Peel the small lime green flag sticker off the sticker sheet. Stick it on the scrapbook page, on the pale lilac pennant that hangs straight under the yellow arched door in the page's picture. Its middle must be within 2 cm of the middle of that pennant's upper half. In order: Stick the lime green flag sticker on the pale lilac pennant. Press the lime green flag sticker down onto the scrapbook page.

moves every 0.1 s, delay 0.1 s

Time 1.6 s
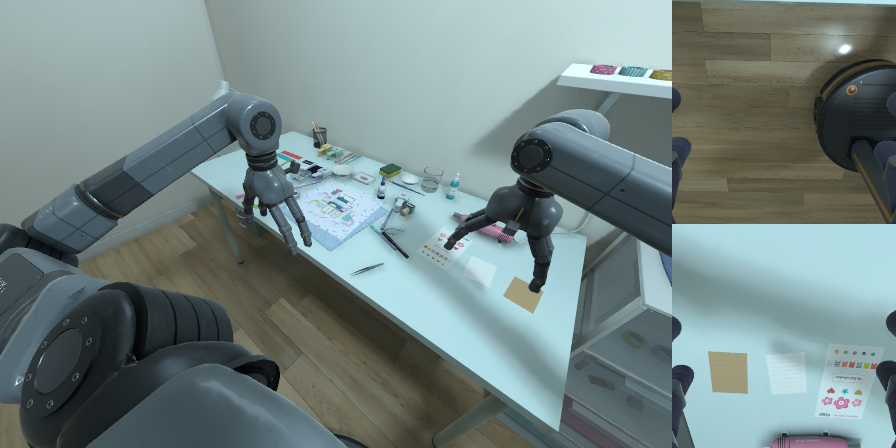C541 R587601340500600500425500566151t522413676i522587676m478587676r478413676e623550238 L464602364500600500575500434151t522588676i522412676m478412676r478588676e382570306

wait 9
R501500499 Lt500499500i500501500m500501500r500499500
R504500494 Lt500491500i500509500m500509500r500491500
R508500489 Lt500488500i500512500m500512500r500488500
R514500481 Lt500489500i500511500m500511500r500489500
R520500474 Lt500492500i500511500m500511500r500489500
R522499471 Lt500495500i500511500m500511500r500489500
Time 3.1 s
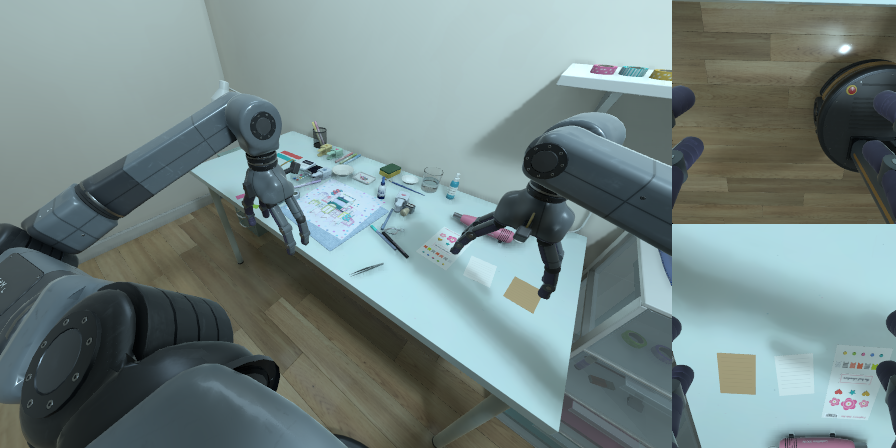C541 R591601335500600500425500566151t522413676i522587676m478587676r478413676e626550233 L464602364500600500575500434132t522576676i522424676m478424676r478576676e382570306

R523499470 Lt500495500i500511500m500511500r500489500
R523500469e512500466 Lt500494500i500511500m500511500r500489500
R523500469e510499467 Lt500493500i500511500m500511500r500489500
R523500470e508498468 Lt500492500i500511500m500511500r500489500
R523500470 Lt500492500i500512500m500512500r500488500
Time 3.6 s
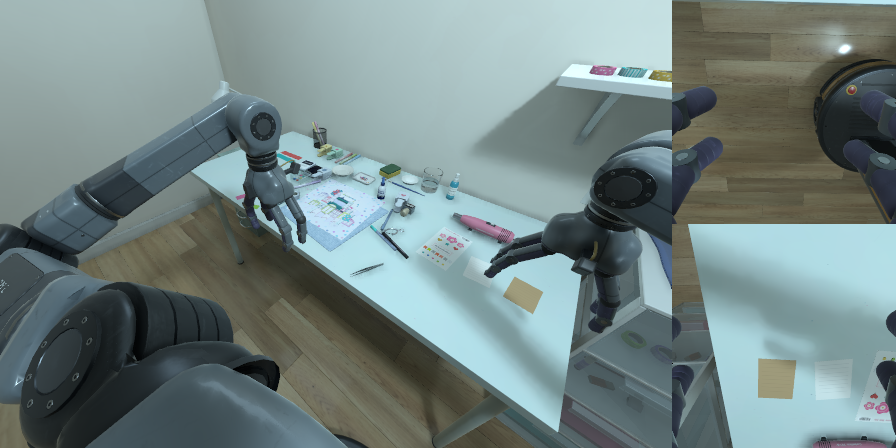C541 R604601318500600501425500566151t522413676i522587676m478587676r478413676e633552215 L464602364500600500575500434106t522566676i522441676m478441676r478559676e382570306

R523499471 Lt500491500i500512497m500512497r500488497
R521500473 Lt500491500i500512491m500512491r500488491
R517500478 Lt500491499i500512484m500512484r500488484
R513500482 Lt500491499i500512483m500512483r500488483
R509500488 Lt500488491i500509489m500509489r500491489
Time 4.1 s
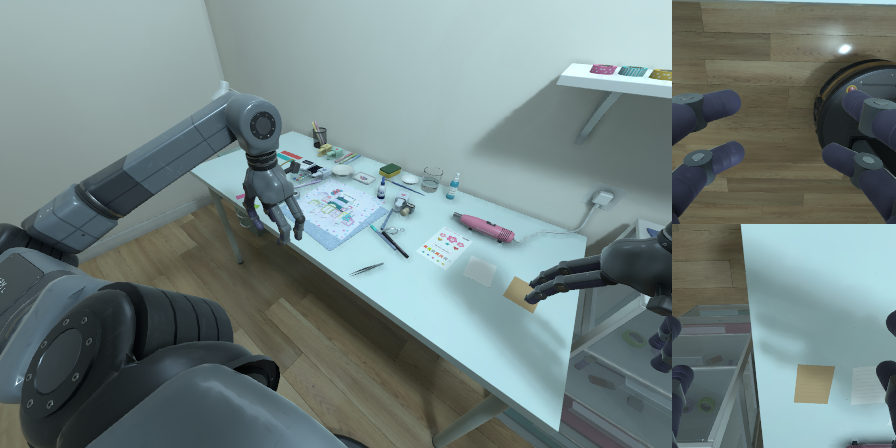C541 R615601303500600501425500566151t522413676i522587676m478587676r478413676e636552198 L464601364500600500575500434071t522552676i522461667m478461667r478539667e381570306

R506500492 Lt500488486i500503495m500503495r500497495
R503500496 Lt500488483i500502499m500502499r500498499
Lt500491491i500502499m500502499r500498499
Lt500497503i500506498m500506498r500494498
Lt500502503i500501500m500501500r500499500
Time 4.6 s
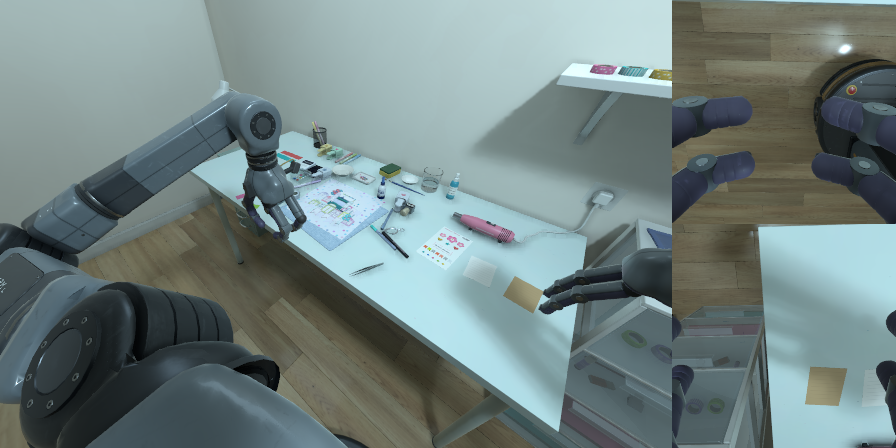C541 R618601299500600500425500566151t522413676i522587676m478587676r478413676e636552193 L464602364500600500575500434044t522533658i522470656m478470656r478530656e382570306

Lt500500496i500499501m500499501r500501501
Lt500497493i500497501m500497501r500503501
Lt500500498i500500499m500500499r500500499
Lt500499500i500505498m500505498r500495498
L500501500500499499500t500498499i500501500m500501500r500499500
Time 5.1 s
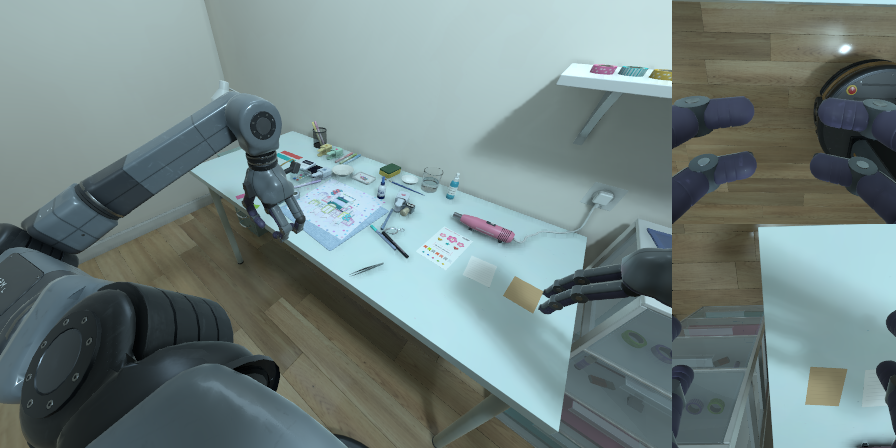C541 R618601299500600500425500566151t522413676i522587676m478587676r478413676e636552194 L464602364500600500575500434042t522532657i522471655m478471655r478529655e382570306

L500501501499498499500t500494497i500503499m500503499r500497499
L501502502499498498500t500499499i500496501m500496501r500504501
L501503502499497498500r500503501e502506500
L501503502499497498500i500497501m500497501
L502503503499496497500
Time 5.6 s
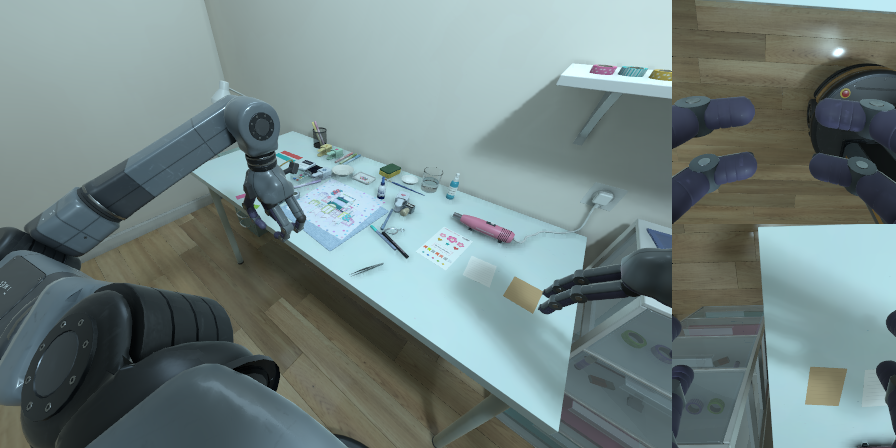C541 R618601299500600500425500566151t522413676i522587676m478587676r478413676e636552194 L464603365503600498578497437040t522530656i522471655m478471655r478529655e382572306

L502504503498496497500e501506500
L502504503498496497500e502509500
L502505503498495496500e502508499
L503506504497494496500e501507499
L504507504497494496500e503510500
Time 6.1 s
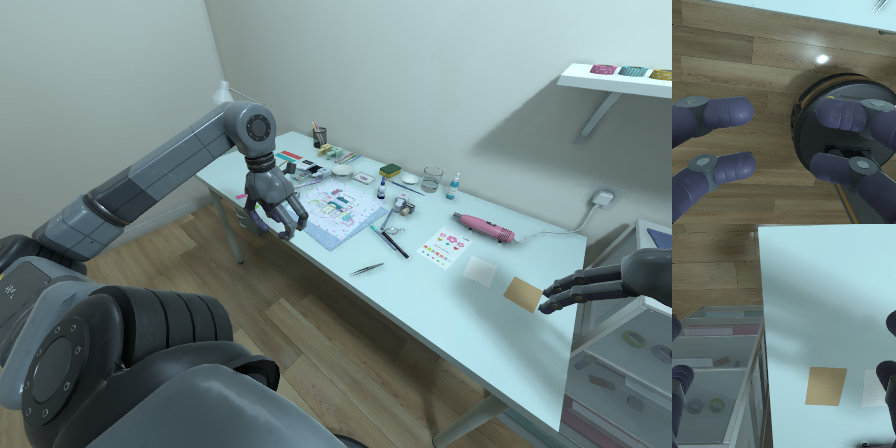C541 R618601299500600500425500566151t522413676i522587676m478587676r478413676e636552193 L466605366510599495582489445041t522530656i522470656m478470656r478530656e382575306

L505507505497494496500e503511500
L505508505497493495500e504512500
L506508505496493495500e503511500
L506508505496493495500e504512500
L508509505496492494500e506515500
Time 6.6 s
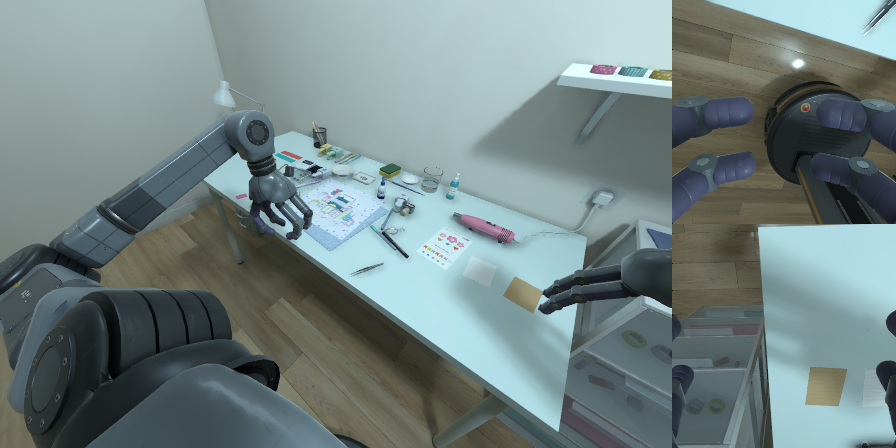C541 R618601299500600500425500566151t522413676i522587676m478587676r478413676e636552193 L469610369519598490587478457041t522530656i522470656m478470656r478530656e384580306

L509510505495492494500e506516500
L511510505495493494500e507514502
L512510506495492494500e507514502
L513511506494492494500e508515502
L515511506493492494500e510517503
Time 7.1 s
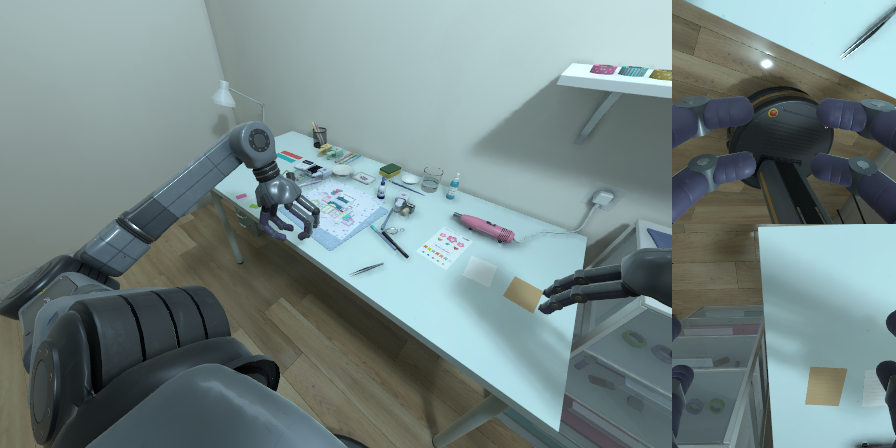C541 R618601299500600500425500566151t522413676i522587676m478587676r478413676e636552193 L475615372532593484590465473041t522530656i522470656m478470656r478530656e388588307

L517511505493492494500e511516504
L519512505493492494500e511515504
L520512505493493494500e512516504
L522511505493493494500e513516505
L524511504492493494500e515516506
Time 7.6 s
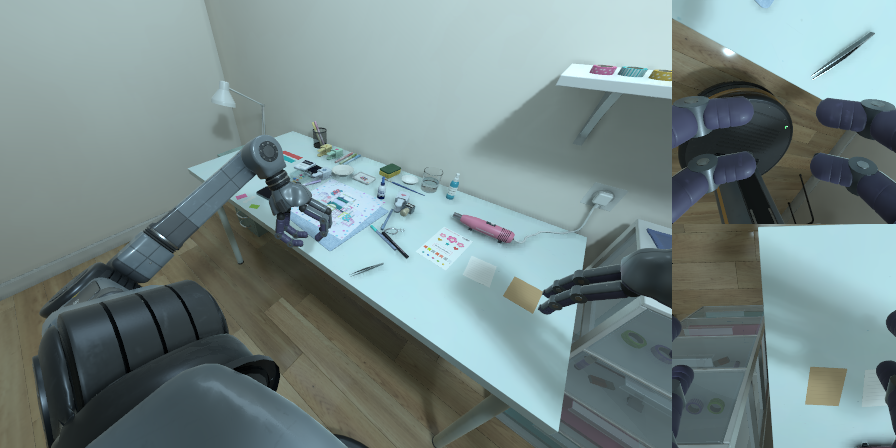C541 R618601299500600500425500566151t522413676i522587676m478587676r478413676e636552194 L486622375545586476588453492041t522530656i522470656m478470656r478530656e394596310

L526510504492493495500e516516507
L528510503492493495500e517515508
L530510502491494495500e518514508
L532509502491495496500e520513510
L533508502492495497500e520512510
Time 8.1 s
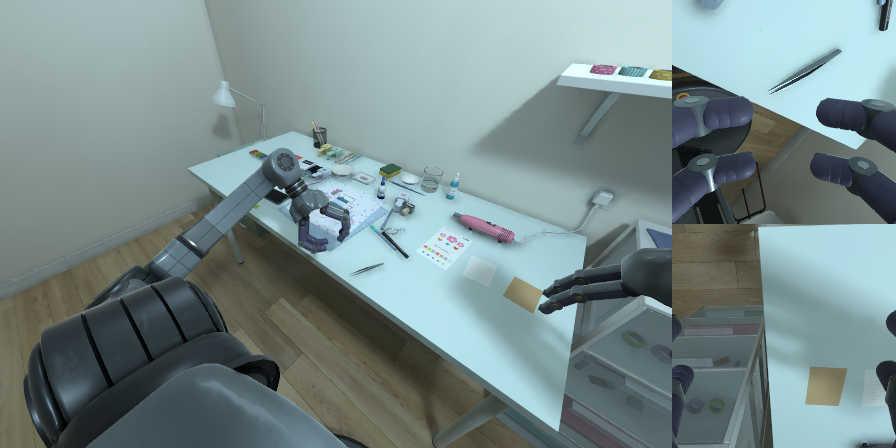C541 R618601299500600500425500566151t522413676i522587676m478587676r478413676e636552194 L502627376555577468583445511041t522530656i522470656m478470656r478530656e403604315

L534508500492495498500e520511510
L534507498492496498500e521510511
L535507498492497499500
L536507497493498501500
L535506495493498502500
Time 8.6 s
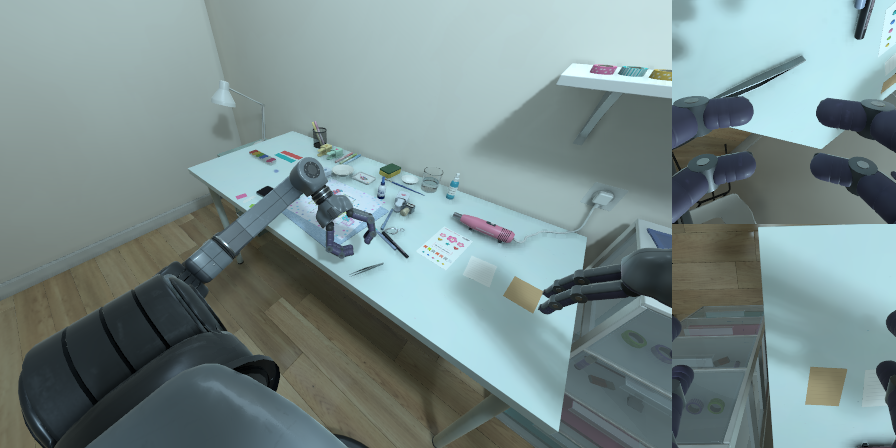C541 R618601299500600500425500566151t522413676i522587676m478587676r478413676e636552194 L522631375559570460581447526041t522530656i522470656m478470656r478530656e415610322

L535505494494498502500
L534505493495499503500e522501513
L533504493495499504500e521497515
L533503493496499505500e521496515
L532503493497500505500e522495515
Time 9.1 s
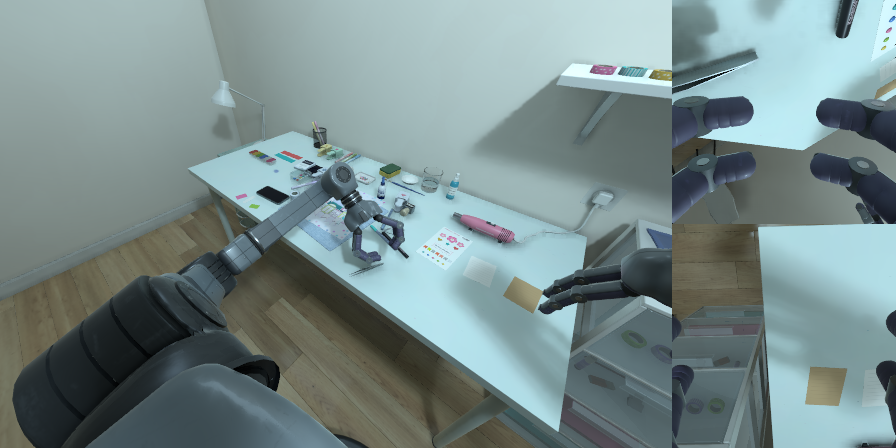C541 R618601299500600500425500566151t522413676i522587676m478587676r478413676e636552194 L541634372555569453584456533041t522530656i522470656m478470656r478530656e428610330

L531503492497500506500e522494514
L529502493498499507500e522493514
L528502493499499507500e521492513
L526502494499499507500e520490513
L524501495500499507500e520488513
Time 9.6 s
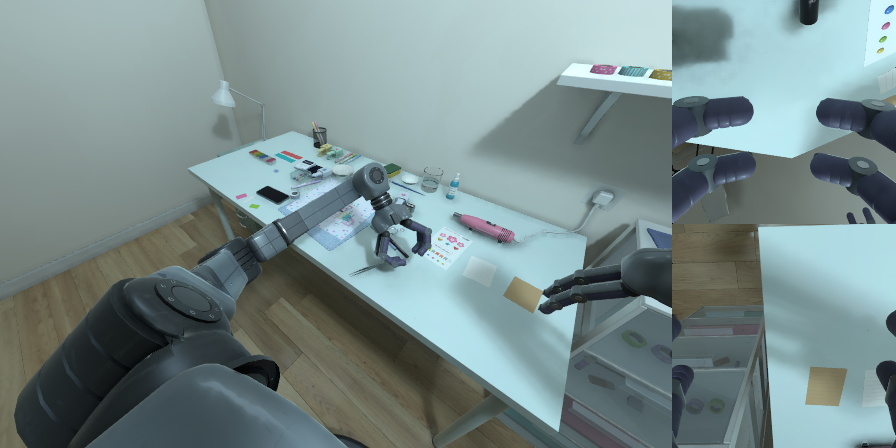C541 R618601299500600500425500566151t522413676i522587676m478587676r478413676e636552194 L557636368546573449588469535041t522530656i522470656m478470656r478530656e442607338

L523501496501498507500e519488512
L522501496501498508500e519487512
L520500497502498508500e519485512
L518499499503498508500e518484511
L516500501503497508500e517484510
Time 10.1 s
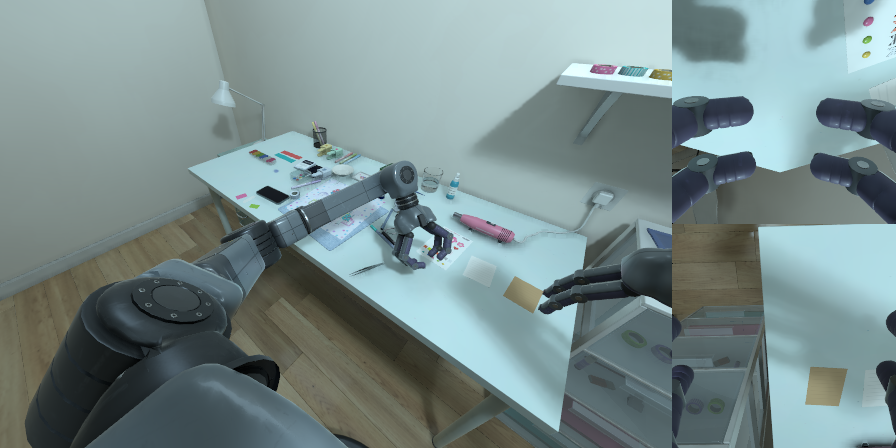C541 R618601299500600500425500566151t522413676i522587676m478587676r478413676e636552193 L569637366535580452591482537041t522530656i522470656m478470656r478530656e453599345

L514500502503497507500e516484509
L513499504504497507500e515483509
L511499506505497508500e514482508
L509498507505497508500e514482507
L508497508505496507500e513482507
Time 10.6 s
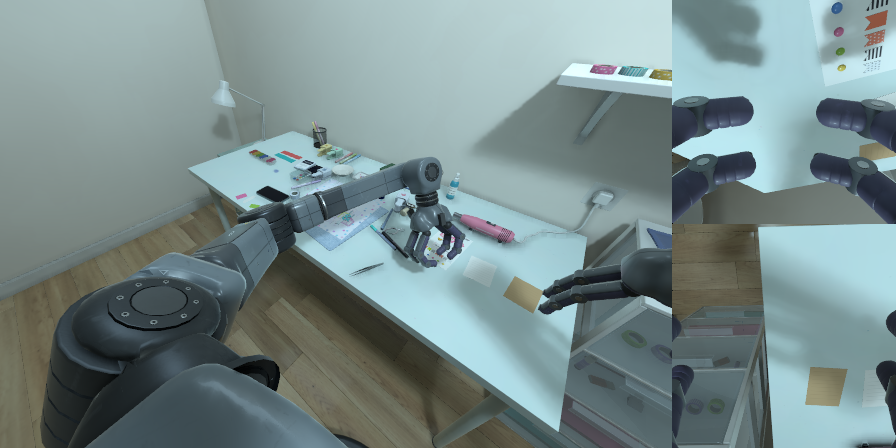C541 R618601299500600500425500566151t522413676i522587676m478587676r478413676e636552194 L576637368525588460591494541041t522530656i522470656m478470656r478530656e463590351

L507497509506496507500e511482506
L505497510506496507500e510482505
L505496511506495506500e510482505
L504495512506495506500e509482504
L502495513506496505500e509482504
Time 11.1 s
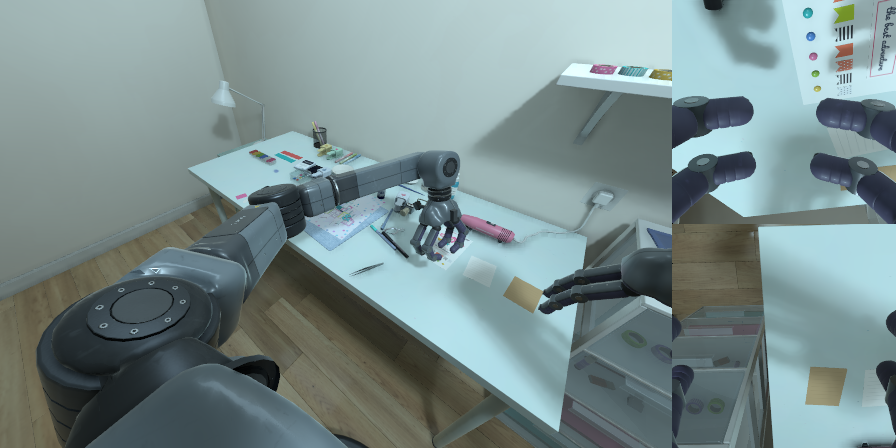C541 R618601299500600500425500566151t522413676i522587676m478587676r478413676e636552194 L579635374516594471587500549041t522530656i522470656m478470656r478530656e470580354

L501494514506496505500e507483503
L501494514506495505500e507485502
L500493514506495504500e506483503
L500493514506496504500e505483502
L499493514506496504500e505487501
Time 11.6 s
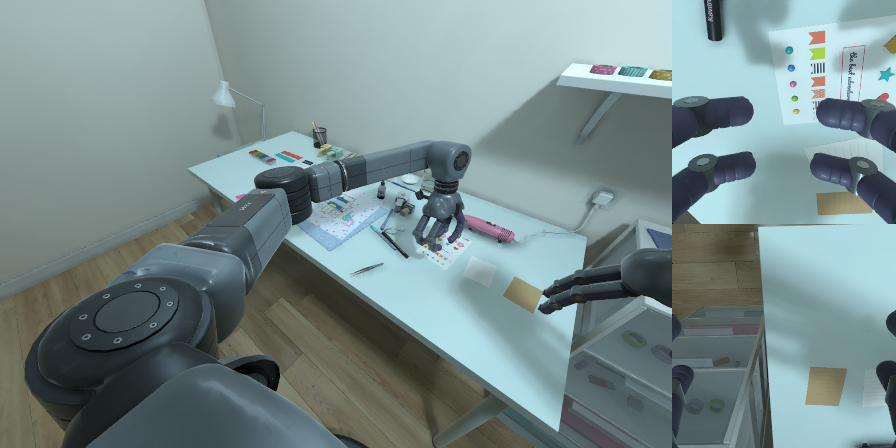C541 R618601299500600500425500566151t522413676i522587676m478587676r478413676e636552194 L579632383509598483583502556041t522530656i522470656m478470656r478530656e474571356

L498493513505496504500e506487501
L498493512505496503500e503487501
L498492512505496503500e502489500
L498493511504496502500e504490501
L498494510504497502500e504490501
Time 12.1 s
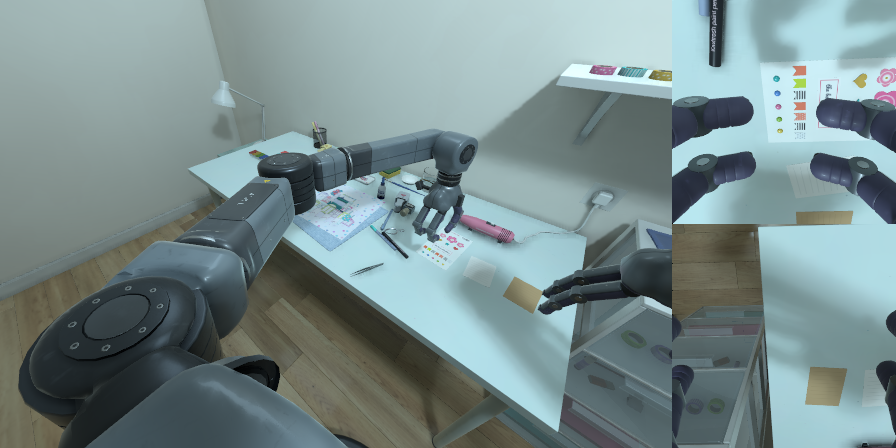C541 R618601299500600500425500566151t522413676i522587676m478587676r478413676e636552194 L578629390504600492578502563041t522530656i522470656m478470656r478530656e477564356

L498494509504498502500e501493500
L498494508503498502500e503492500
L498495507503497501500
L499496506502498501500
L499497505502499501500
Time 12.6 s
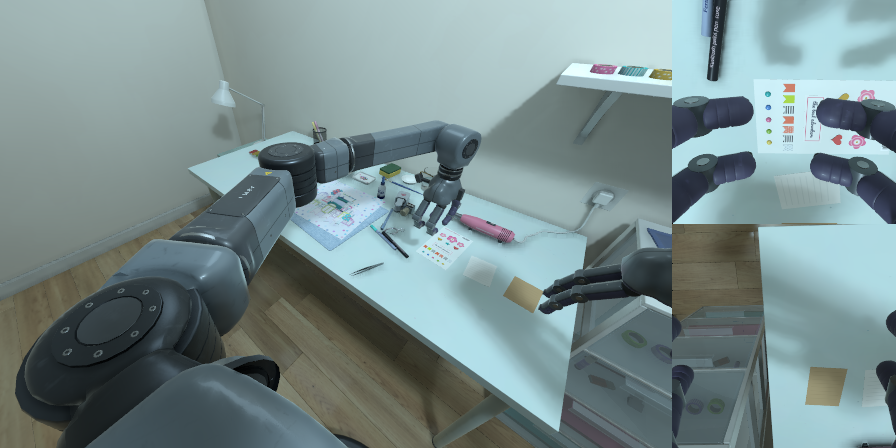C541 R618601299500600500425500566151t522413676i522587676m478587676r478413676e636552194 L577625395501600499574500567041t522530656i522470656m478470656r478530656e478559356

L499498503
hold
hold
L500500500
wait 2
L500513500
L500526500
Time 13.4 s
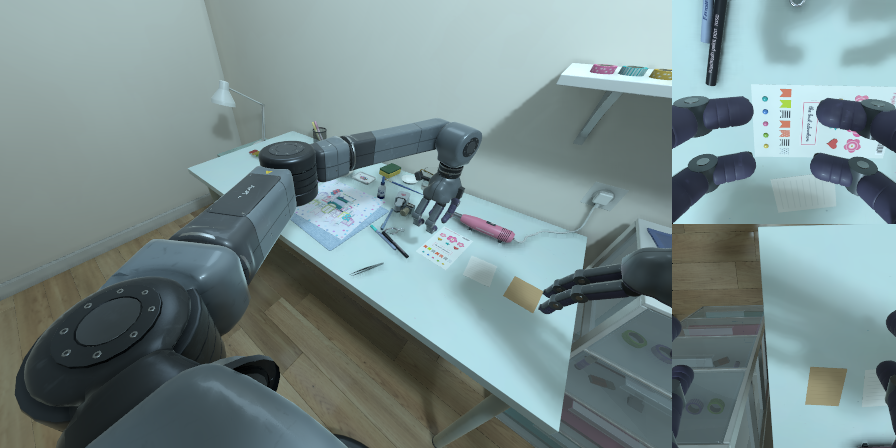C541 R618601299500600500425500566151t522413676i522587676m478587676r478413676e636552194 L577625396500600500574500567041t522530656i522470656m478470656r478530656e478558356

L500533500
L500532500
L500525499
L500516499
L500507500
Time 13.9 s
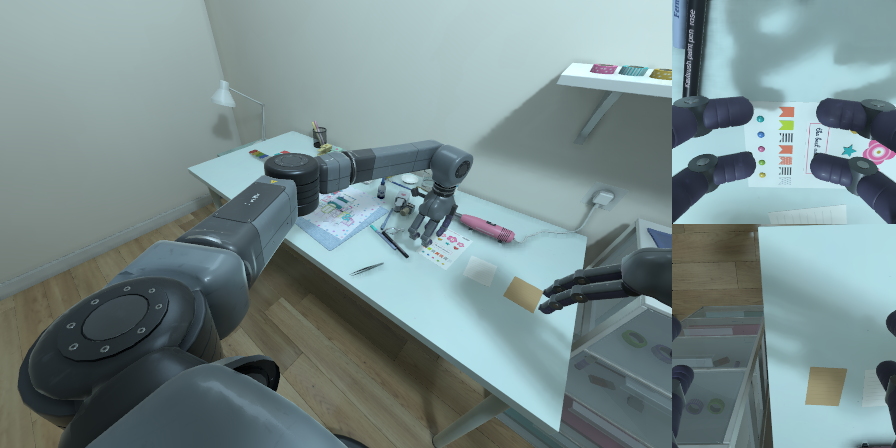C541 R618601299500600500425500566151t522413676i522587676m478587676r478413676e636552193 L577640396500600500574500567041t522530656i522470656m478470656r478530656e479564355

hold
hold
Lm500503502r500497502
hold
hold
Lm500503502r500497502
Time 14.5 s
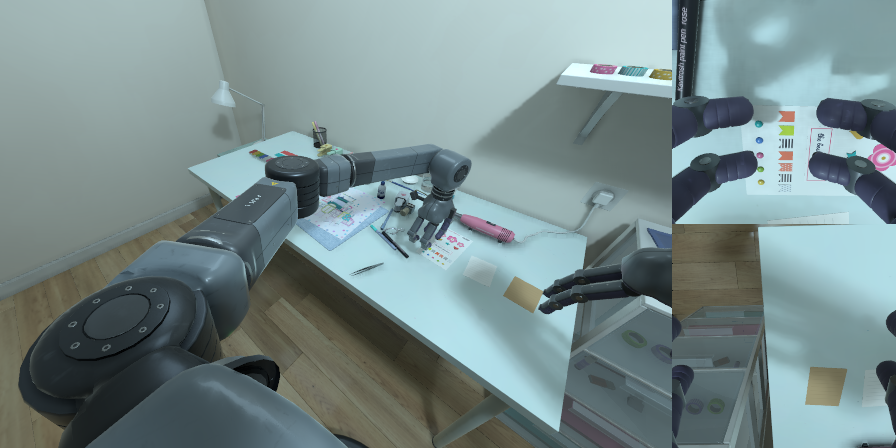C541 R618601299500600500425500566151t522413676i522587676m478587676r478413676e636552194 L577642396500600500574500567041t522530656i522470656m478472657r478528657e479565355

Lm500503502r500497502
hold
Lm500503501r500497501
Lm500503501r500497501
Lm500503501r500497501
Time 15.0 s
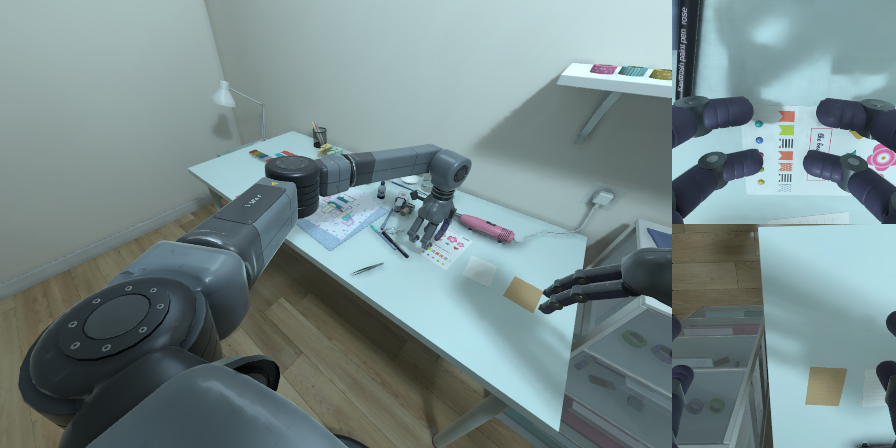C541 R618601299500600500425500566151t522413676i522587676m478587676r478413676e636552194 L577642396500600500574500567041t522530656i522470656m478476659r478524660e479565355

Lm500503501r500497501
Lm500503501r500497501
Lm500503501r500497501
L500501500m500501500r500499500
L499505502m500501500r500499500
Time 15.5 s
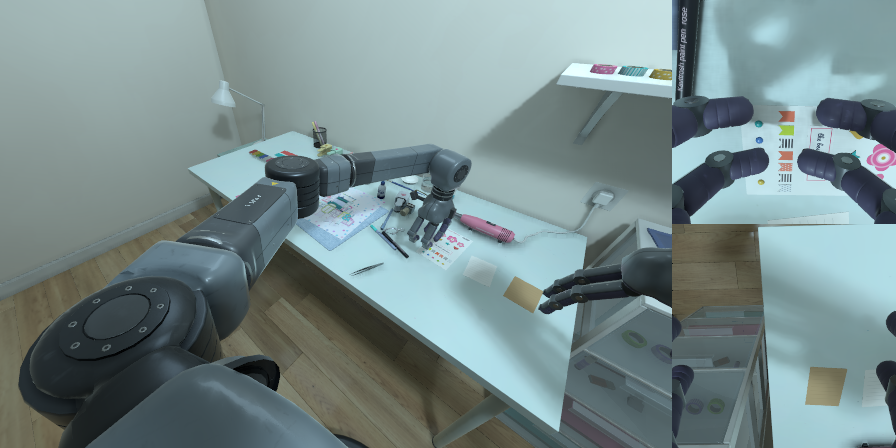C541 R618601299500600500425500566151t522413676i522587676m478587676r478413676e636552194 L577642396500600500574500567041t522530656i522470656m478480661r478520661e479565355

L499509503
L500512502
L500513501
L499511501m500501500r500499500
L499509501
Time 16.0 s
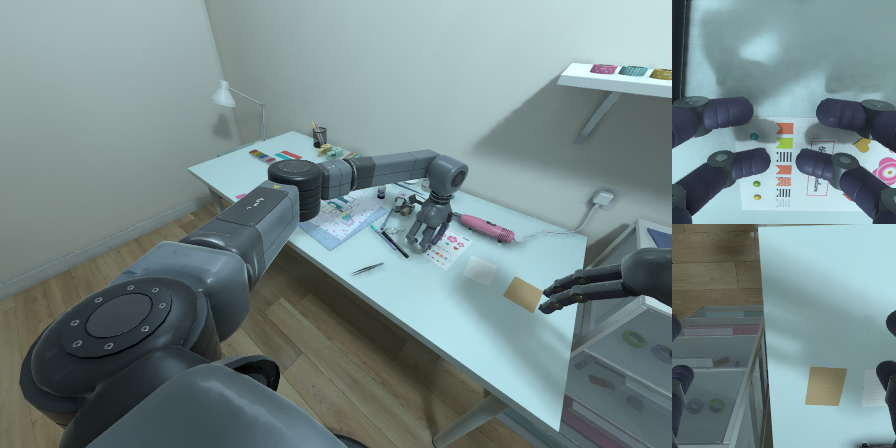C541 R618601299500600500425500566151t522413676i522587676m478587676r478413676e636552193 L576647397500600500574500567041t522530656i522470656m478481661r478519661e480567355

L500507500
L500504500
L500502500
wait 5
Lm500504501r500496501
hold
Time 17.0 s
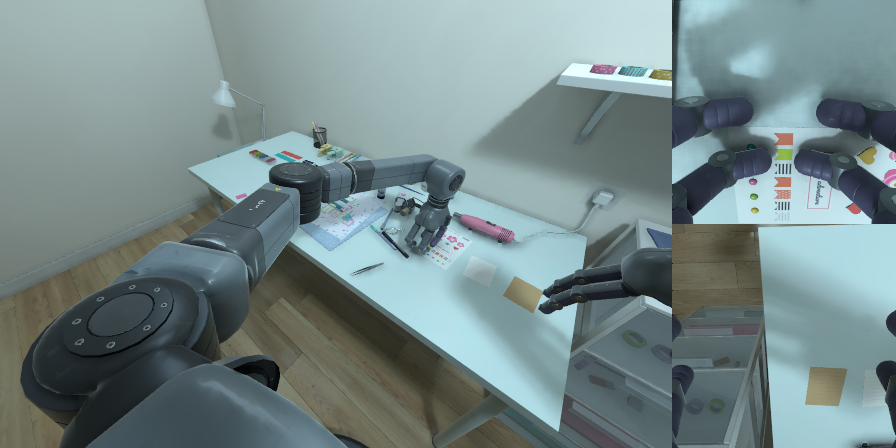C541 R618601299500600500425500566151t522413676i522587676m478587676r478413676e636552194 L576650397500600500574500567041t522530656i522470656m478482661r478518661e480568355

hold
Lm500500502r500500502
Lm500498502r500502502
Lm500497502r500503502
Lm500496502r500504502
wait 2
Lm500504501r500496501
Lr500495500
hold
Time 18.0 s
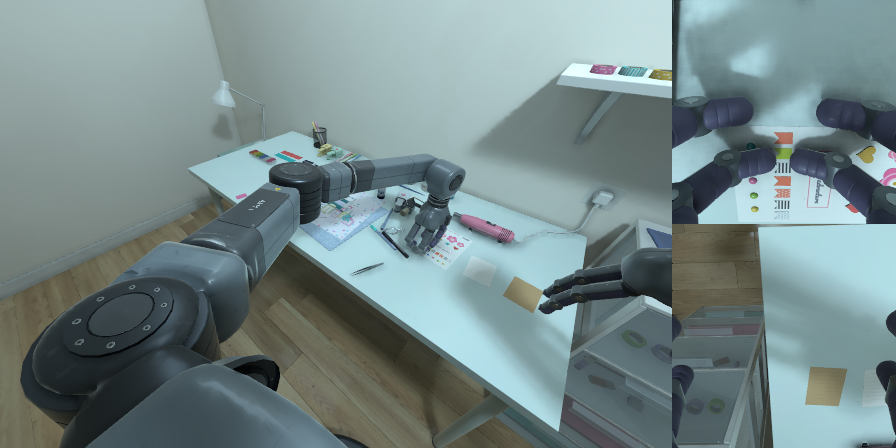C541 R618601299500600500425500566151t522413676i522587676m478587676r478413676e636552194 L576650398501600500574500567041t522530656i522470656m478486662r478513662e480568355

Lr500498500
Lm500502500r500498500
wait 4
L500502500
L500501500
L500500499
L500499499
L500498500
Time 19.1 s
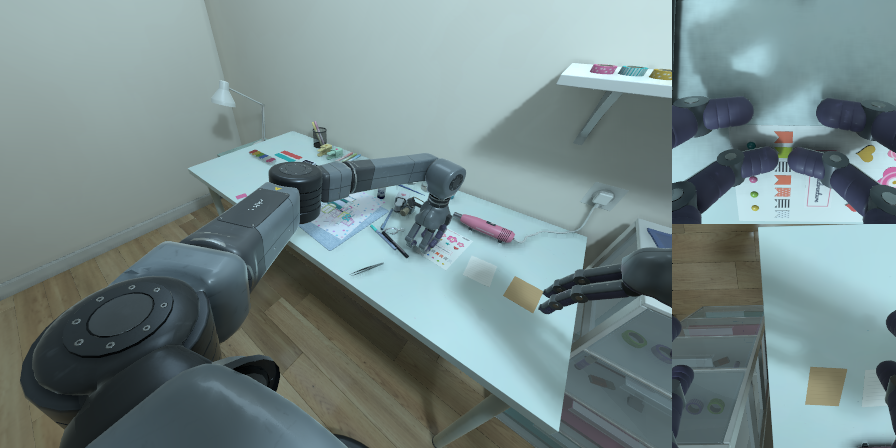C541 R618601299500600500425500566151t522413676i522587676m478587676r478413676e636552194 L576649397500600500574500567041t522530656i522470656m478487663r478513663e480568355

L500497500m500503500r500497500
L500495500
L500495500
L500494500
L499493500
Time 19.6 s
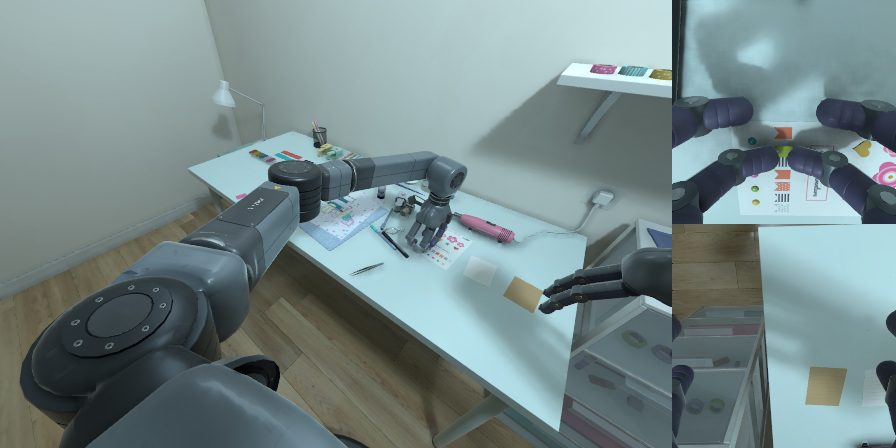C541 R618601299500600500425500566151t522413676i522587676m478587676r478413676e636552194 L576647397500600500574500567041t522530656i522470656m478487664r478512664e480567355

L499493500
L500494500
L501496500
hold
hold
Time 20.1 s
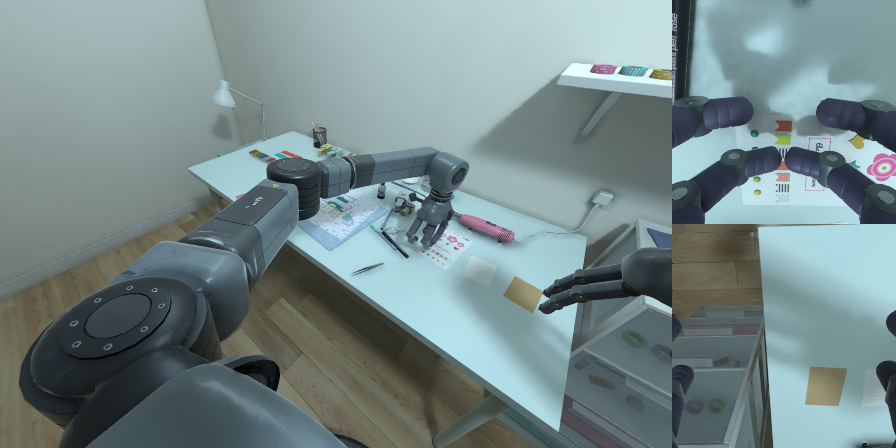C541 R618601299500600500425500566151t522413676i522587676m478587676r478413676e636552194 L576645397500600500574500567041t522530656i522470656m478489663r478510663e480566355

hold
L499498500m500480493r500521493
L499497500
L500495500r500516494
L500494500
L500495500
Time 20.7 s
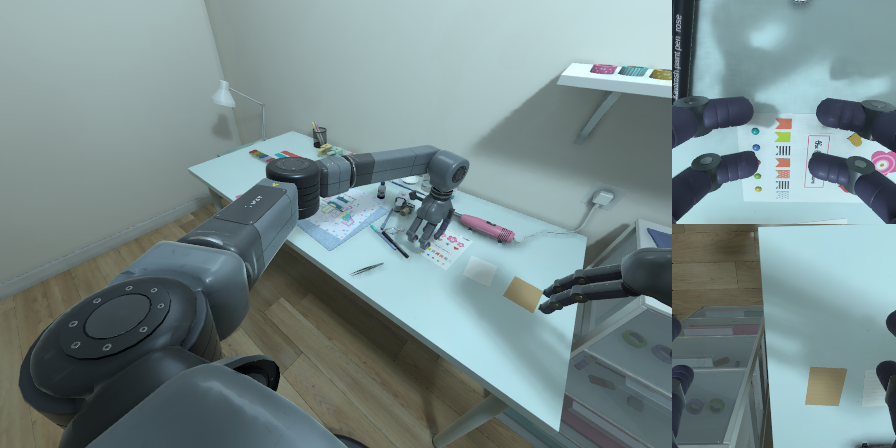C541 R618601299500600500425500566151t522413676i522587676m478587676r478413676e636552194 L576643397500600500574500567041t522530656i522470656m478471656r478529656e480566355

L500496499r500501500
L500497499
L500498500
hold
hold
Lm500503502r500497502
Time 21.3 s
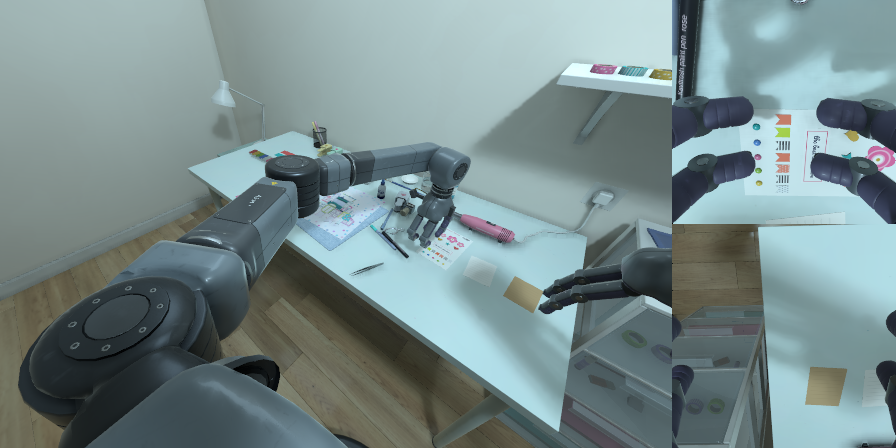C541 R618601299500600500425500566151t522413676i522587676m478587676r478413676e636552194 L576641397500600500574500567041t522530656i522470656m478470656r478530656e479565355

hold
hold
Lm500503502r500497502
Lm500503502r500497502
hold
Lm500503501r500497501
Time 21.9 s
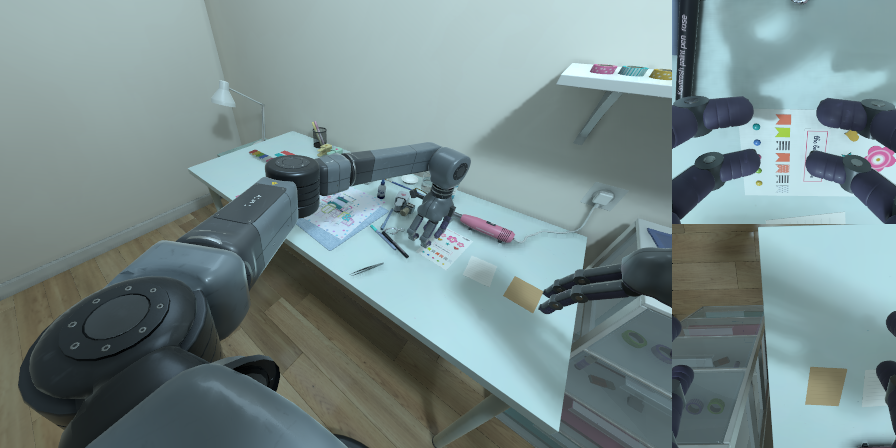C541 R618601299500600500425500566151t522413676i522587676m478587676r478413676e636552194 L576641397500600500574500567041t522530656i522470656m478474660r478526659e479565355

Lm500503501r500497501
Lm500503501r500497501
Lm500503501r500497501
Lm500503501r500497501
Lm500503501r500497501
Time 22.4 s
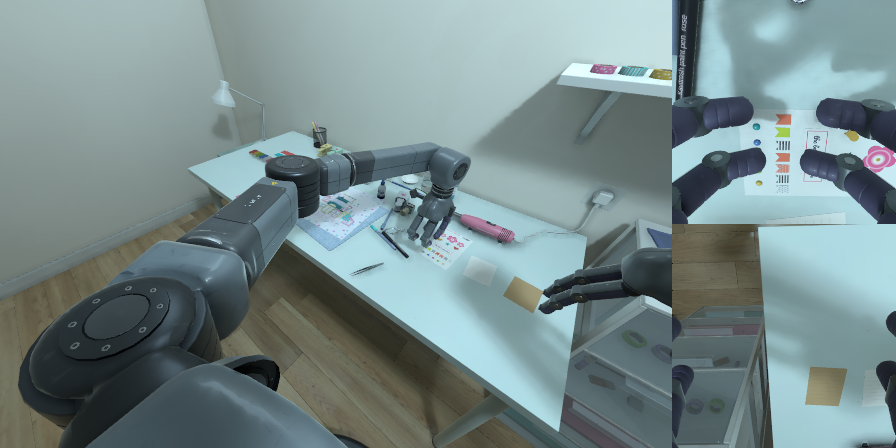C541 R618601299500600500425500566151t522413676i522587676m478587676r478413676e636552194 L576641397500600500574500567041t522530656i522470656m478478661r478522661e479565355

Lm500501500r500499500
L500505500m500501500r500499500
L499510499
L499514499
L500515500
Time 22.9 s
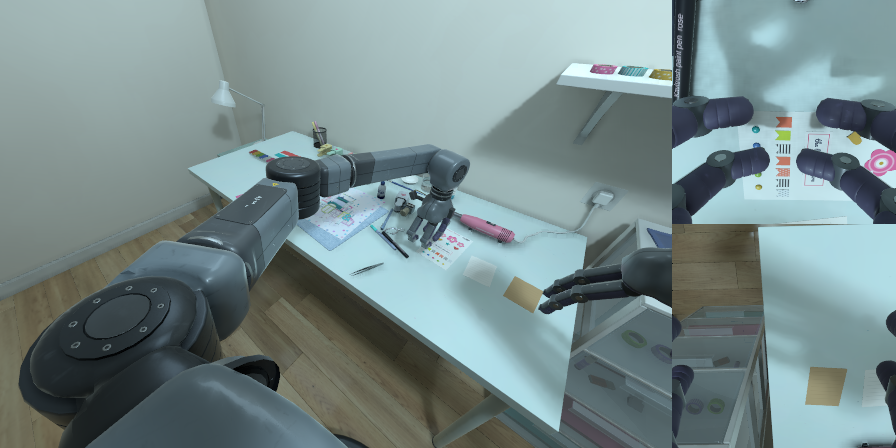C541 R618601299500600500425500566151t522413676i522587676m478587676r478413676e636552194 L576643397500600500574500567041t522530656i522470656m478480662r478519661e480566355

L500513500m500501500r500499500
L500510500
L500507500
L500504500
L500503500
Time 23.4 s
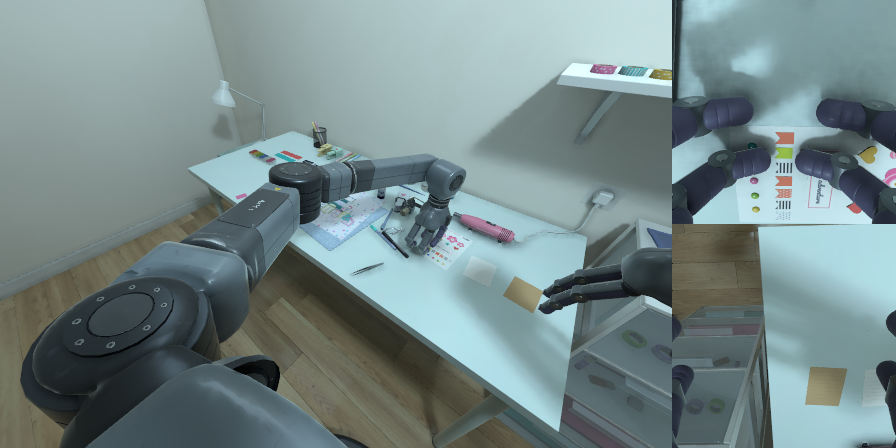C541 R618601299500600500425500566151t522413676i522587676m478587676r478413676e636552194 L576650397500600500574500567041t522530656i522470656m478481661r478518661e480568355

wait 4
L500502500
hold
hold
Lm500504501r500496501
hold
hold
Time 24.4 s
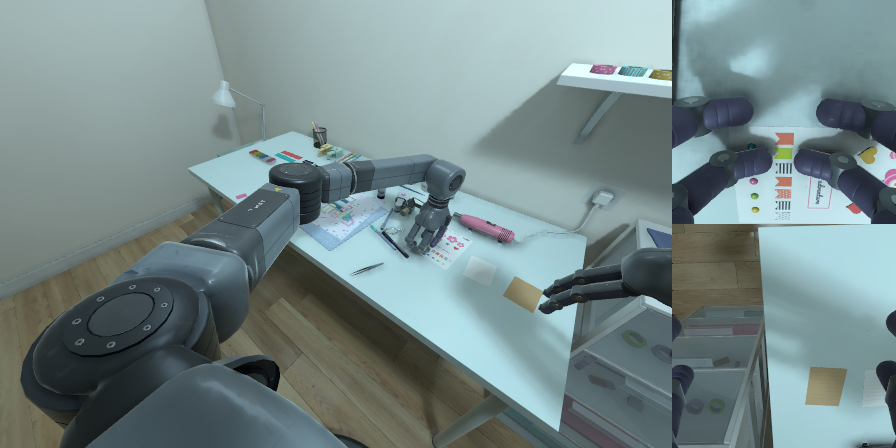C541 R618601299500600500425500566151t522413676i522587676m478587676r478413676e636552194 L576650397500600500574500567041t522530656i522470656m478483661r478516661e480568355

Lm500500502r500500502
Lr500502502
Lr500503503
Lm500497503r500504503
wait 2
Lm500504501r500496501
Lm500505500r500495500
hold
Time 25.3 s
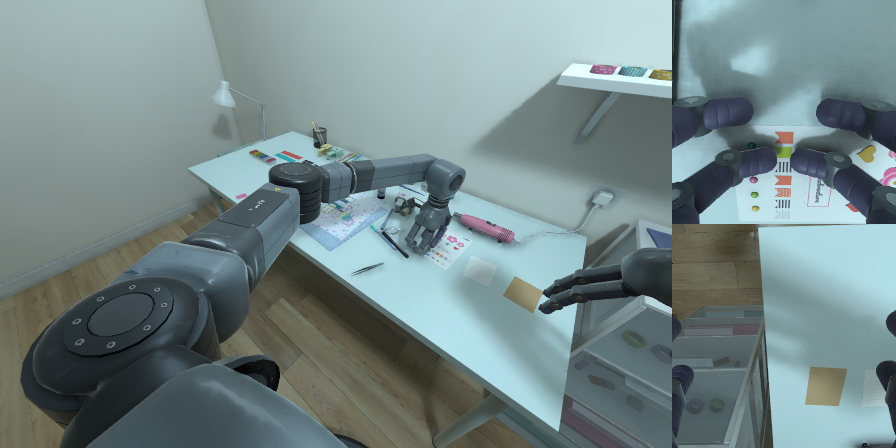C541 R618601299500600500425500566151t522413676i522587676m478587676r478413676e636552194 L577650397501600500574500567041t522530656i522470656m478486662r478514662e480568355

Lm500503500r500497500
hold
Lr500498500
L499504500m500502500
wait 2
L499503500
L499502500
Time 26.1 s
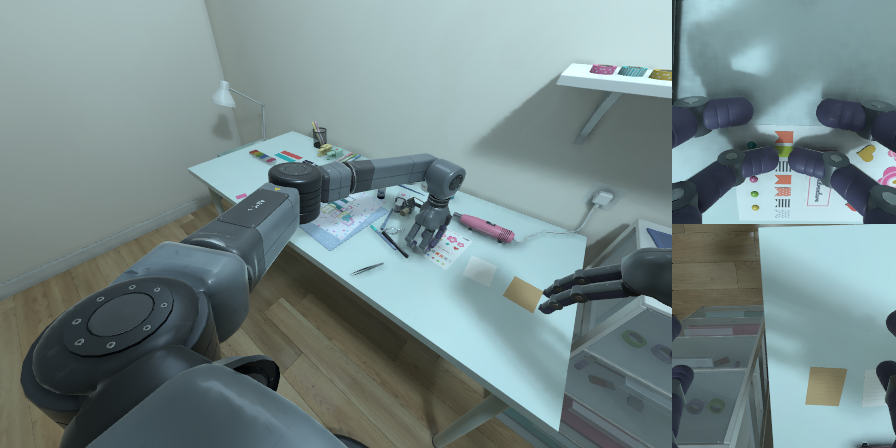C541 R618601299500600500425500566151t522413676i522587676m478587676r478413676e636552194 L576649397501600500574500567041t522530656i522470656m478487663r478513663e480568355

L499500500
L499499500
L500498500m500502500
L500497500m500503500r500497500
L500496500
L500495500m500504500
L500494500r500496500
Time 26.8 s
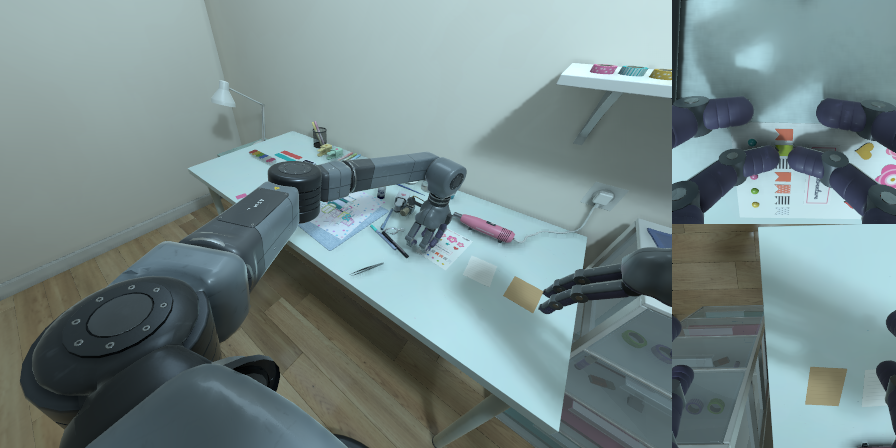C541 R618601299500600500425500566151t522413676i522587676m478587676r478413676e636552194 L576648397500600500574500567041t522530656i522470656m478488664r478513664e480568355

L500493500
L500493500
L500493500
hold
hold
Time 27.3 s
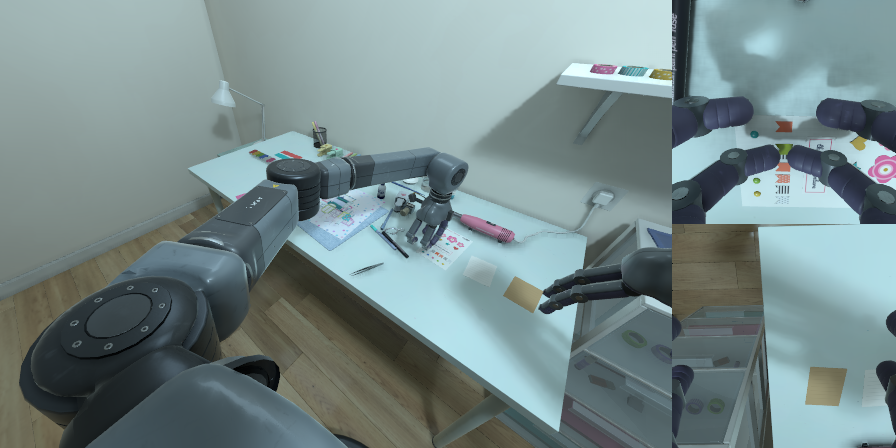C541 R618601299500600500425500566151t522413676i522587676m478587676r478413676e636552194 L576645397500600500574500567041t522530656i522470656m478488666r478512666e480566355

hold
L495493502500499500500
L488486505
L478481510500499500500
L468481515500498500500e472489505
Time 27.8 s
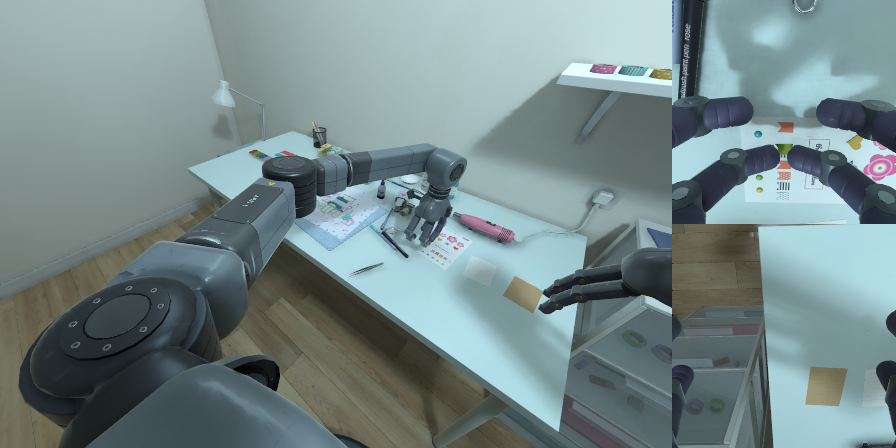C541 R618601299500600500425500566151t522413676i522587676m478587676r478413676e636552194 L574641398500600500573500568041t522530656i522470656m478488666r478512666e477565356

L461483520500498500500e469489505
L458486521
L457489521499498501500
L456491522
L455494522500498500500
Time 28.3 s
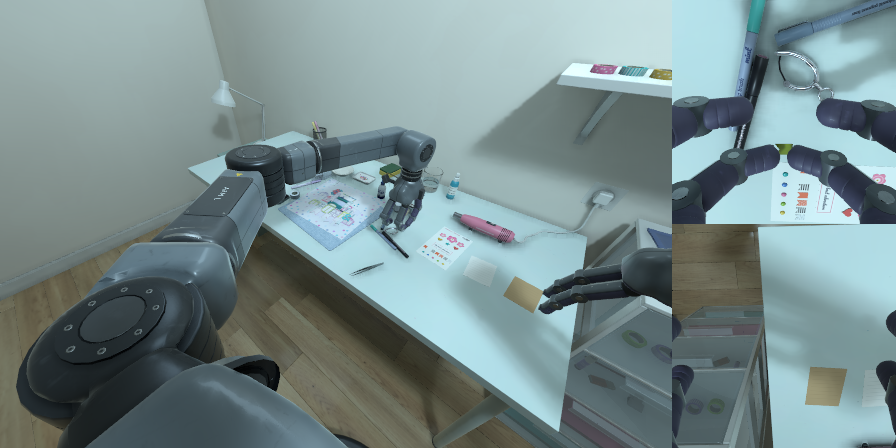C541 R618601299500600500425500566151t522413676i522587676m478587676r478413676e636552193 L553633409500600500571500570041t522530656i522470656m478488666r478512666e460560358

L455495522500498500500
L456496521
L456498522500498500500
L456500522
L455501522500498501500
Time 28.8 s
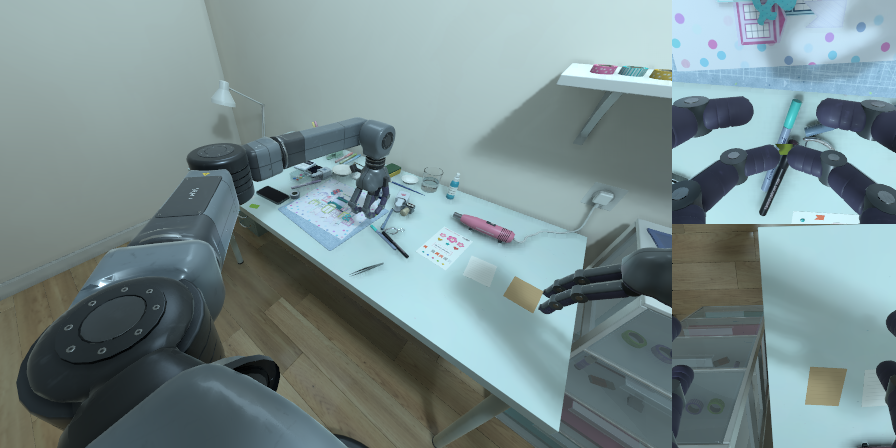C541 R618601299500600500425500566151t522413676i522587676m478587676r478413676e636552193 L528630421501600500569499573041t522530656i522470656m478488666r478512666e443559356

L455502522500498501500
L456503522
L456504521500498500500
L457506521
L458509520500498500500
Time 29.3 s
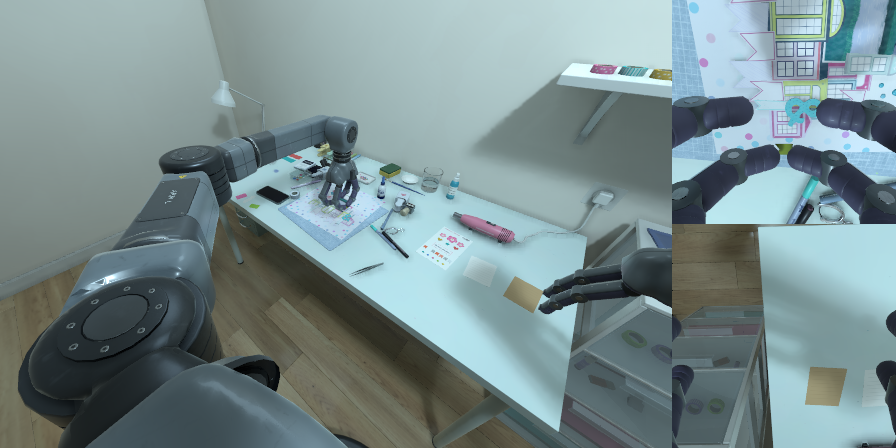C541 R618601299500600500425500566151t522413676i522587676m478587676r478413676e636552193 L503632433500600500566500575041t522530656i522470656m478488666r478512666e433559354

L462511518
L469512515500498501500
L477511512e498500498
L485510507501499500500e498499500
L492508504501498500500
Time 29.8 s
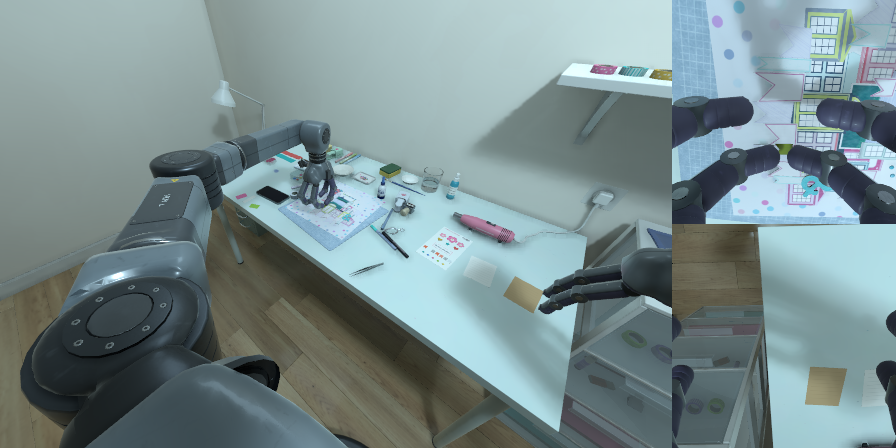C541 R618601299500600500425500566151t522413676i522587676m478587676r478413676e636552193 L484638442500600499564500577041t522530656i522470656m478488666r478512666e430561352

L497504502
hold
hold
hold
hold
L500504500m500504499r500496499
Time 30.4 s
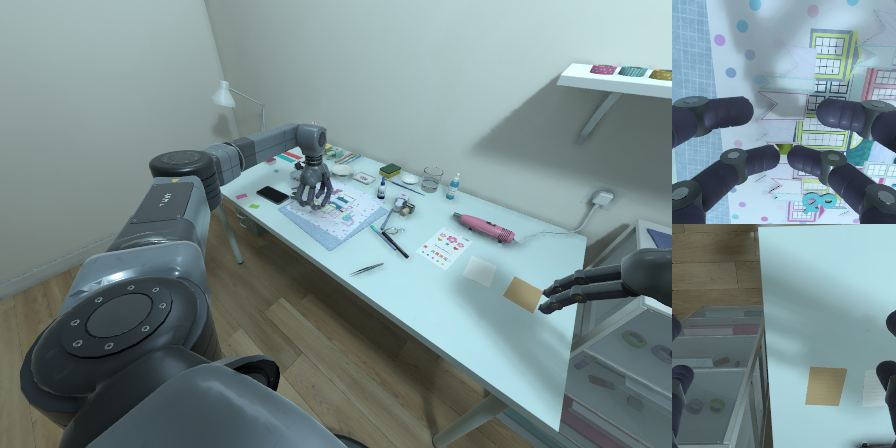C541 R618601299500600500425500566151t522413676i522587676m478587676r478413676e636552194 L482640444500600500563500578041t522530656i522470656m478488666r478512666e429561352

L500509500m500504500r500496500
L500512499
L500513499
L500511500m500504499r500496499
L500509500
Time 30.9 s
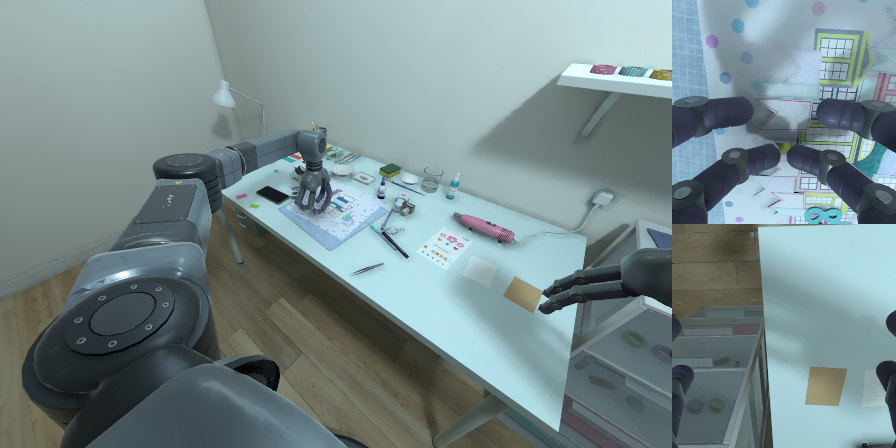C541 R618601299500600500425500566151t522413676i522587676m478587676r478413676e636552193 L482646443500600500563500578041t522530656i522470656m478488667r478512667e430562352

L500506500
L500504500
Lm500503499r500497499
hold
hold
Lm500498502r500502501
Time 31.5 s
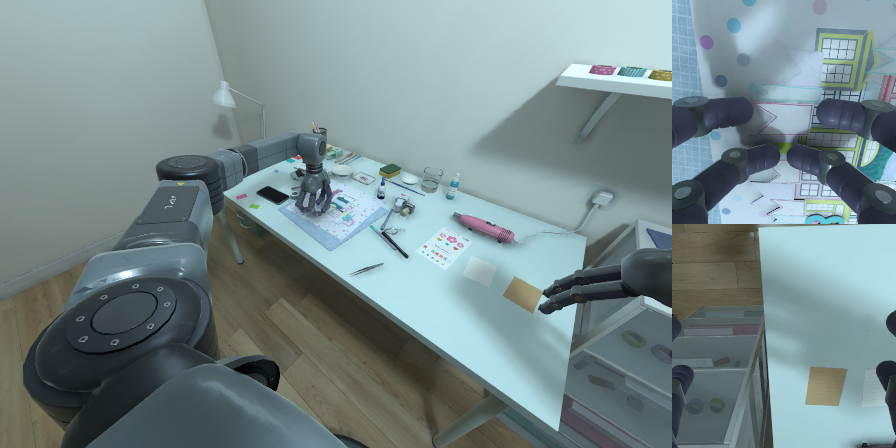C541 R618601299500600500425500566151t522413676i522587676m478587676r478413676e636552194 L482647444500600500563500578041t522530656i522470656m478488667r478512667e430563353

Lm500497499r500503499
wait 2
Lm500497500r500504500
Lm500495502r500505502
Lm500494502r500506502
hold
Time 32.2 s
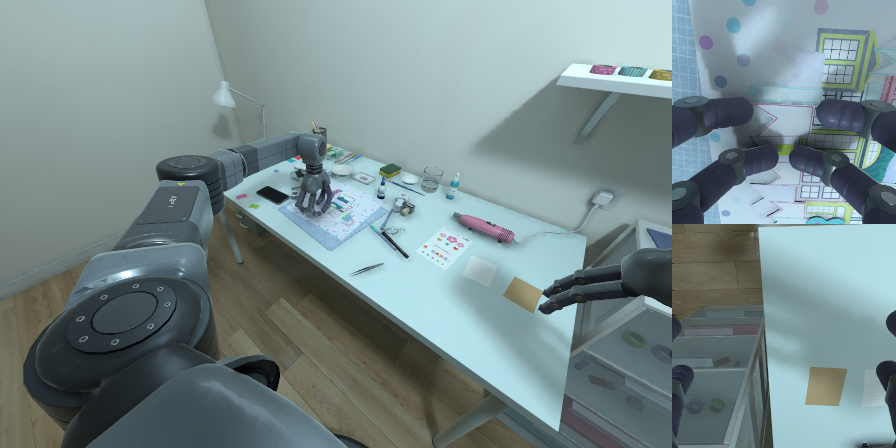C541 R618601299500600500425500566151t522413676i522587676m478587676r478413676e636552194 L482648444500600500563500578041t522530656i522470656m478487665r478514665e430563353

hold
hold
L500495500
L500489500
L499487499498500501500m500495502r500505502
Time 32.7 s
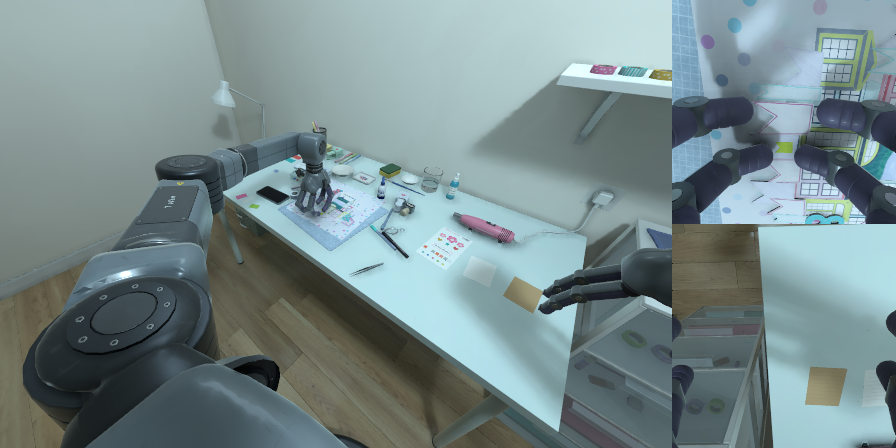C541 R618601299500600500425500566151t522413676i522587676m478587676r478413676e636552193 L482646443500600500563500578041t522530656i522470656m478482667r478518667e430563352

L498489497497500503500m500500501r500500501
L496495495497500503500m500503501r500497501
L494501493497500503500m500503501r500497501
L495505494m500503501r500497501
L499507498m500502501r500497501
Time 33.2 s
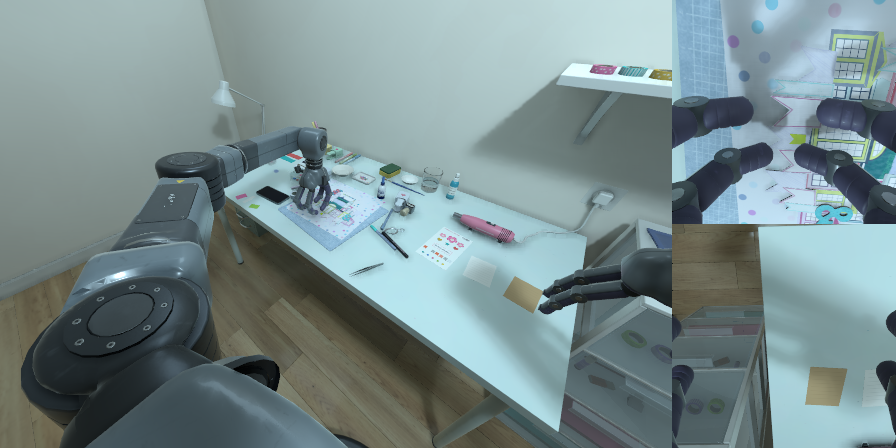C541 R618601299500600500425500566151t522413676i522587676m478587676r478413676e636552193 L480643441496600495562506578041t522530656i522470656m478483669r478518669e431562353

L500508500499500500500r500498501
L501507500m500500501
L500506500r500501501
L500505500m500499501r500501501
Lm500499501r500501501
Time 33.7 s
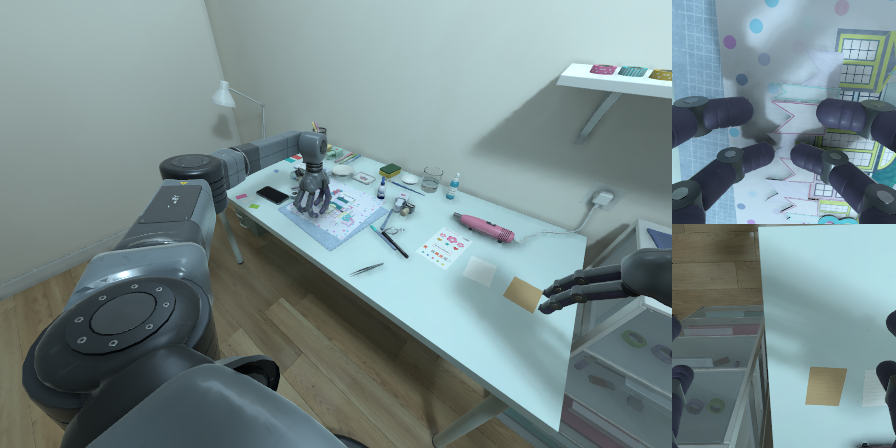C541 R618601299500600500425500566151t522413676i522587676m478587676r478413676e636552194 L480647441496600494562507578041t522530656i522470656m478483670r478515669e432563353

L499504499
Lm500499501r500501501
Lm500499501r500500501
hold
Lm500500501
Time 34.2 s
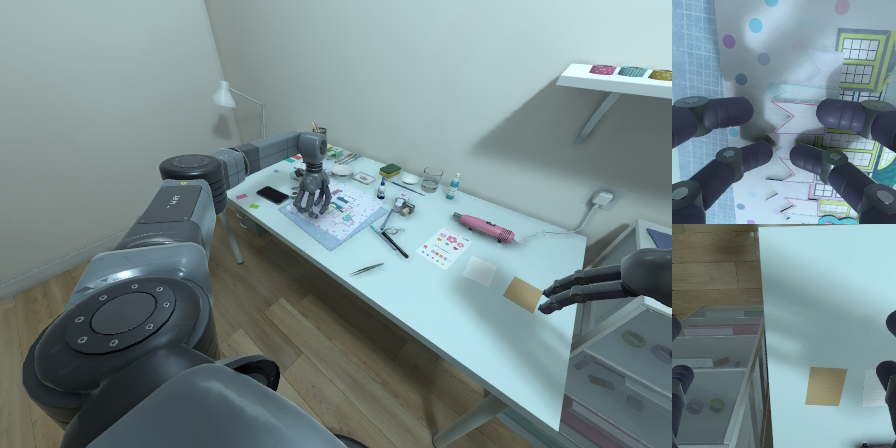C541 R618601299500600500425500566151t522413676i522587676m478587676r478413676e636552194 L480647441496600495562507578041t522530656i522470656m478482671r478514669e432563353

L499502499
L499493499r500500501
L498481500t500501501i500499500m500499501r500501500
L496466500t500503506i500494504m500486503r500507495
L492455500t500516519i500486518m500469504r500522492
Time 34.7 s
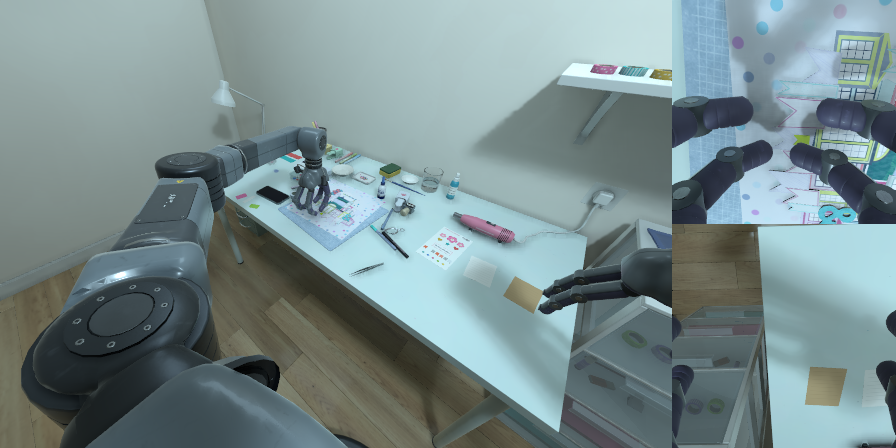C541 R618601299500600500425500566151t522413676i522587676m478587676r478413676e636552193 L479641441496600494562507578042t522531657i522470656m478481673r478515669e431562353

L486453500t500524518i500479520m500459504r500533508
L480457501t500521511i500483513m500466501r500535512
L476466502t500508502i500490504m500481499r500522509
L474475502t500502501m500494499r500509502
L479484501t500498499m500501499
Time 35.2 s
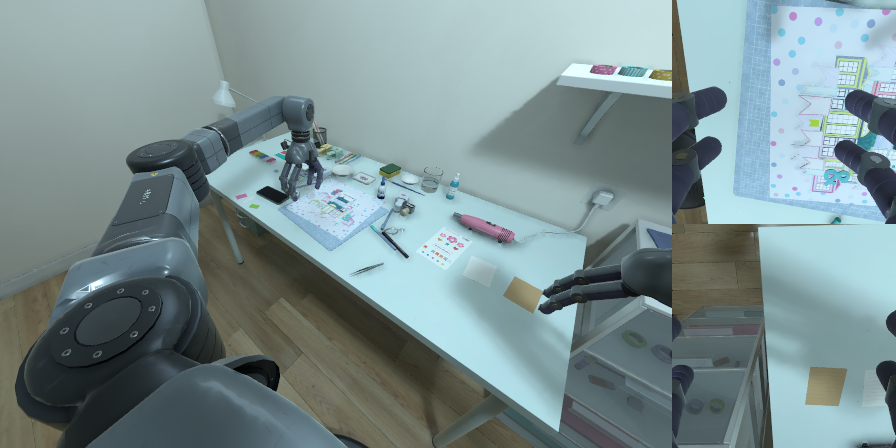C541 R618601299500600500425500566151t522413676i522587676m478587676r478413676e636552194 L469619441496600495563507578089t522555676i522446676m478437676r478554676e424556351

L485491500t500500499m500504499
L493496500m500506500
Lt500501500m500506500
hold
hold
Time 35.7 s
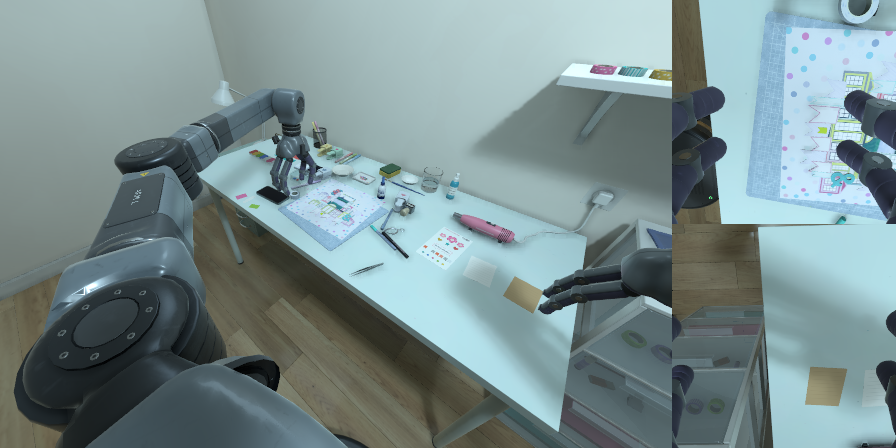C541 R618601299500600500425500566151t522413676i522587676m478587676r478413676e636552193 L464615441496600494563507578090t522555676i522446676m478443676r478555676e421554349

hold
hold
hold
hold
hold
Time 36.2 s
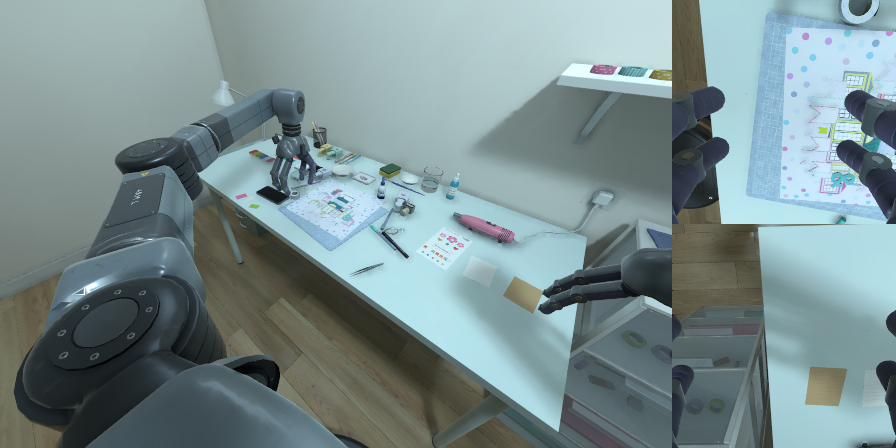C541 R618601299500600500425500566151t522413676i522587676m478587676r478413676e636552193 L464615441496600494563507578090t522555676i522446676m478445676r478555676e422554349

hold
hold
hold
hold
hold
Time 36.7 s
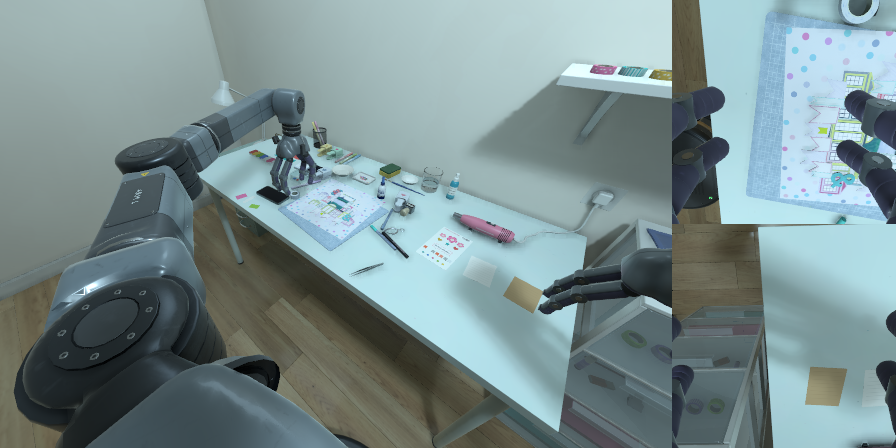C541 R618601299500600500425500566151t522413676i522587676m478587676r478413676e636552193 L464615441496600494563507578090t522555676i522446676m478445676r478555676e422554349

done
